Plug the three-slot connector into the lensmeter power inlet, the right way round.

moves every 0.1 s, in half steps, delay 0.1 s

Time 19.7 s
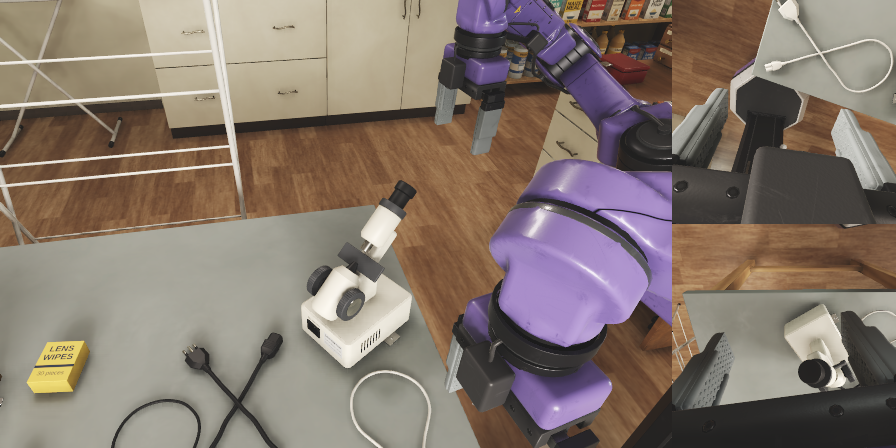C539 R550591416500600500535500406094e607575464 L533599299500600500465500594094e613531276

hold
R497500490498506501500
R489500478496516501500e472510498
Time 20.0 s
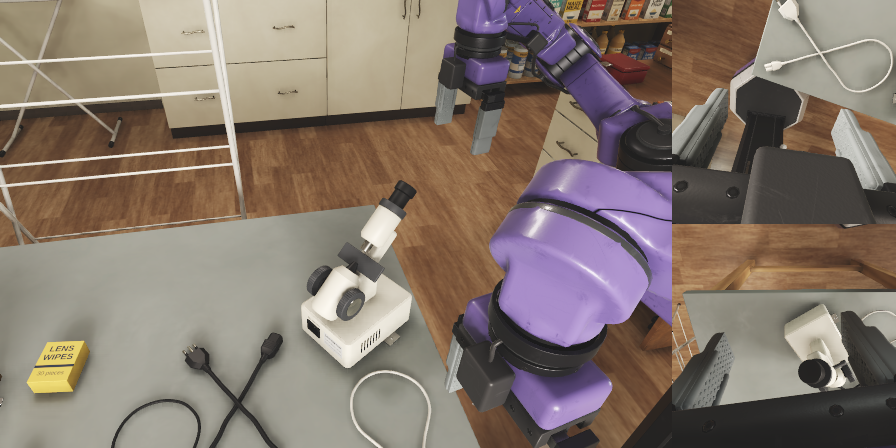C539 R550591415500600500535500406094e606575464 L533599299500600500465500594094e613531276

R482500461494526502500e451520496
R474502449492534502500e435528492
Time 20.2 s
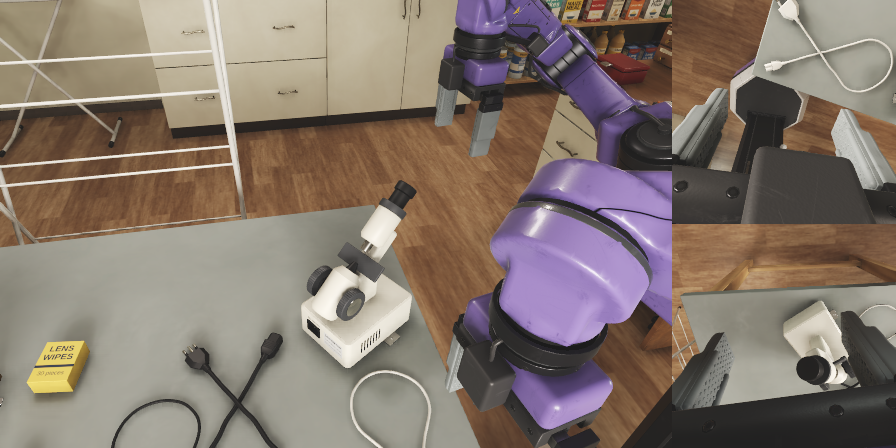C539 R548591412499600498527498404094e602577463 L533599299500600500465500594094e613531276

R470502442492540500500e427528486
R469502438490542501500
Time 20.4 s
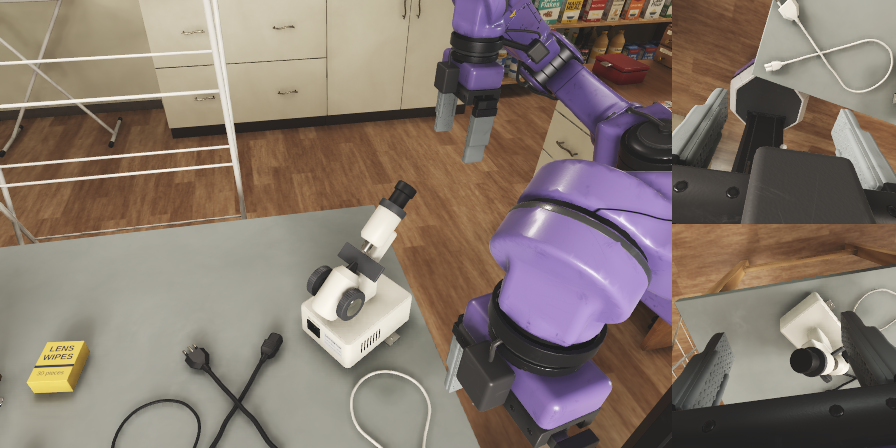C539 R546591407498600496515496401094e596579462 L533600299500600500465500594094e613532276

R469502438490542501500
R471500438490542503500
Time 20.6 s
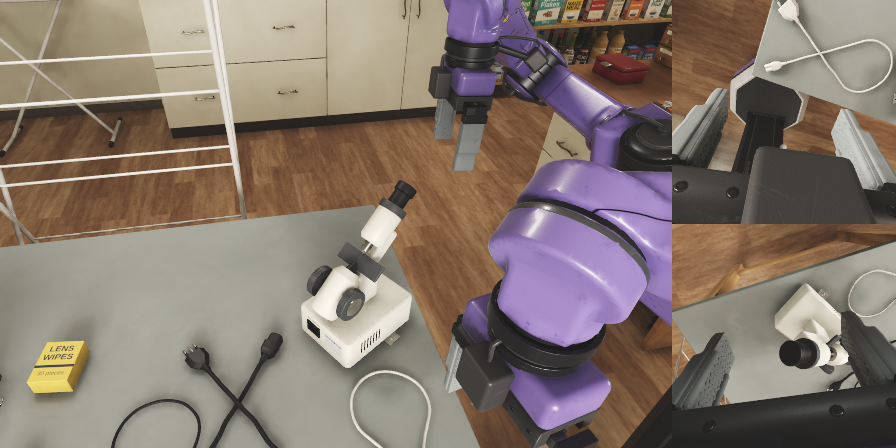C539 R543591401498600493501493400094e589582460 L533600299500600500465500594094e613532276

R470500440490544503500e439520472
R470500440490544503500e448510474
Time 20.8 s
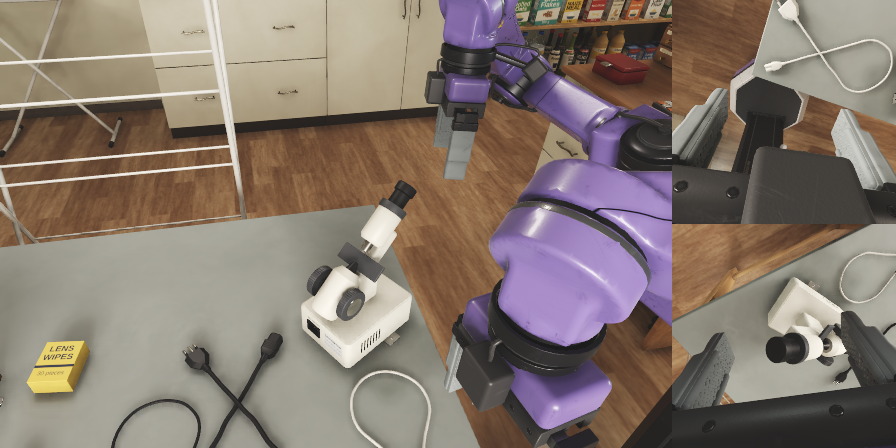C539 R540592394495599490484489402094e583584457 L533599299500600500465500594094e613532276

R466500443490544503500e455500476 Le498496501
R465502446492542502500e459496475
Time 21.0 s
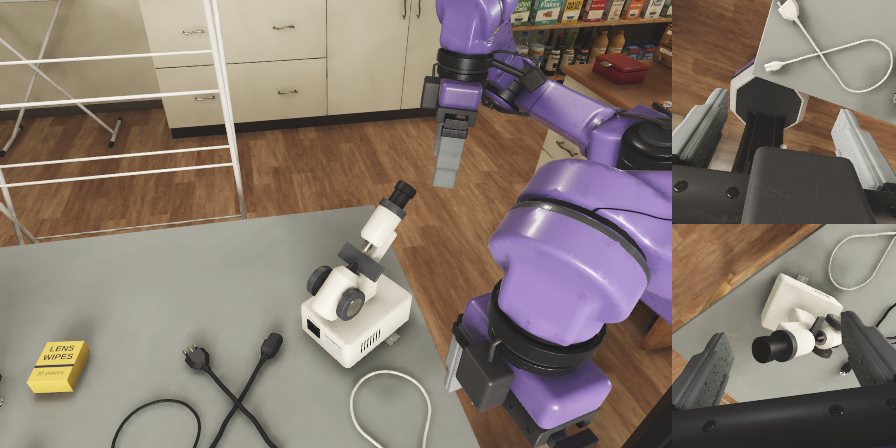C539 R537592390494599488474487404094e578584455 L533599299500600500465500594094e613531276

R463504453496542501500e463494475
R461506460498544501500e465488475
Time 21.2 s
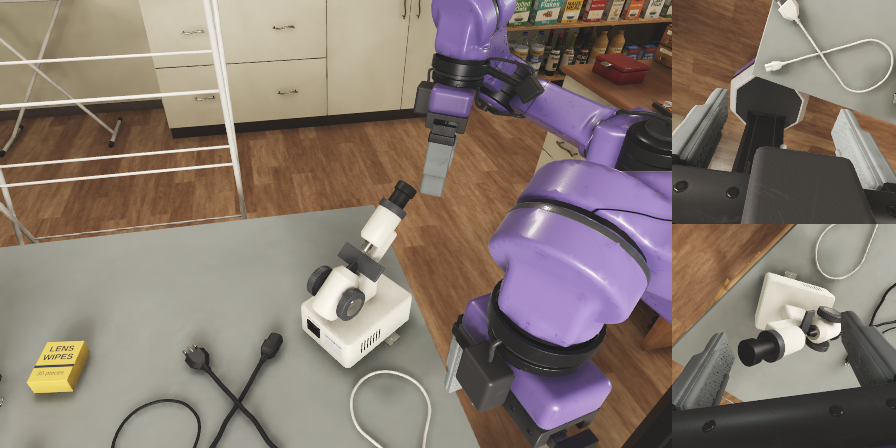C539 R534592385492599488461486409094e574584453 L533600299500600500465500594094e613531276

R457508467500544500500e467484474
R455510474502544499500e473484479
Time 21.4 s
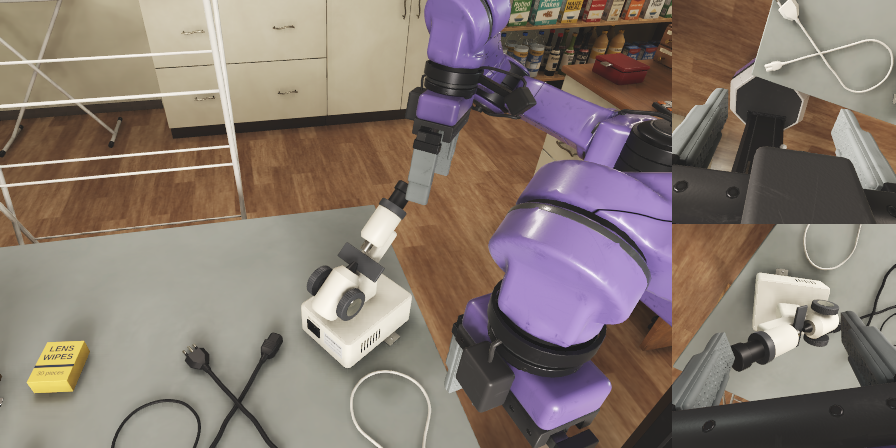C539 R530593382491599489448486416094e571582450 L533600299500600500465500594094e613532276

R454512478503542497500e475480478
R454512480503544497497e476474476
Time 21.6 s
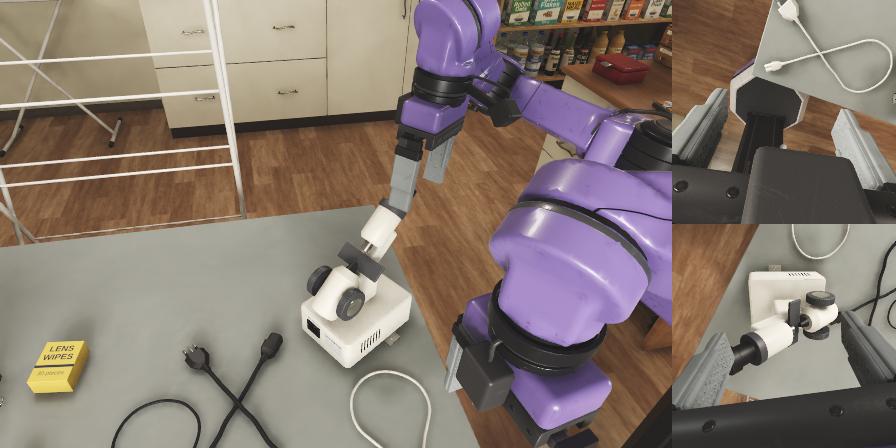C539 R525594379490599492434488425093e568580448 L533599299500600500465500594094e613531276

R453512483503542497500e479474477
R453512483504544499500e477472473
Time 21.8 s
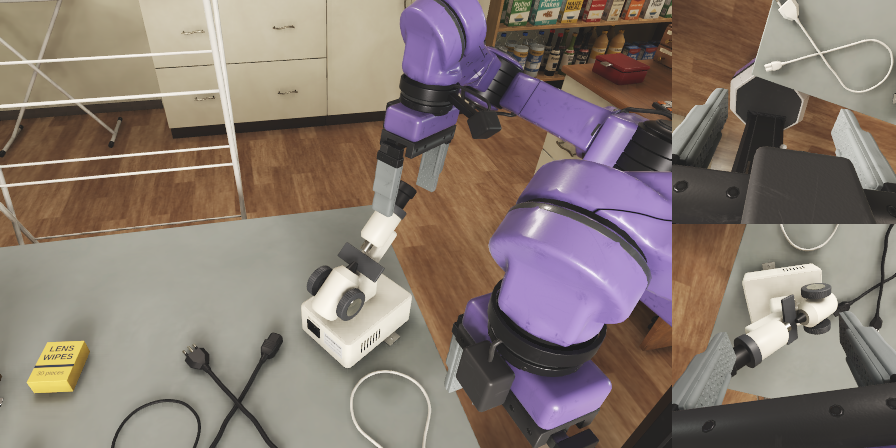C539 R522595378491599494427489433091e566578445 L533599299500600500465500594094e613532276

R453512483506544498500e479468473
R453512481505544496500e480460468
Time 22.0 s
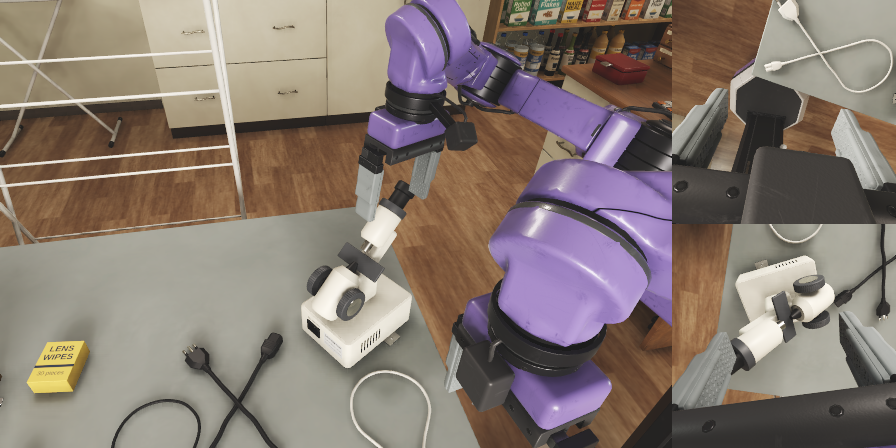C539 R517596376491600498418491444091e564575442 L533599299500600500465500594094e613531276

R453512481505542496500e488444468
R454514480503542497500e494432466
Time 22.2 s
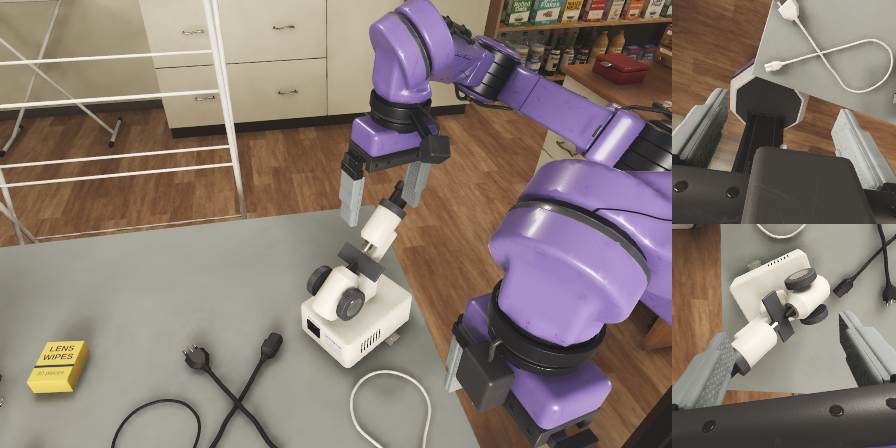C539 R512598374493600501409494459091e562570439 L533600299500600500465500594094e613532276

R455512482504542499500e499424461
R454512485504544499500e500422452
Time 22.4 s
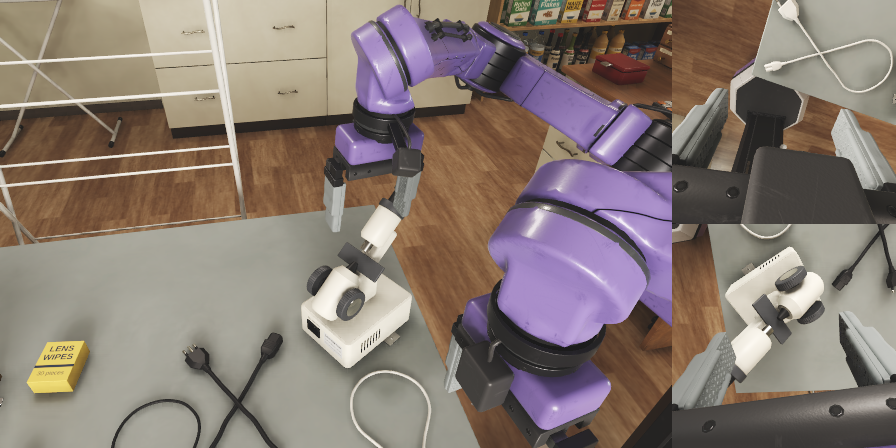C539 R509599372494600503405495468091e562563435 L533599299500600500465500594094e613531276

R454512485505544496500e499424442
R453512483503544497500e499426434
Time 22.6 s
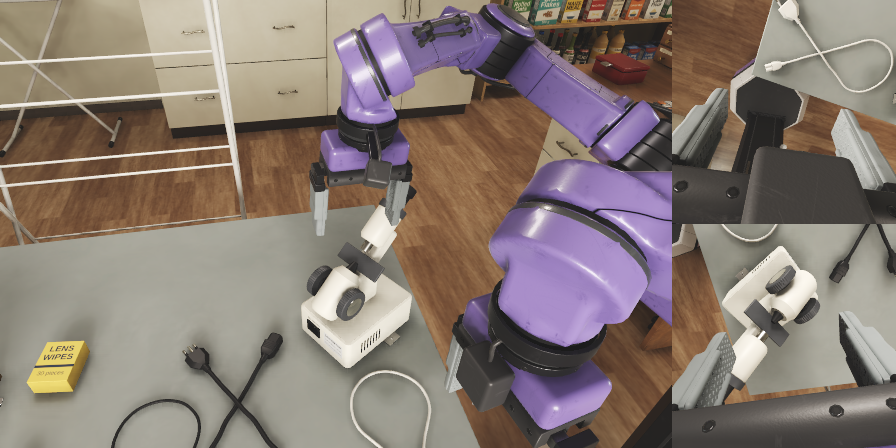C539 R505600371496600506402497482091e562556430 L533600299500600500465500594094e613532276

R453514481503542497500e498432423
R451518483504542499500e496442416
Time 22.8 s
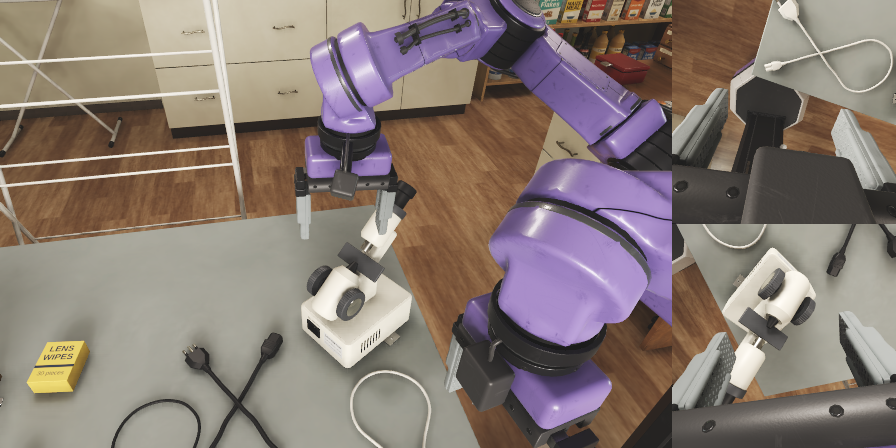C539 R499602368499600508400499499091e561549423 L533600299500600500465500594094e613531276

R449530484506542498500e489458407
R443546486506544498500e479478402
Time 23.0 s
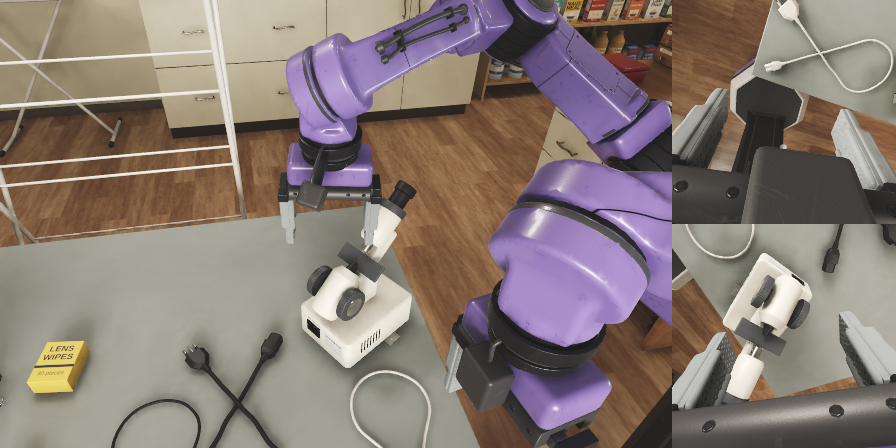C539 R495604367501599510401499513091e561545415 L533599299500600500465500594094e613532276

R440568487508540498500e469502403
R436590490508536498500e458528408
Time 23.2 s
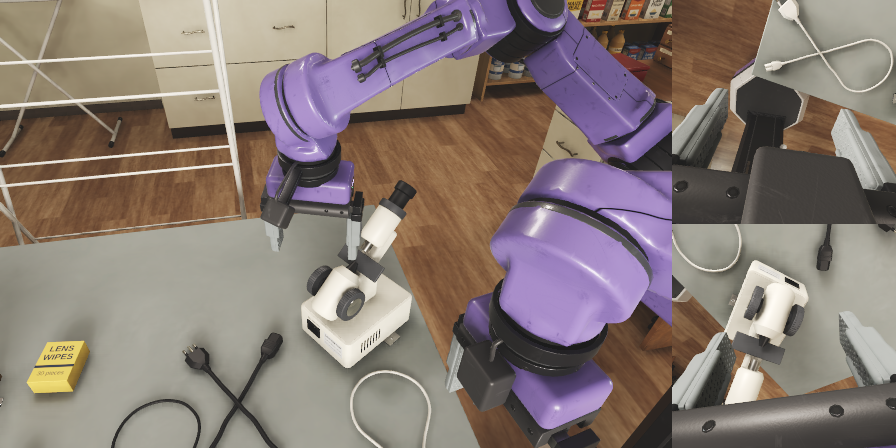C539 R490609366503599512403500523091e558544405 L533599299500600500465500594094e613532276

R442608494507528496500e455546413
R446616500505522496500e458558416
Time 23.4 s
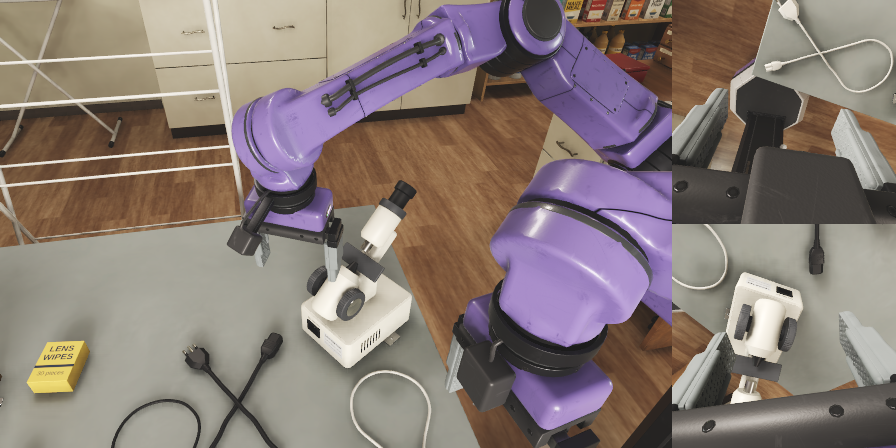C539 R484621365507599515406501535091e554548397 L533600299500600500465500594094e613531276

R451620502506516498500e463568419
R455620503506510500497e463582432
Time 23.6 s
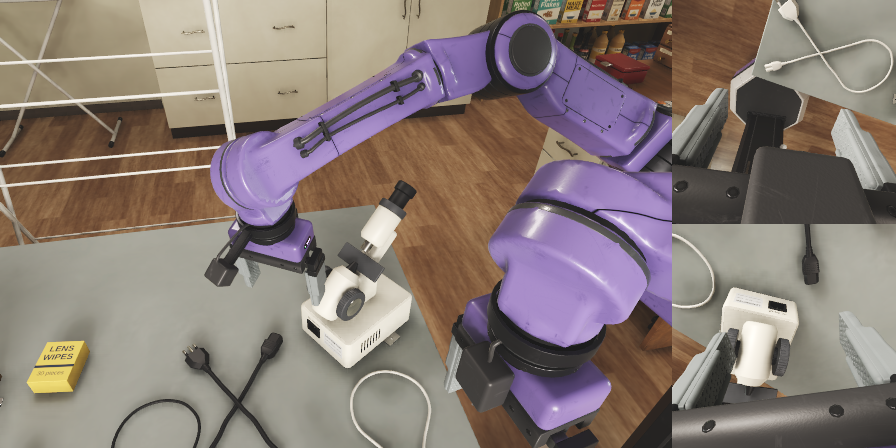C539 R480629365508598516408501539091e550555389 L533600299500600500465500594094e613531276

R459616504506508500500
R462610505506506498500
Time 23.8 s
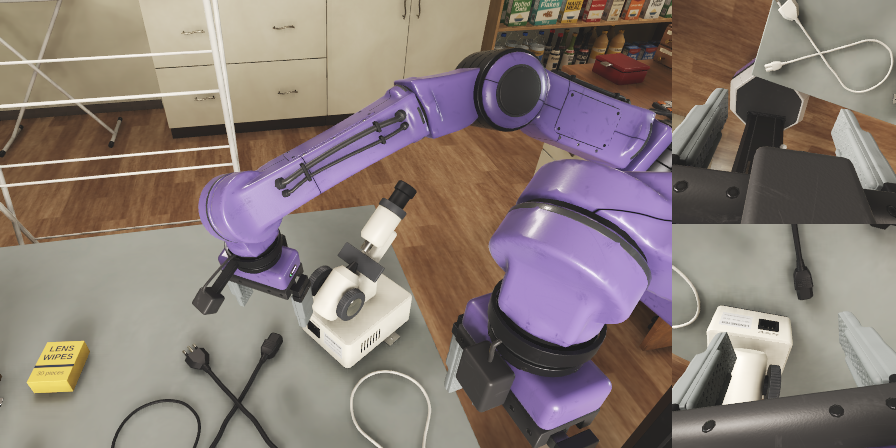C539 R476640365509598518409500541088e547563383 L533599299500600500465500594094e613532276

R468592505504506499500
R477570507
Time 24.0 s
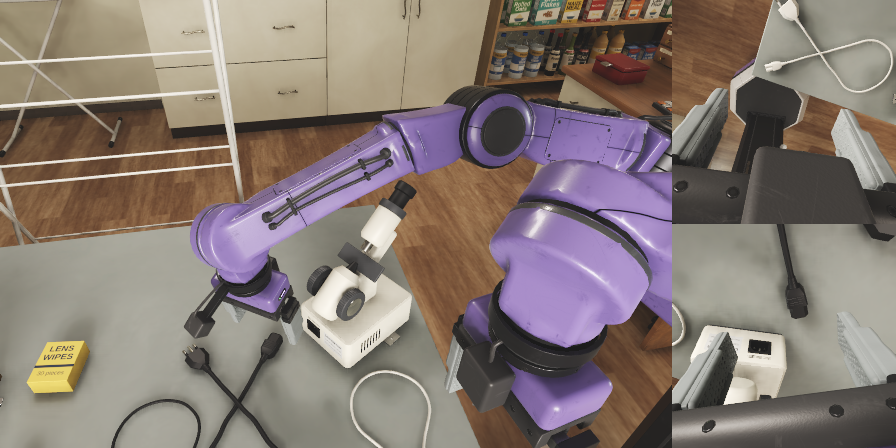C539 R472650366510597520410501544088e545574380 L533600299500600500465500594094e613532276

R487542504
hold
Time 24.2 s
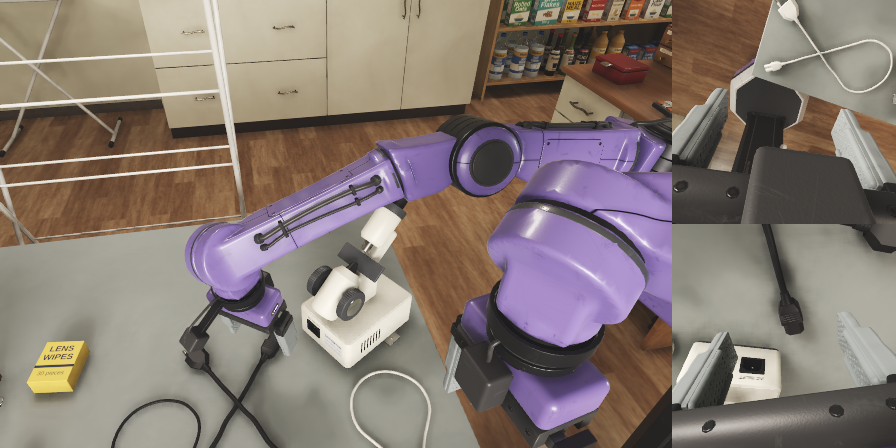C539 R471654366510597520410500544088e544579379 L533600299500600500465500594094e613532276

hold
R500500500
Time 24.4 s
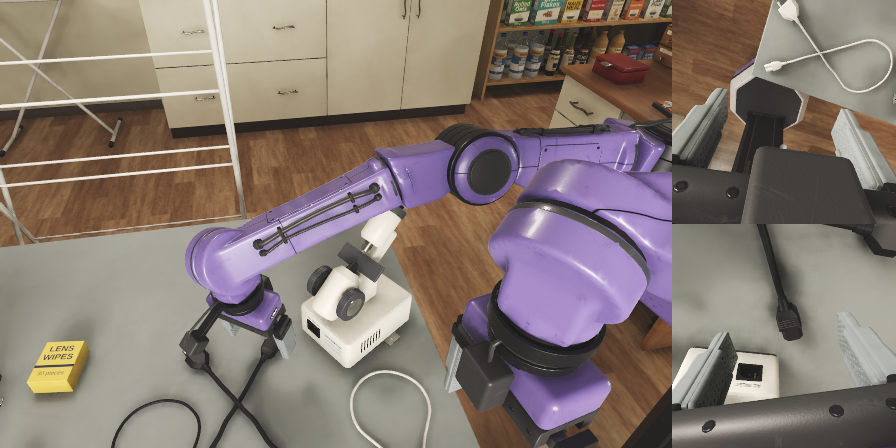C539 R471654366510598520410500544088e544580379 L533599299500600500465500594094e613532276

hold
R500500500500500500480
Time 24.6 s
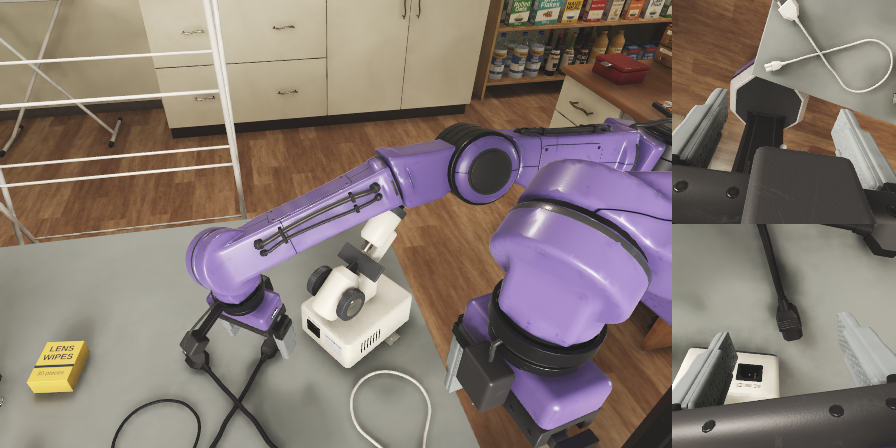C539 R471654366510598520410500544088e544580379 L533599299500600500465500594094e613532276

R501508502502498499500
R501520504506494498468
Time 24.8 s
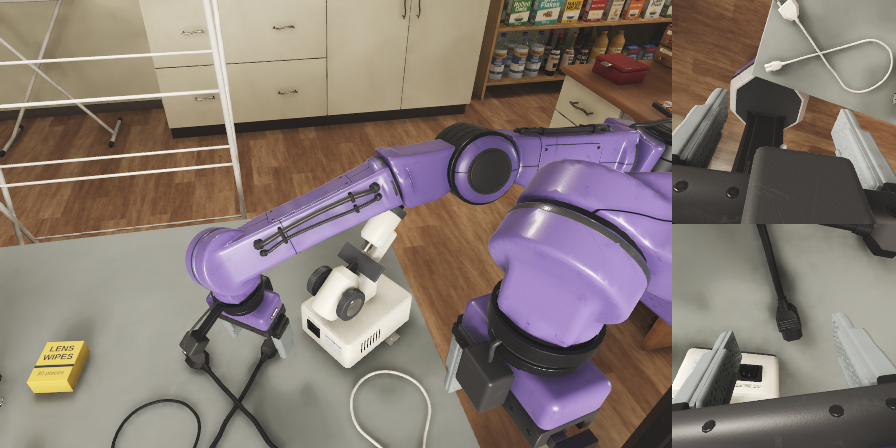C539 R471654366510597520410500544068e544580379 L533599299500600500465500594094e613532276

R502534508507492496500
R503544510509490495492
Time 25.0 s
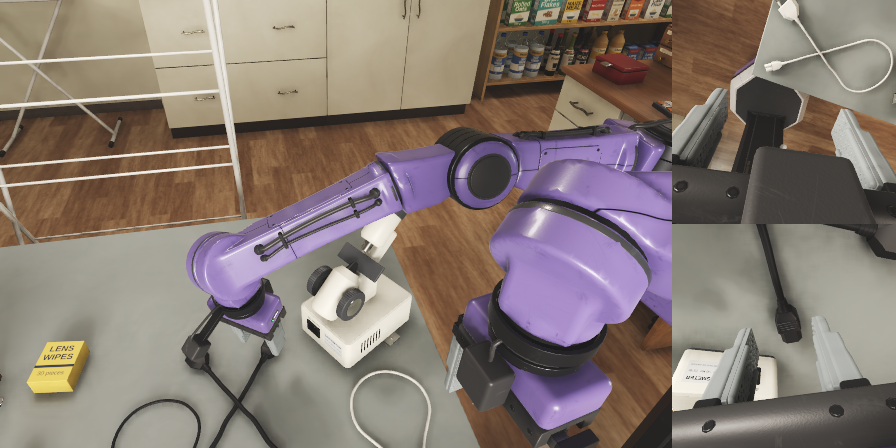C539 R472657367510597523409500541048e544584378 L533599299500600500465500594094e613532276

R503546510
R503542510504494499500
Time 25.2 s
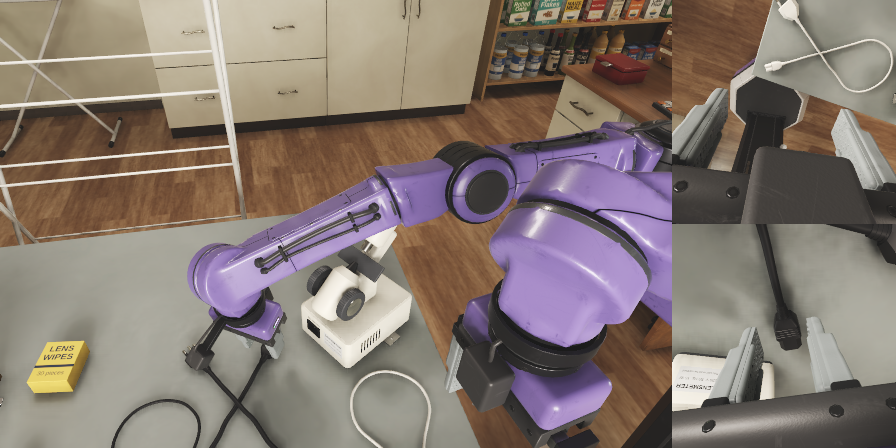C539 R472662368511596526408500538040e544588377 L533600299500600500465500594094e613532276

R503532510
R502524508
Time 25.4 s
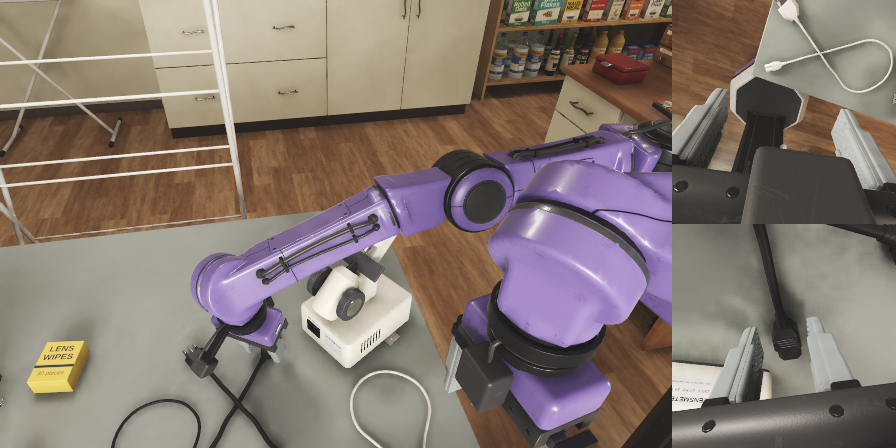C539 R472665368511596526407500538040e544590377 L533600299500600500465500594094e613532276

R501514504
R501508502
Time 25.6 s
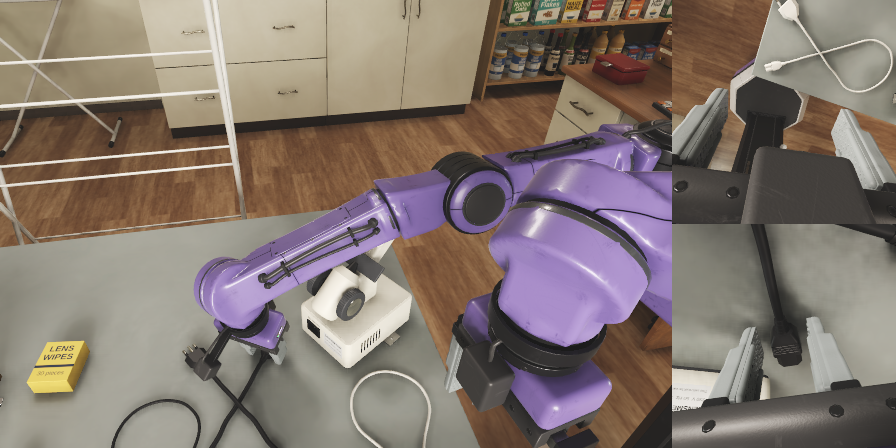C539 R472667369511596526407500537040e544591377 L533599299500600500465500594094e613532276

hold
R500500500500500500460
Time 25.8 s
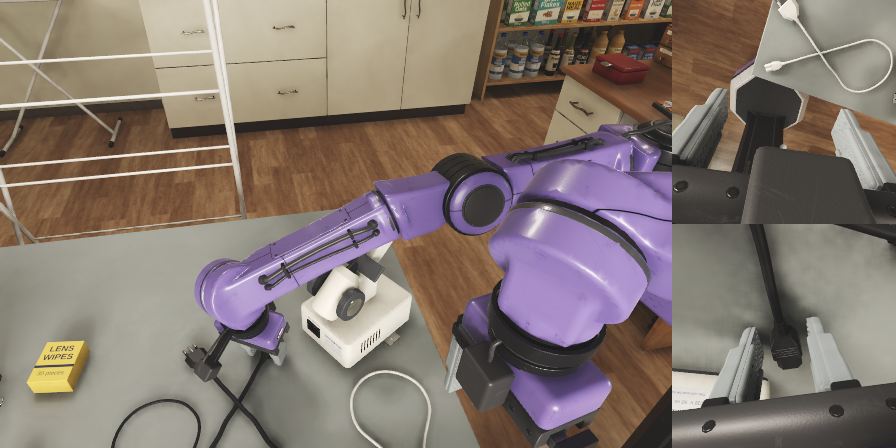C539 R472667369511596526407500537040e544591377 L533600299500600500465500594094e613532276

hold
hold
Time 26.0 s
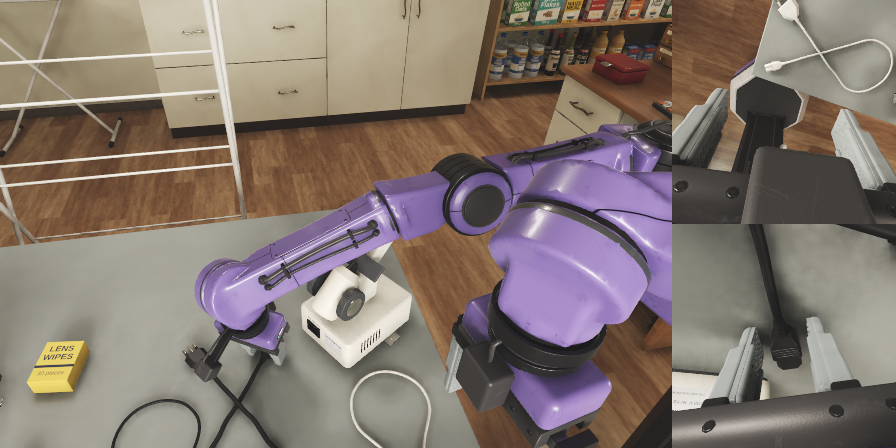C539 R472667369511596526407500537024e544591377 L533599299500600500465500594094e613532276

hold
hold
hold
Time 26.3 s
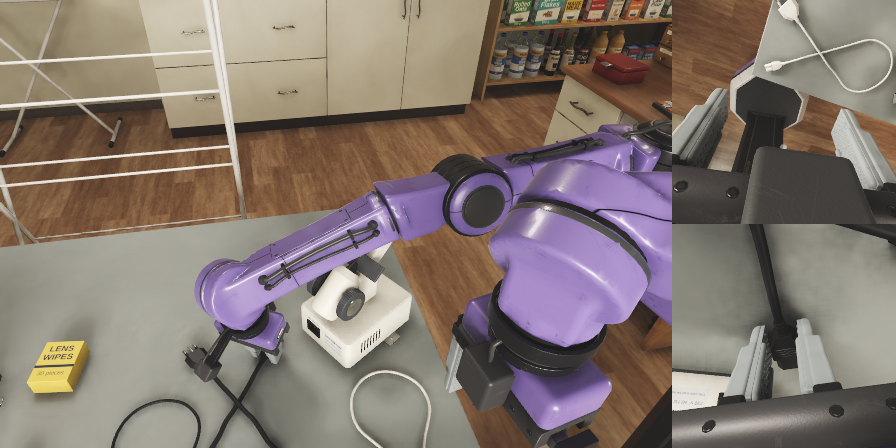C539 R472667369511596526407500537024e544591377 L533599299500600500465500594094e613532276

R504480499500506500500
R506462498500512500500
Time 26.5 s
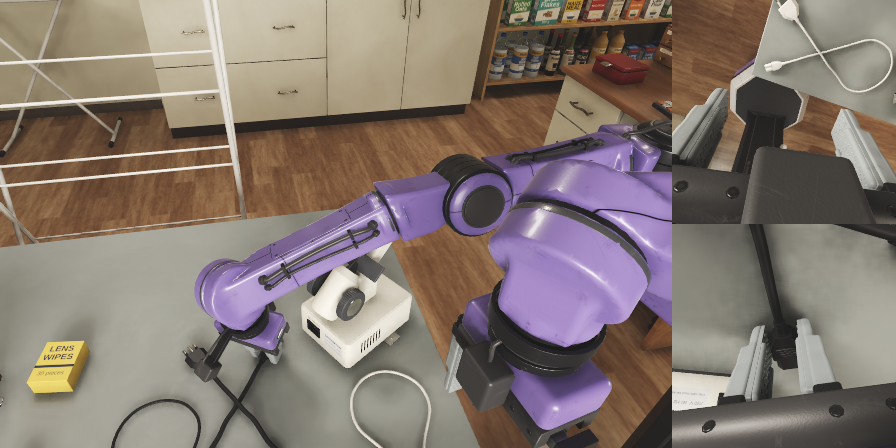C539 R472666369511596526408500538024e544590377 L533600299500600500465500594094e613532276

R510464497500520500500
R516482497502528499500
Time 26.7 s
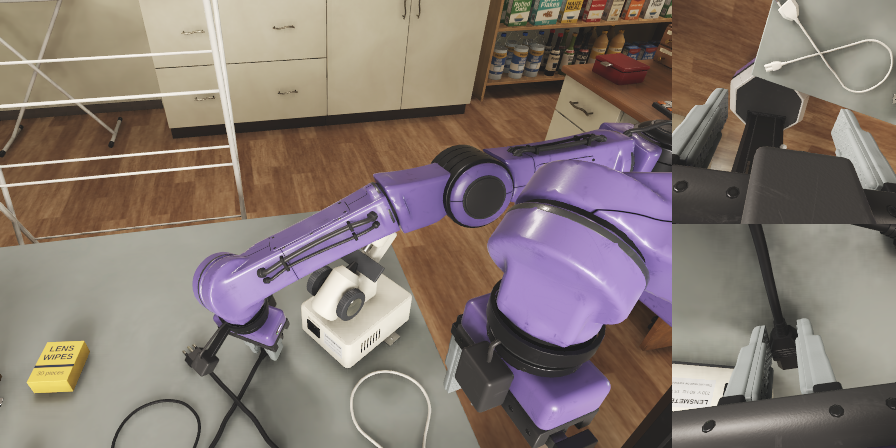C539 R473662369512596525410500543024e544586377 L533600299500600500465500594094e613532276

R520498496502534499500e503490489
R520502496499536498500e507494467
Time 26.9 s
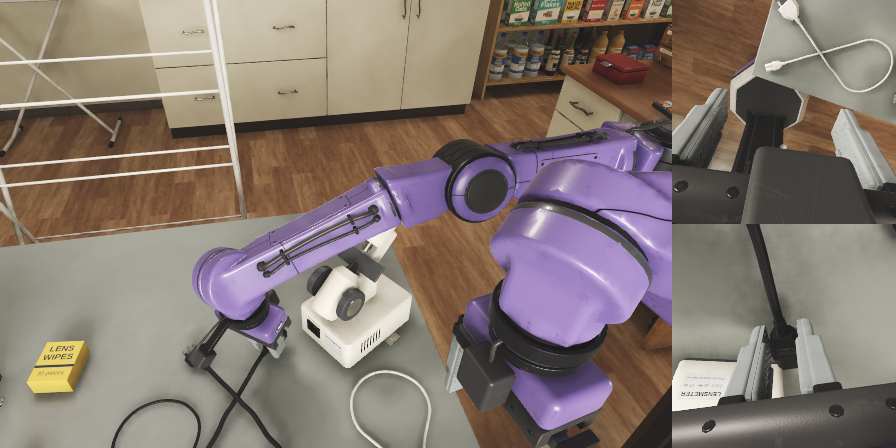C539 R475662368515596524415500553024e544586377 L533599299500600500465500594094e613532276

R515500495500534500500e510498455
R513498494500532500500e517508451
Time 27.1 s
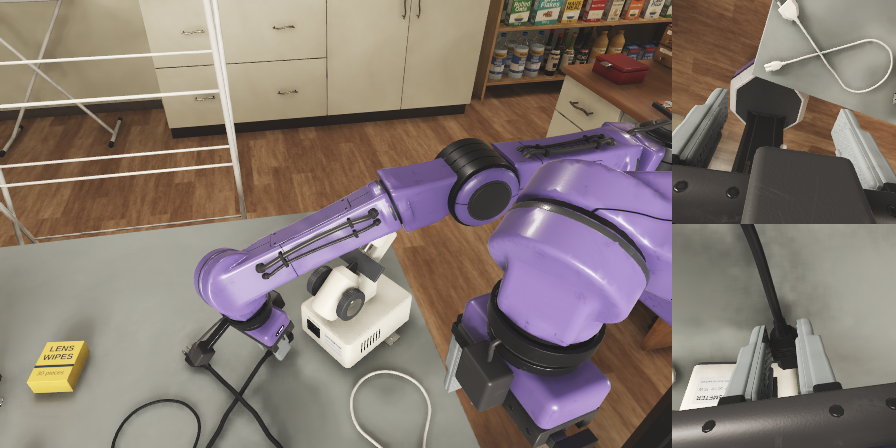C539 R477662368519596522423500564024e545585373 L533599299500600500465500594094e613531276

R511500497500526500500e515516454
R508498498500520500500e513520459
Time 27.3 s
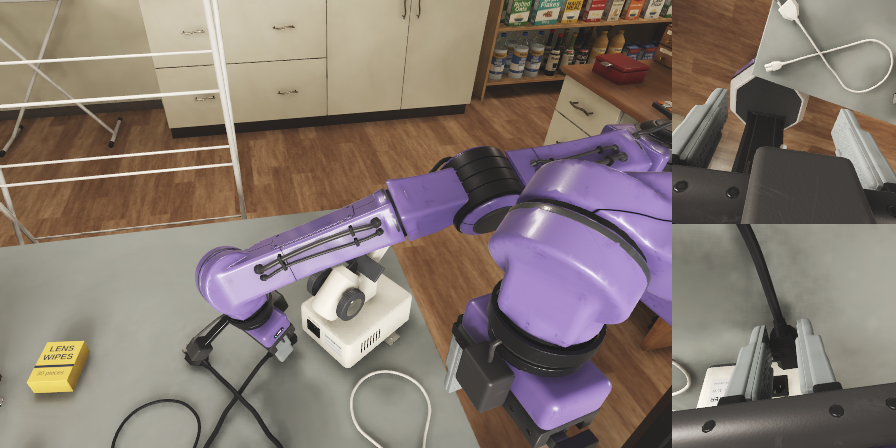C539 R478662368521596521429500570024e546587368 L533599299500600500465500594094e613531276

R501496496499510502500e509514474 Le498502501
hold
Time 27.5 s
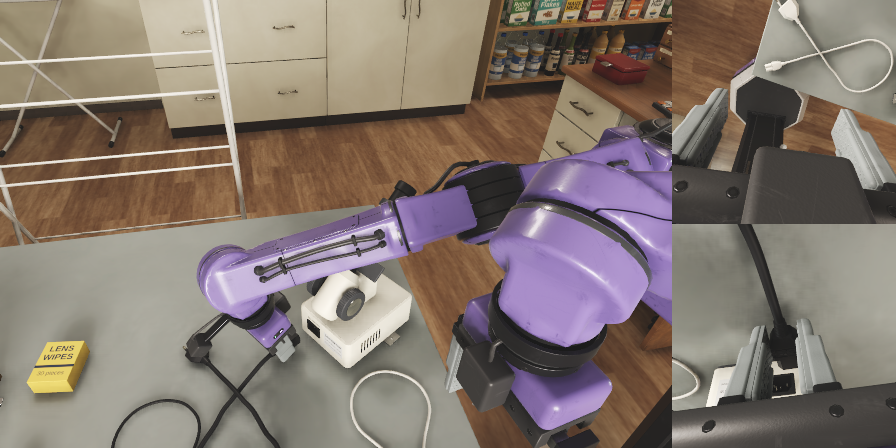C539 R478662368521596520431500572024e547588365 L533600299500600500465500594094e613532276

hold
hold
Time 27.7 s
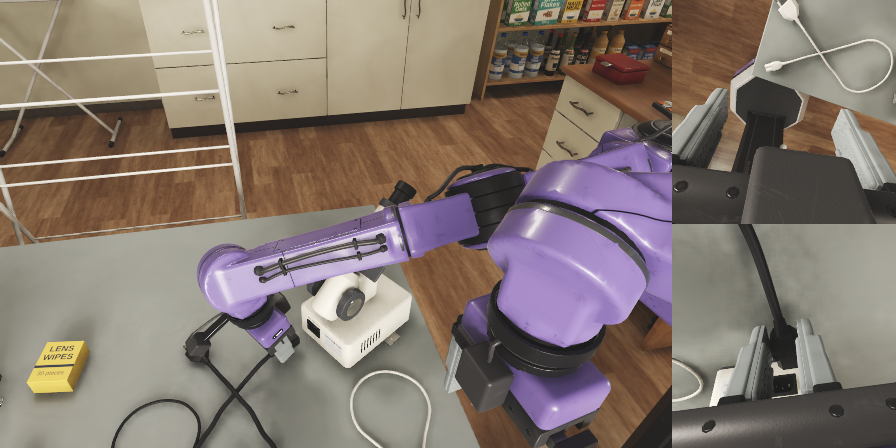C539 R478662367520596520431500572024e548588365 L533599299500600500465500594094e613532276

R518494503500502500500
R533490505499504498500
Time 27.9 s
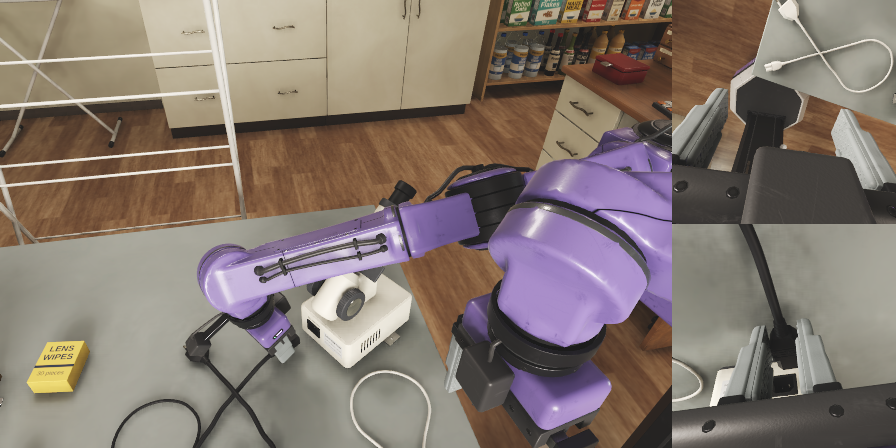C539 R478662367521596519431500572024e548587364 L533600299500600500465500594094e613532276

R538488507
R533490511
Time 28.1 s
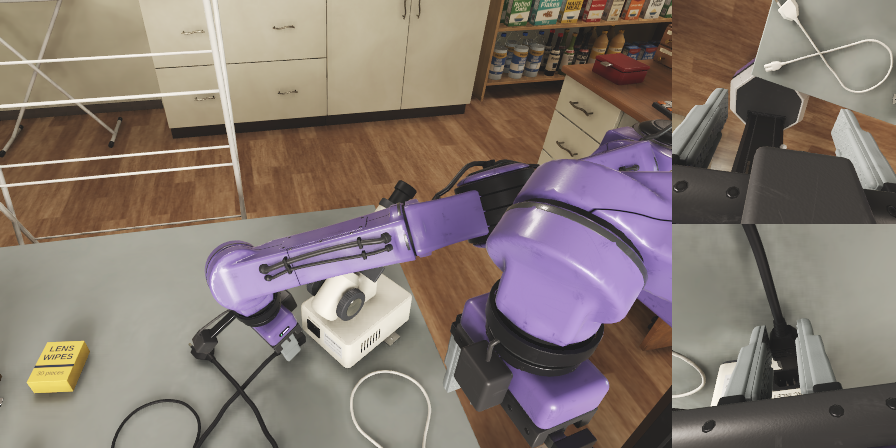C539 R482661368521596519432501573024e550582359 L533600299500600500465500594094e613532276

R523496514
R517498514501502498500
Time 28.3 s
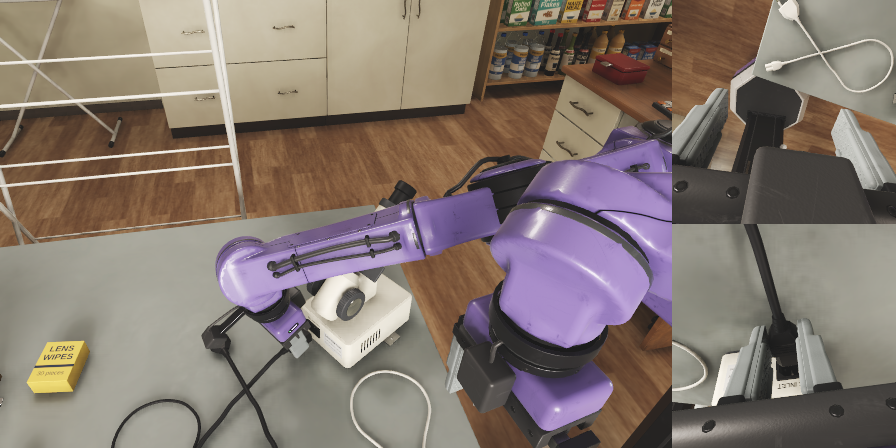C539 R485660370521596519432501573024e552580357 L533599299500600500465500594094e613532276

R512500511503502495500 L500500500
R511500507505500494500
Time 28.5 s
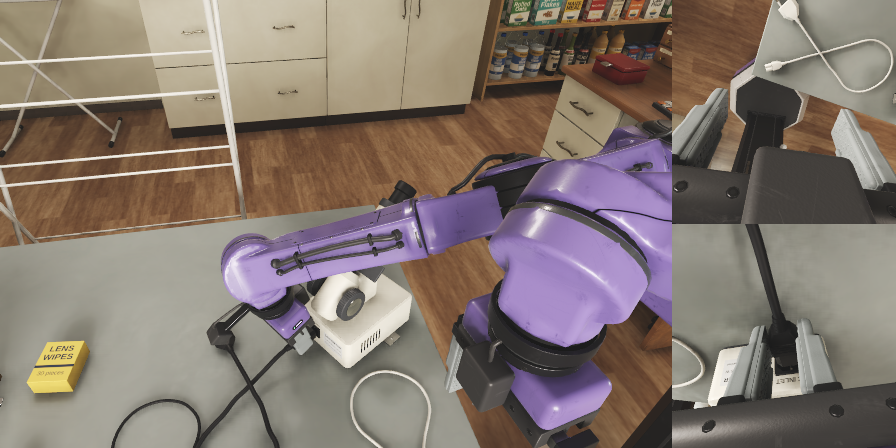C539 R486660370523595520432501574024e552579357 L533600299500600500465500594094e613532276

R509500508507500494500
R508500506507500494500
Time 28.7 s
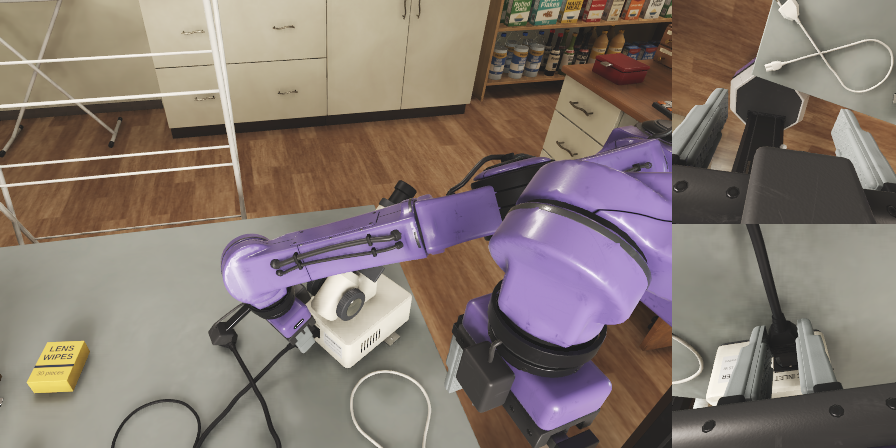C539 R486660371524595521432501574024e552580357 L533600299500600500465500594094e613531276

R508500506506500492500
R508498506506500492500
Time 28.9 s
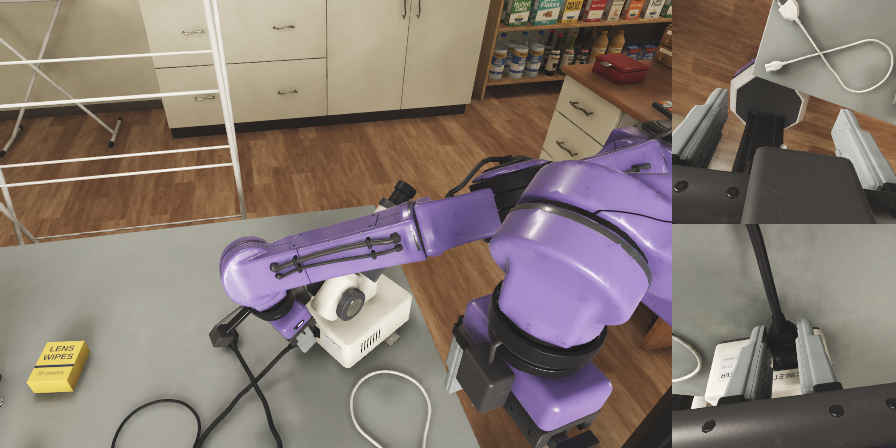C539 R487661371526594523432501574024e552581357 L533600299500600500465500594094e613531276

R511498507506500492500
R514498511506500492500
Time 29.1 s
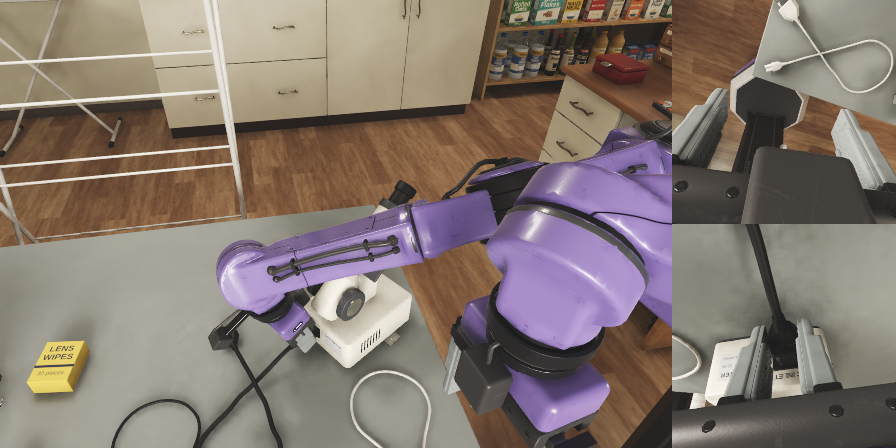C539 R487661371528593525432501573024e551581358 L533600299500600500465500594094e613531276

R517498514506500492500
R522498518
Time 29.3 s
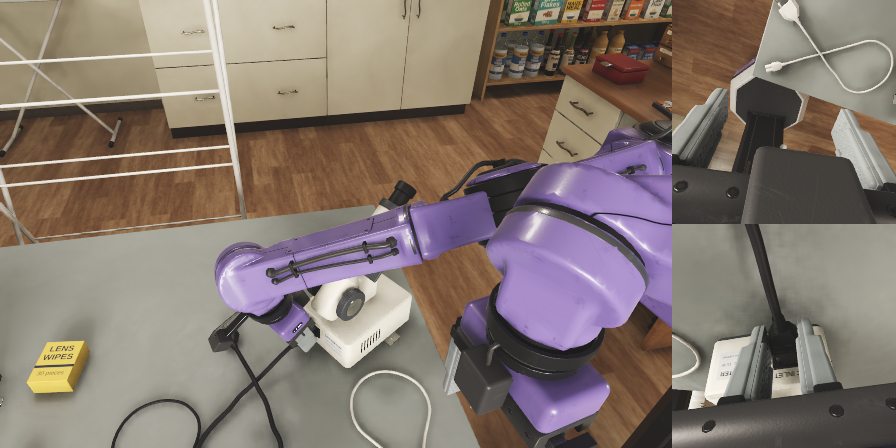C539 R487661372529592526432501573024e551582358 L533600299500600500465500594094e613531276

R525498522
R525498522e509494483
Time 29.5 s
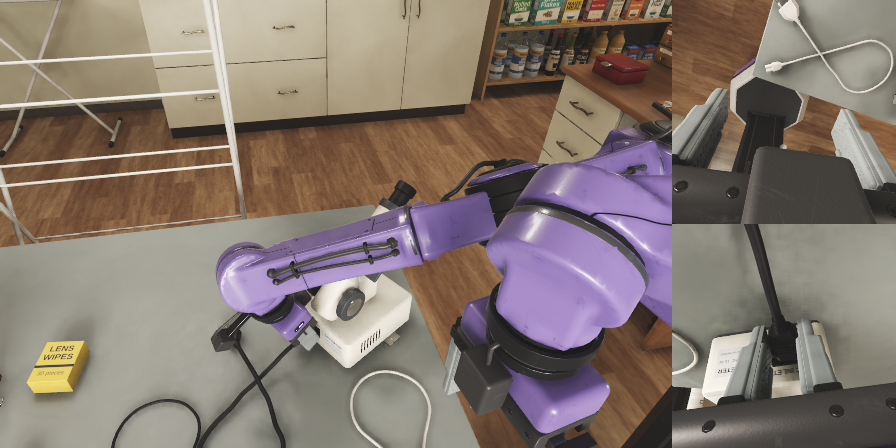C539 R488660373529592526432501573024e552581357 L533600299500600500465500594094e613531276

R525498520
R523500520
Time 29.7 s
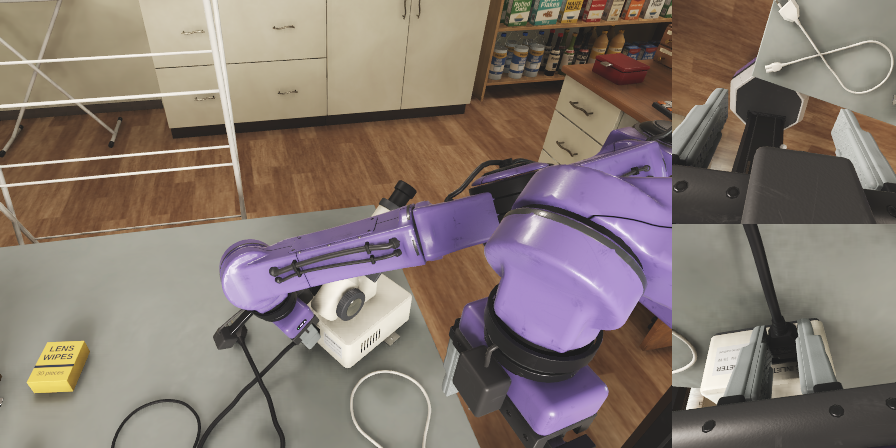C539 R489660373529592526432501573024e553580355 L532600298500600500465500594094e613531276

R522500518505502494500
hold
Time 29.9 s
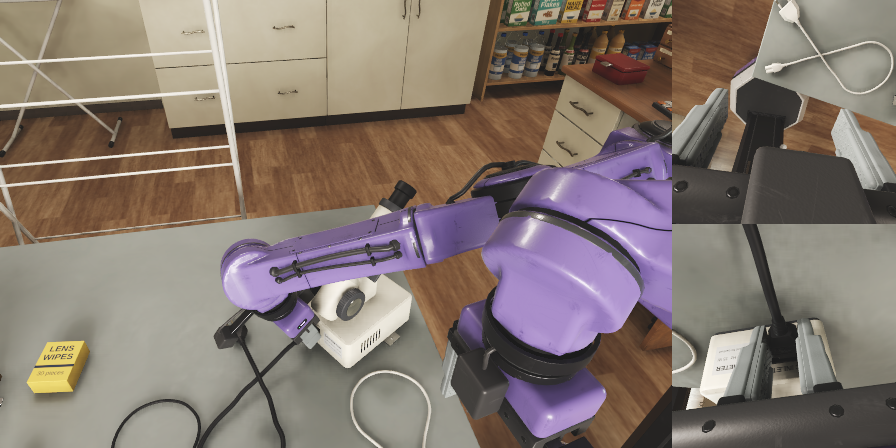C539 R489660373529592526432500573024e553580355 L532600298500600500465500594094e613531276

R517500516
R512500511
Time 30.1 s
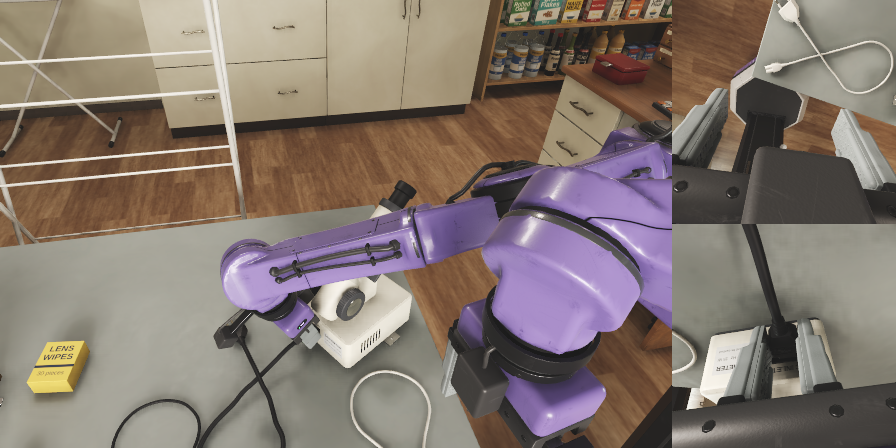C539 R489660373529592526432500573024e553581355 L532600299500600500465500594094e613531276

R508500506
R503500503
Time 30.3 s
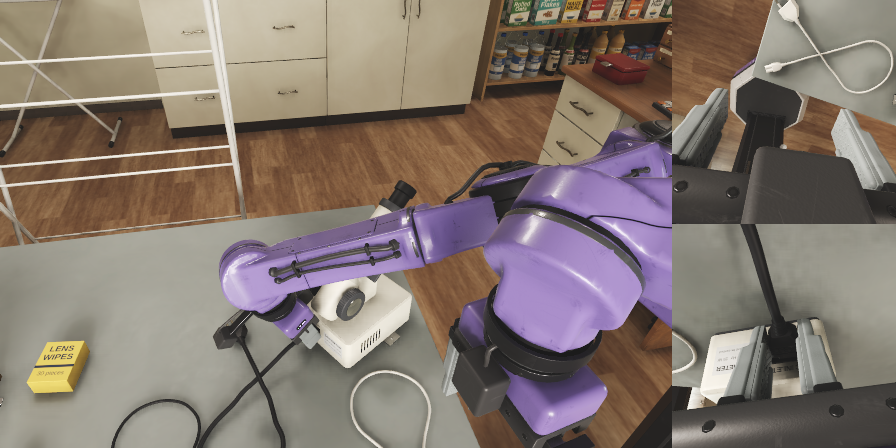C539 R489660373530592527432501574024e552582357 L533600299500600500465500594094e613531276

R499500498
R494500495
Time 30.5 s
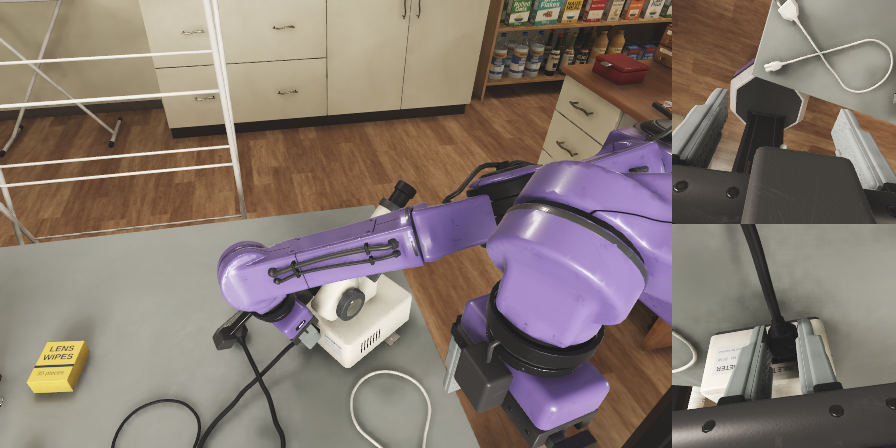C539 R489660373531591528432501574024e551583358 L533600299500600500465500594094e613531276

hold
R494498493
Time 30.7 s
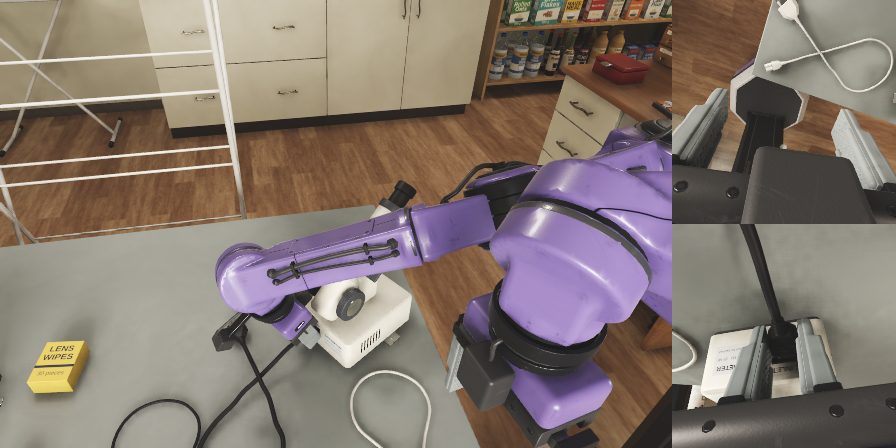C539 R489660373532591528432501574024e551584359 L534599299500600500465500594094e613531276

hold
hold
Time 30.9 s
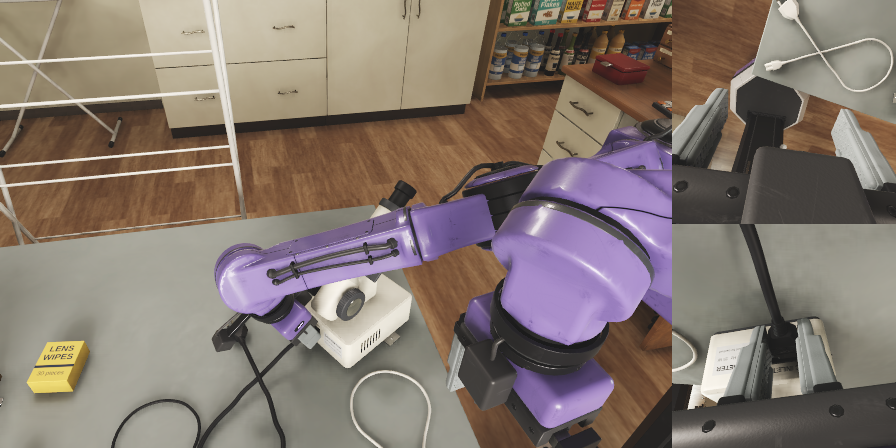C539 R489660373532591528432501574024e551584359 L533599299500600500465500594094e613531276

hold
R496500495
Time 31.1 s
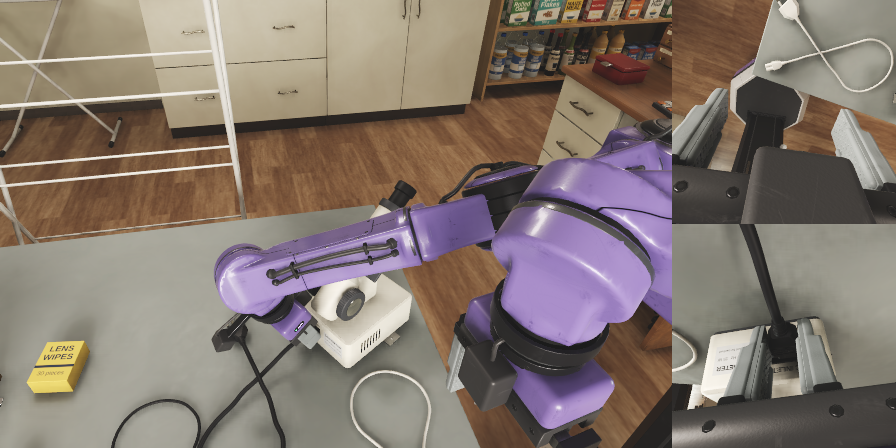C539 R489660373532591528432501574024e551584359 L534599299500600500465500594094e613531276

R499500498499500502510
R499500498
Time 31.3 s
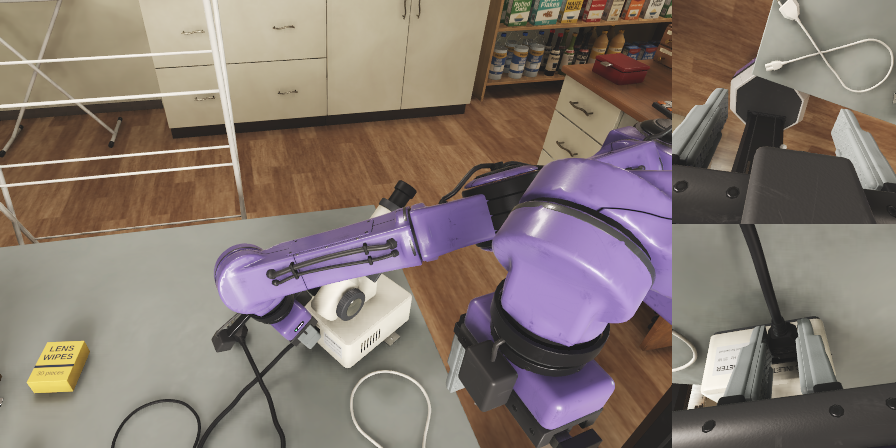C539 R489660373531591528432501574034e551584359 L533599299500600500465500593094e613531276

R500500500
R501500504
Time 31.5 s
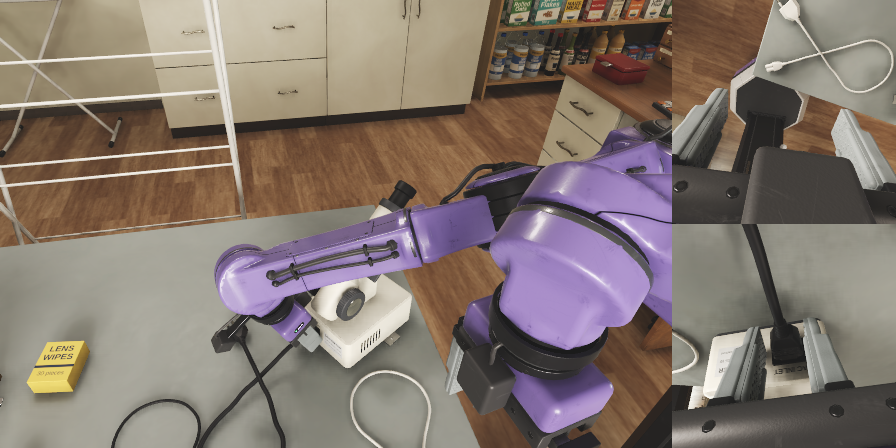C539 R488661372531591528432501574034e551583358 L533600299500600500464500593094e613531276

R501498502
R494500495497500503500
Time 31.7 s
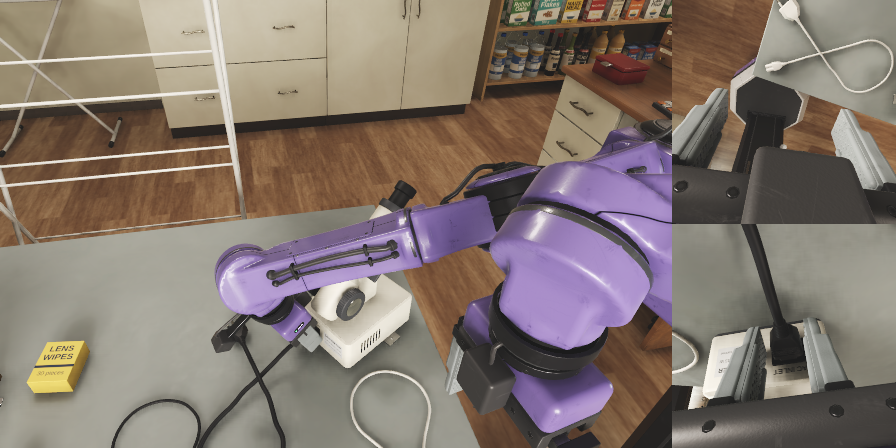C539 R489661373531591528432500574034e551583358 L533599299500600500465500594094e613531276

R486500488493500506500
R482502482493498511500 L499500498
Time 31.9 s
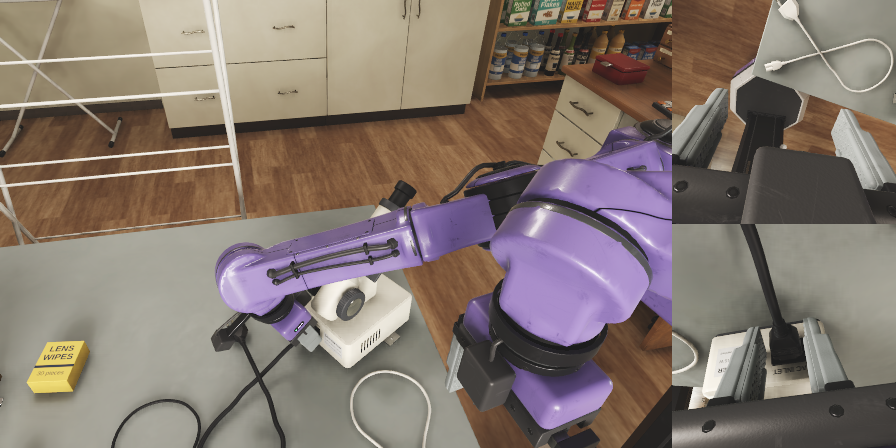C539 R488661372529592526432501574034e551583358 L533599299500600500465500594094e613531276

R480502481491498511500
R480502481491500511500
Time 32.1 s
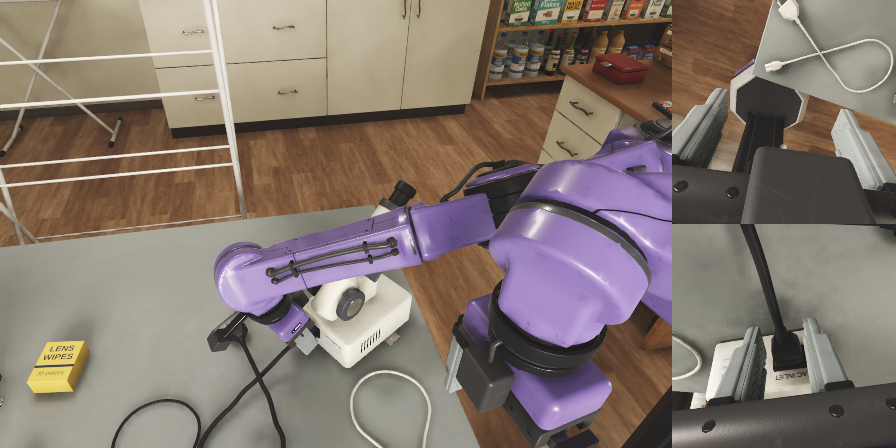C539 R486661370526594524432500573034e551583358 L533600299500600500465500594094e613531276

R480500483491500511500
R486500488
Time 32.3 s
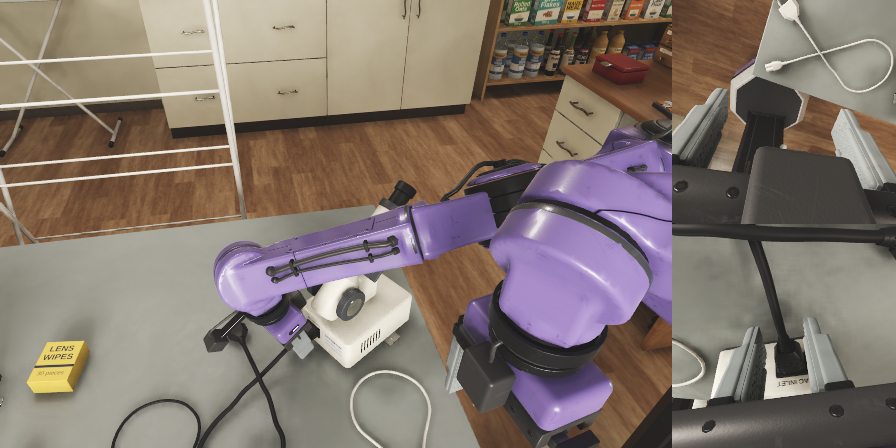C539 R483661368522595520432500573034e551582358 L533599299500600500465500594094e613531276

hold
R499500498
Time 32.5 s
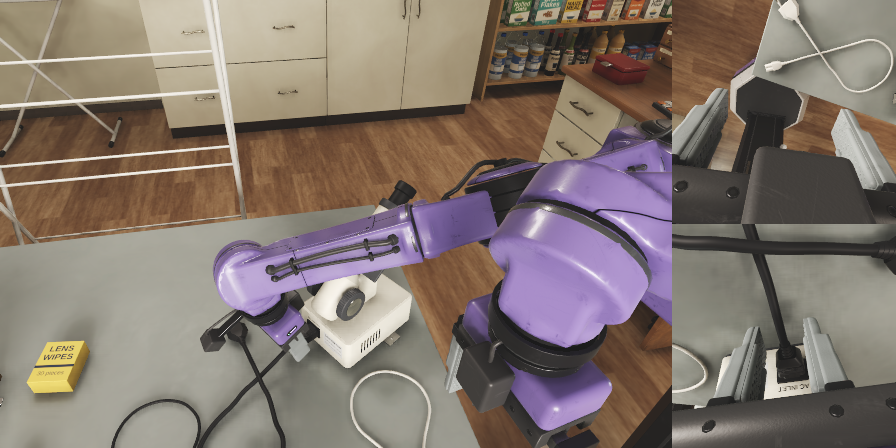C539 R483661368521596520432500573034e551582358 L533599299500600500465500594094e613531276

hold
R500500500500500500465
hold
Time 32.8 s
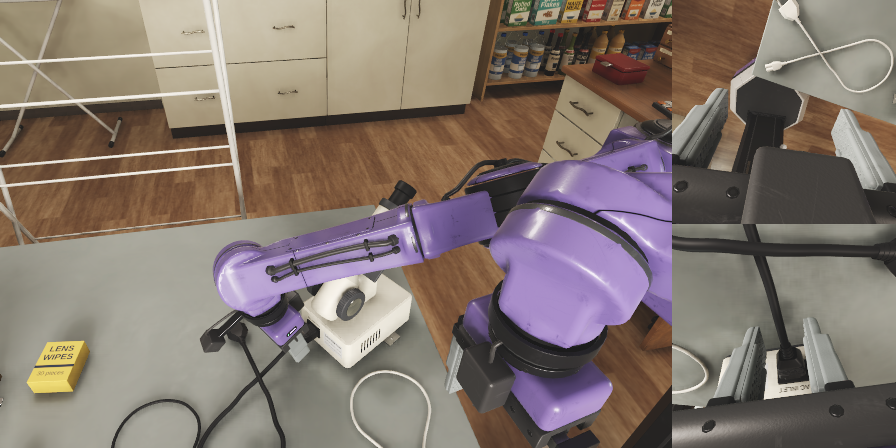C539 R483661368521596520432500573034e551582358 L533599299500600500465500594094e613531276

hold
hold
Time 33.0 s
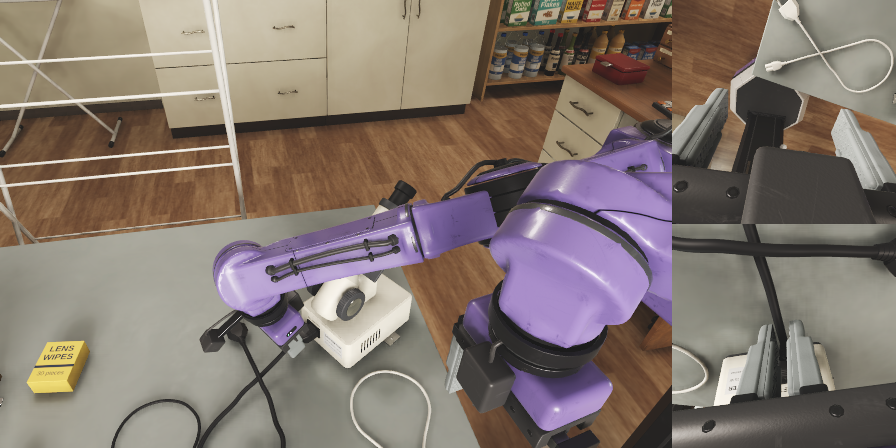C539 R483661368521596520432500573009e551582358 L533599299500600500465500594094e613531276

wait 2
R506500505
R511500509
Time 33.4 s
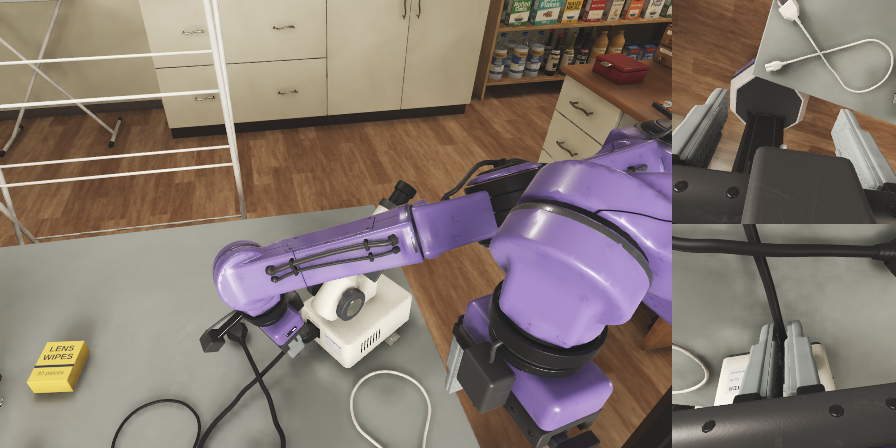C539 R483661368521596520432500573009e551582358 L533599299500600500465500594094e613531276

R517500514
R520500519
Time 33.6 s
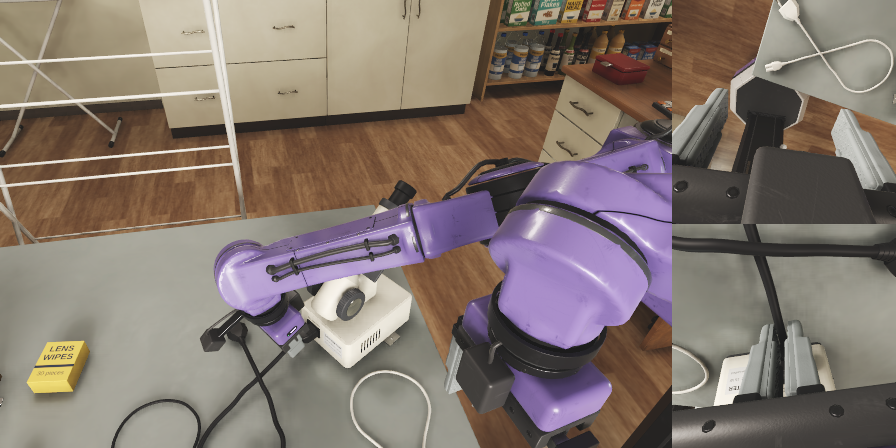C539 R483661368520596519432500573009e552580357 L533600299500600500465500594094e613531276

R525500522
R528500525
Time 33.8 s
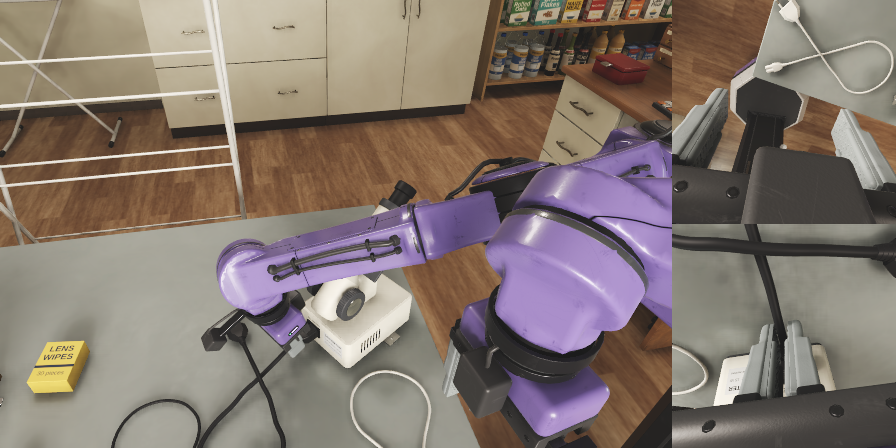C539 R483661368519596519432500573009e553579355 L532600298500600500465500593094e613531276

R526502525
hold
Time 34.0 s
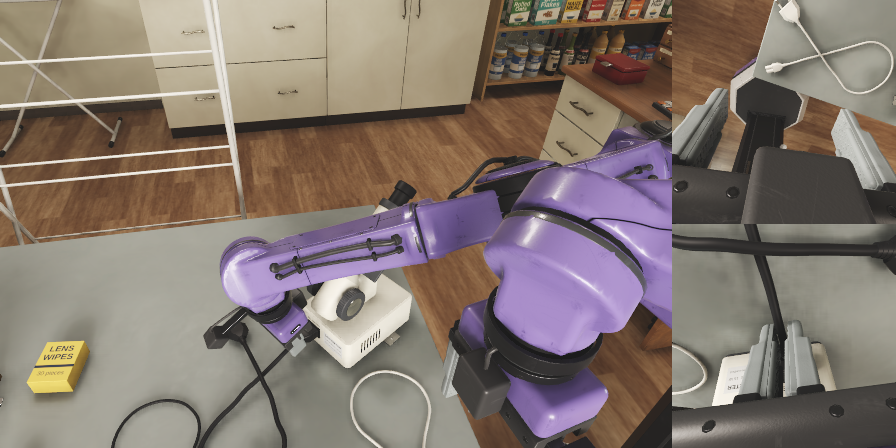C539 R484661369519596519432499573010e553578355 L532600298500600500465500594094e613531276

hold
R517502516
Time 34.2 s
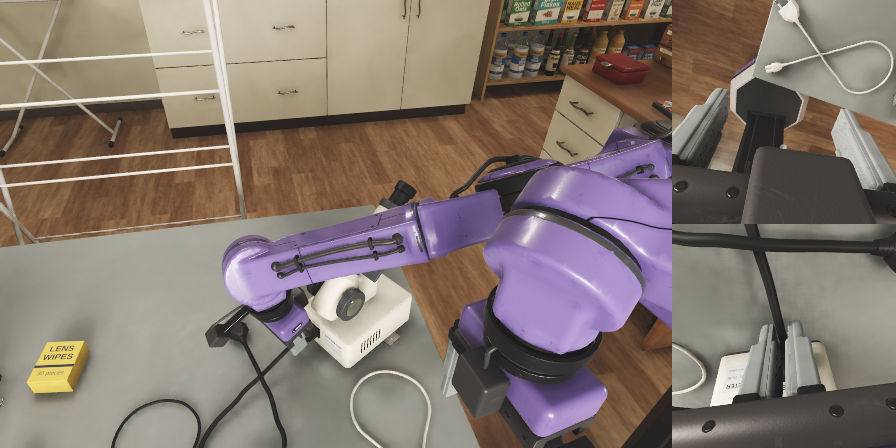C539 R484661369519597518432499573010e553578355 L532600298500600500465500594094e613531276

R514502512
R509502508
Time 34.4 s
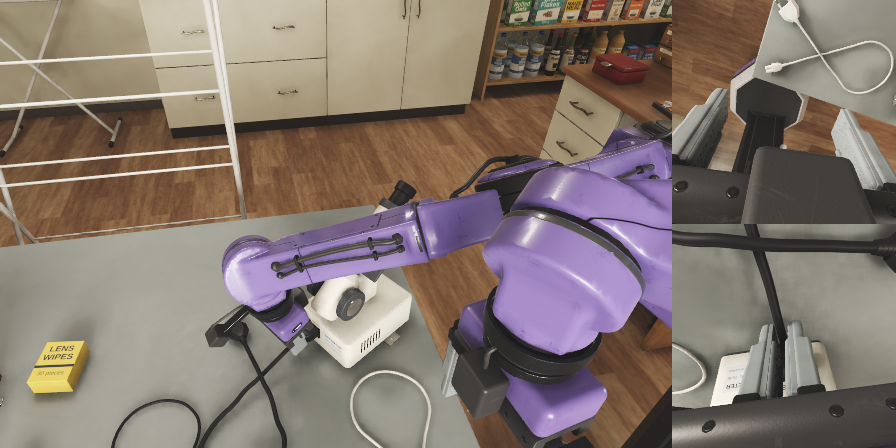C539 R484661369519596519432500573010e553579355 L532600299500600500465500594094e613531276

R504502505
R500502500
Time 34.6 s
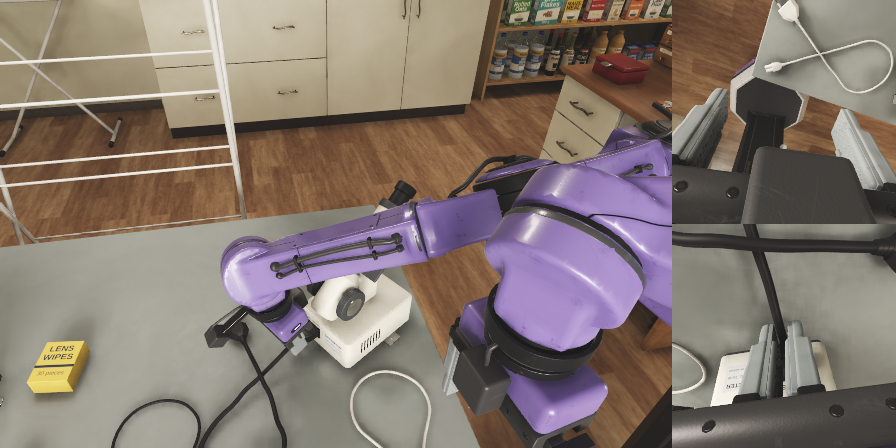C539 R484661369520596519432500573010e552580357 L533600299500600500465500594094e613531276

R497500497 L502498501
R495500497
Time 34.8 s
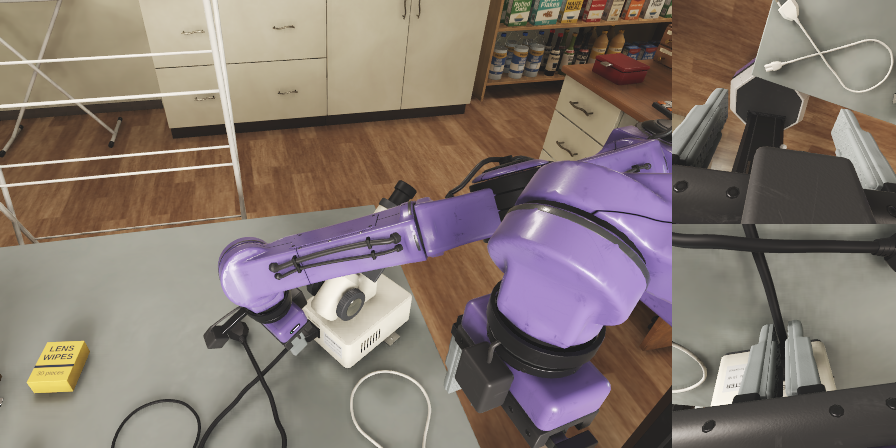C539 R484661369521596520432500574010e552581358 L533600299500600500465500594094e613531276

R494500495 L500500500
hold
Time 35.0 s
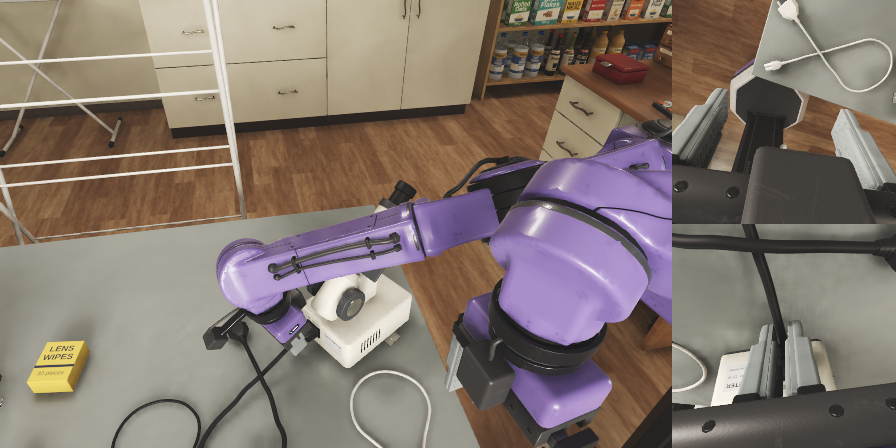C539 R484661369522595520432500574010e551582358 L533599300500600500465500594094e613531276

hold
hold
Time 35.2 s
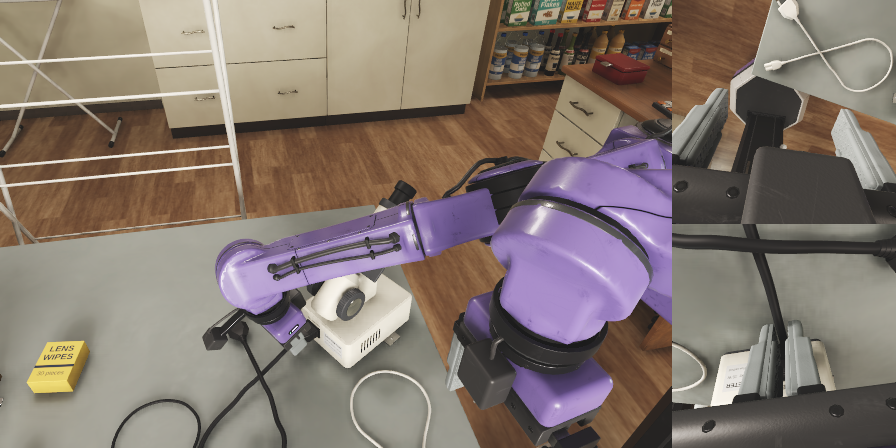C539 R484661369522595520432500573010e551582359 L533599299500600500465500594094e613531276

R497500497
R499500498499500502518
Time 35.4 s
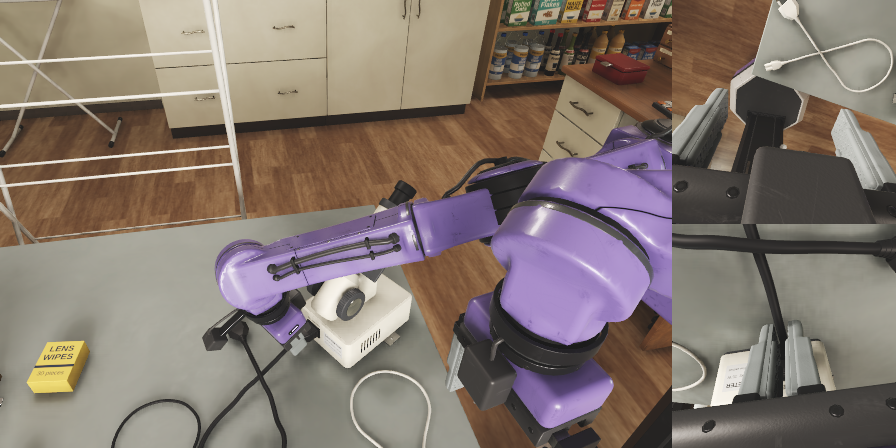C539 R484661369522595521432500573010e551582358 L533599299500600500465500594094e613531276

R499500498
R502500501 L499500498
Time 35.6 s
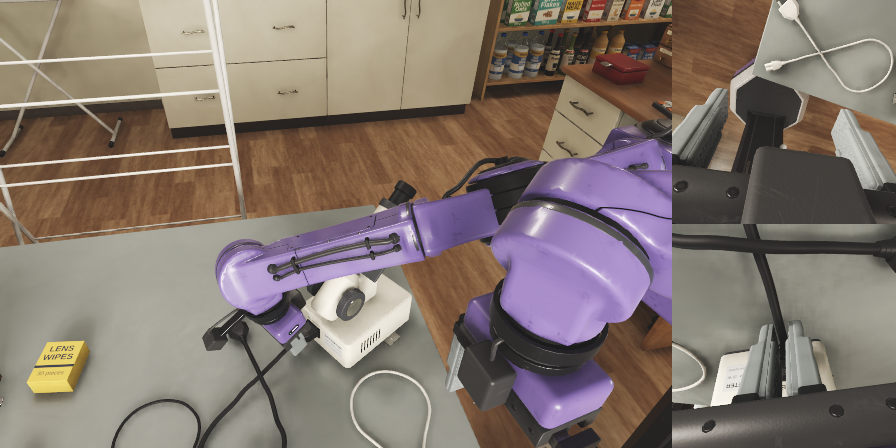C539 R484661368521596520432500573028e551581358 L533599299500600500464500593094e613531276

hold
R501496502
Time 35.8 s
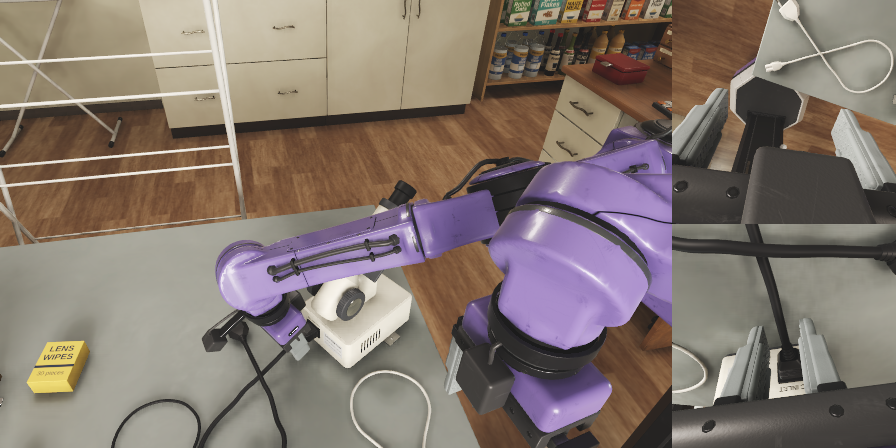C539 R484661368521596520432500573028e552581357 L533600299500600500465500594094e613531276

R495480497498500501500
R489462493497500503522
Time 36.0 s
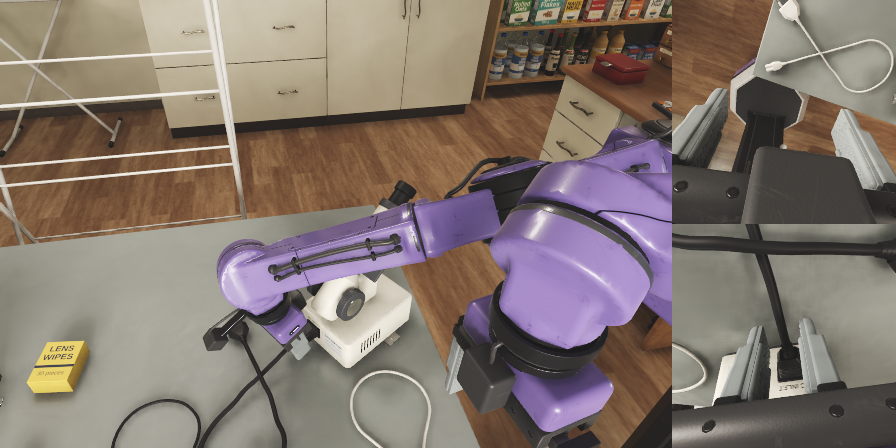C539 R484661369521596520432500573028e552580357 L533599299500600500465500594094e613531276

R485438486495500506500e505472496
R484426482493500506526
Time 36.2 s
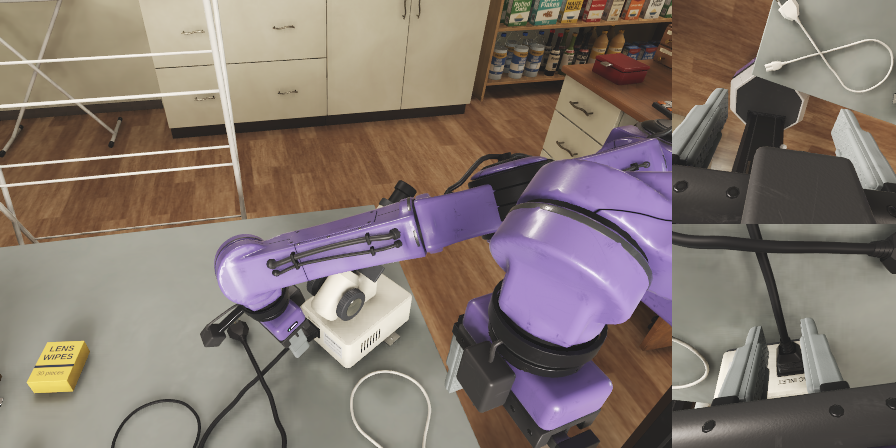C539 R483657368520596519432500573050e552578357 L533599299500600500465500594094e613531276

R482422482493500506500
R483430484495500506522
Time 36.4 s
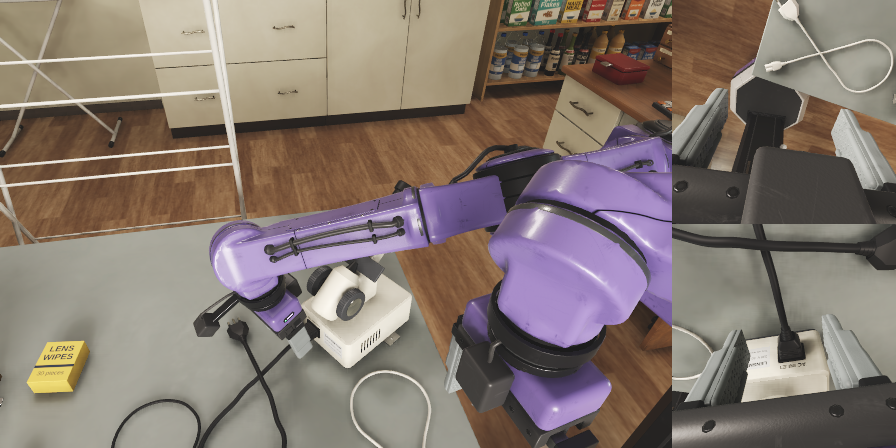C539 R481649366518597517432500573071e553574358 L533599299500600500465500594094e613532276

R486448489497500505500
R491464492497500503500
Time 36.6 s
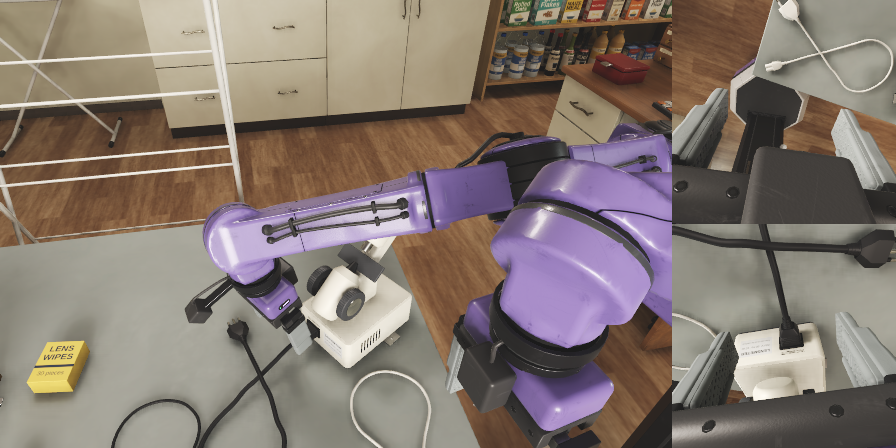C539 R480643365516597515432500573093e553572358 L533599299500600500465500594094e613532276

R496482495 L500500500
hold
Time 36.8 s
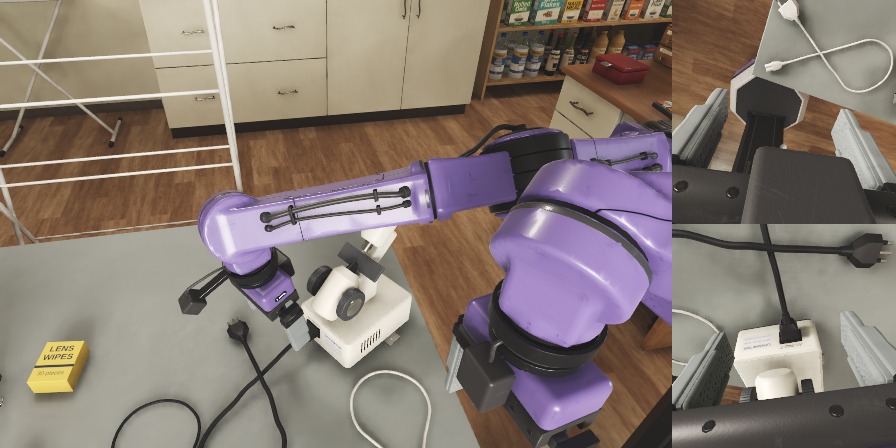C539 R479640364515598514432500573093e553571359 L533599299500600500465500594094e613532276

R500500500
hold
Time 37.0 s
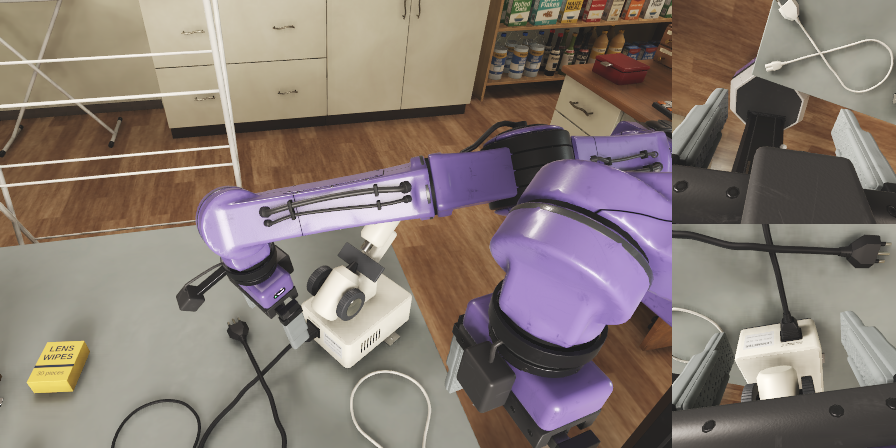C539 R479640364515598514432500573093e553571359 L533599299500600500465500594094e613532276

hold
hold
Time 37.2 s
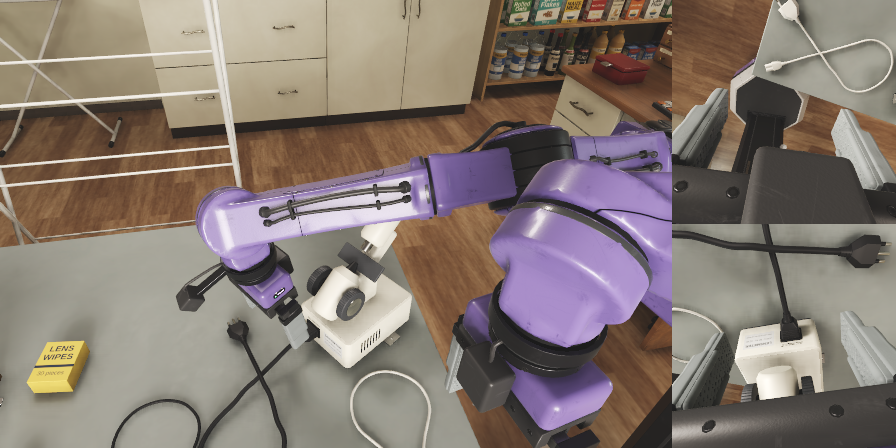C539 R479640364515598514432500573093e553571359 L533599299500600500465500594094e613532276

hold
hold
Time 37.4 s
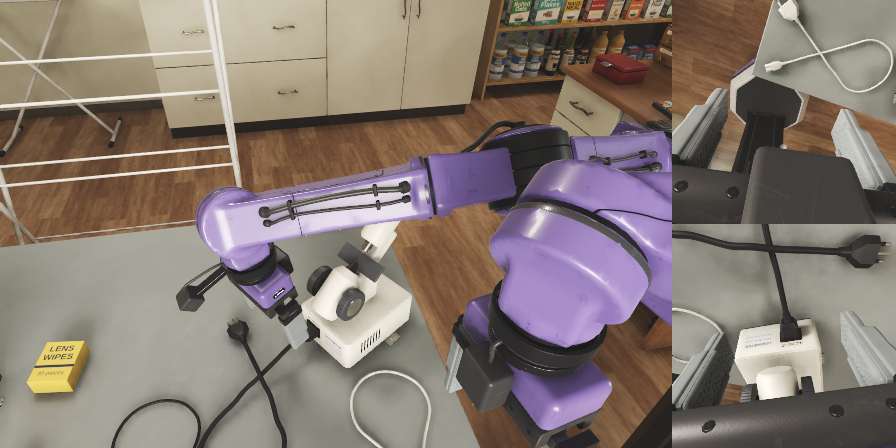C539 R479640364515598514432500573093e553571359 L533599299500600500465500594094e613532276

hold
hold
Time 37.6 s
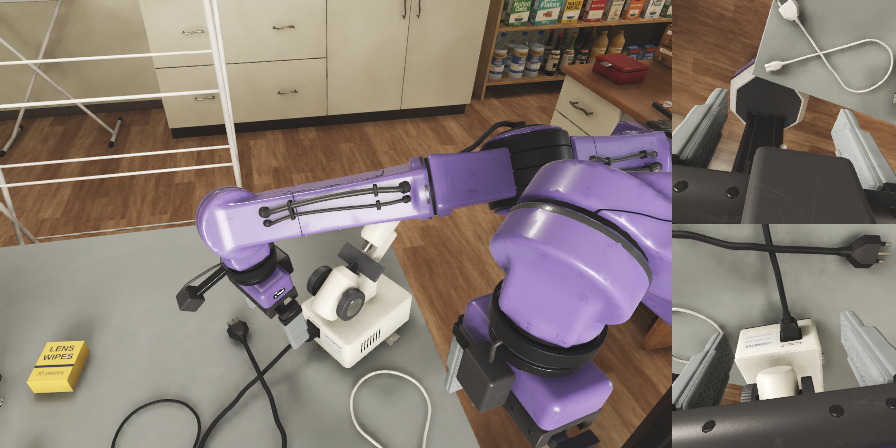C539 R479640364515598514432500573093e553571359 L533599299500600500465500594094e613532276

done
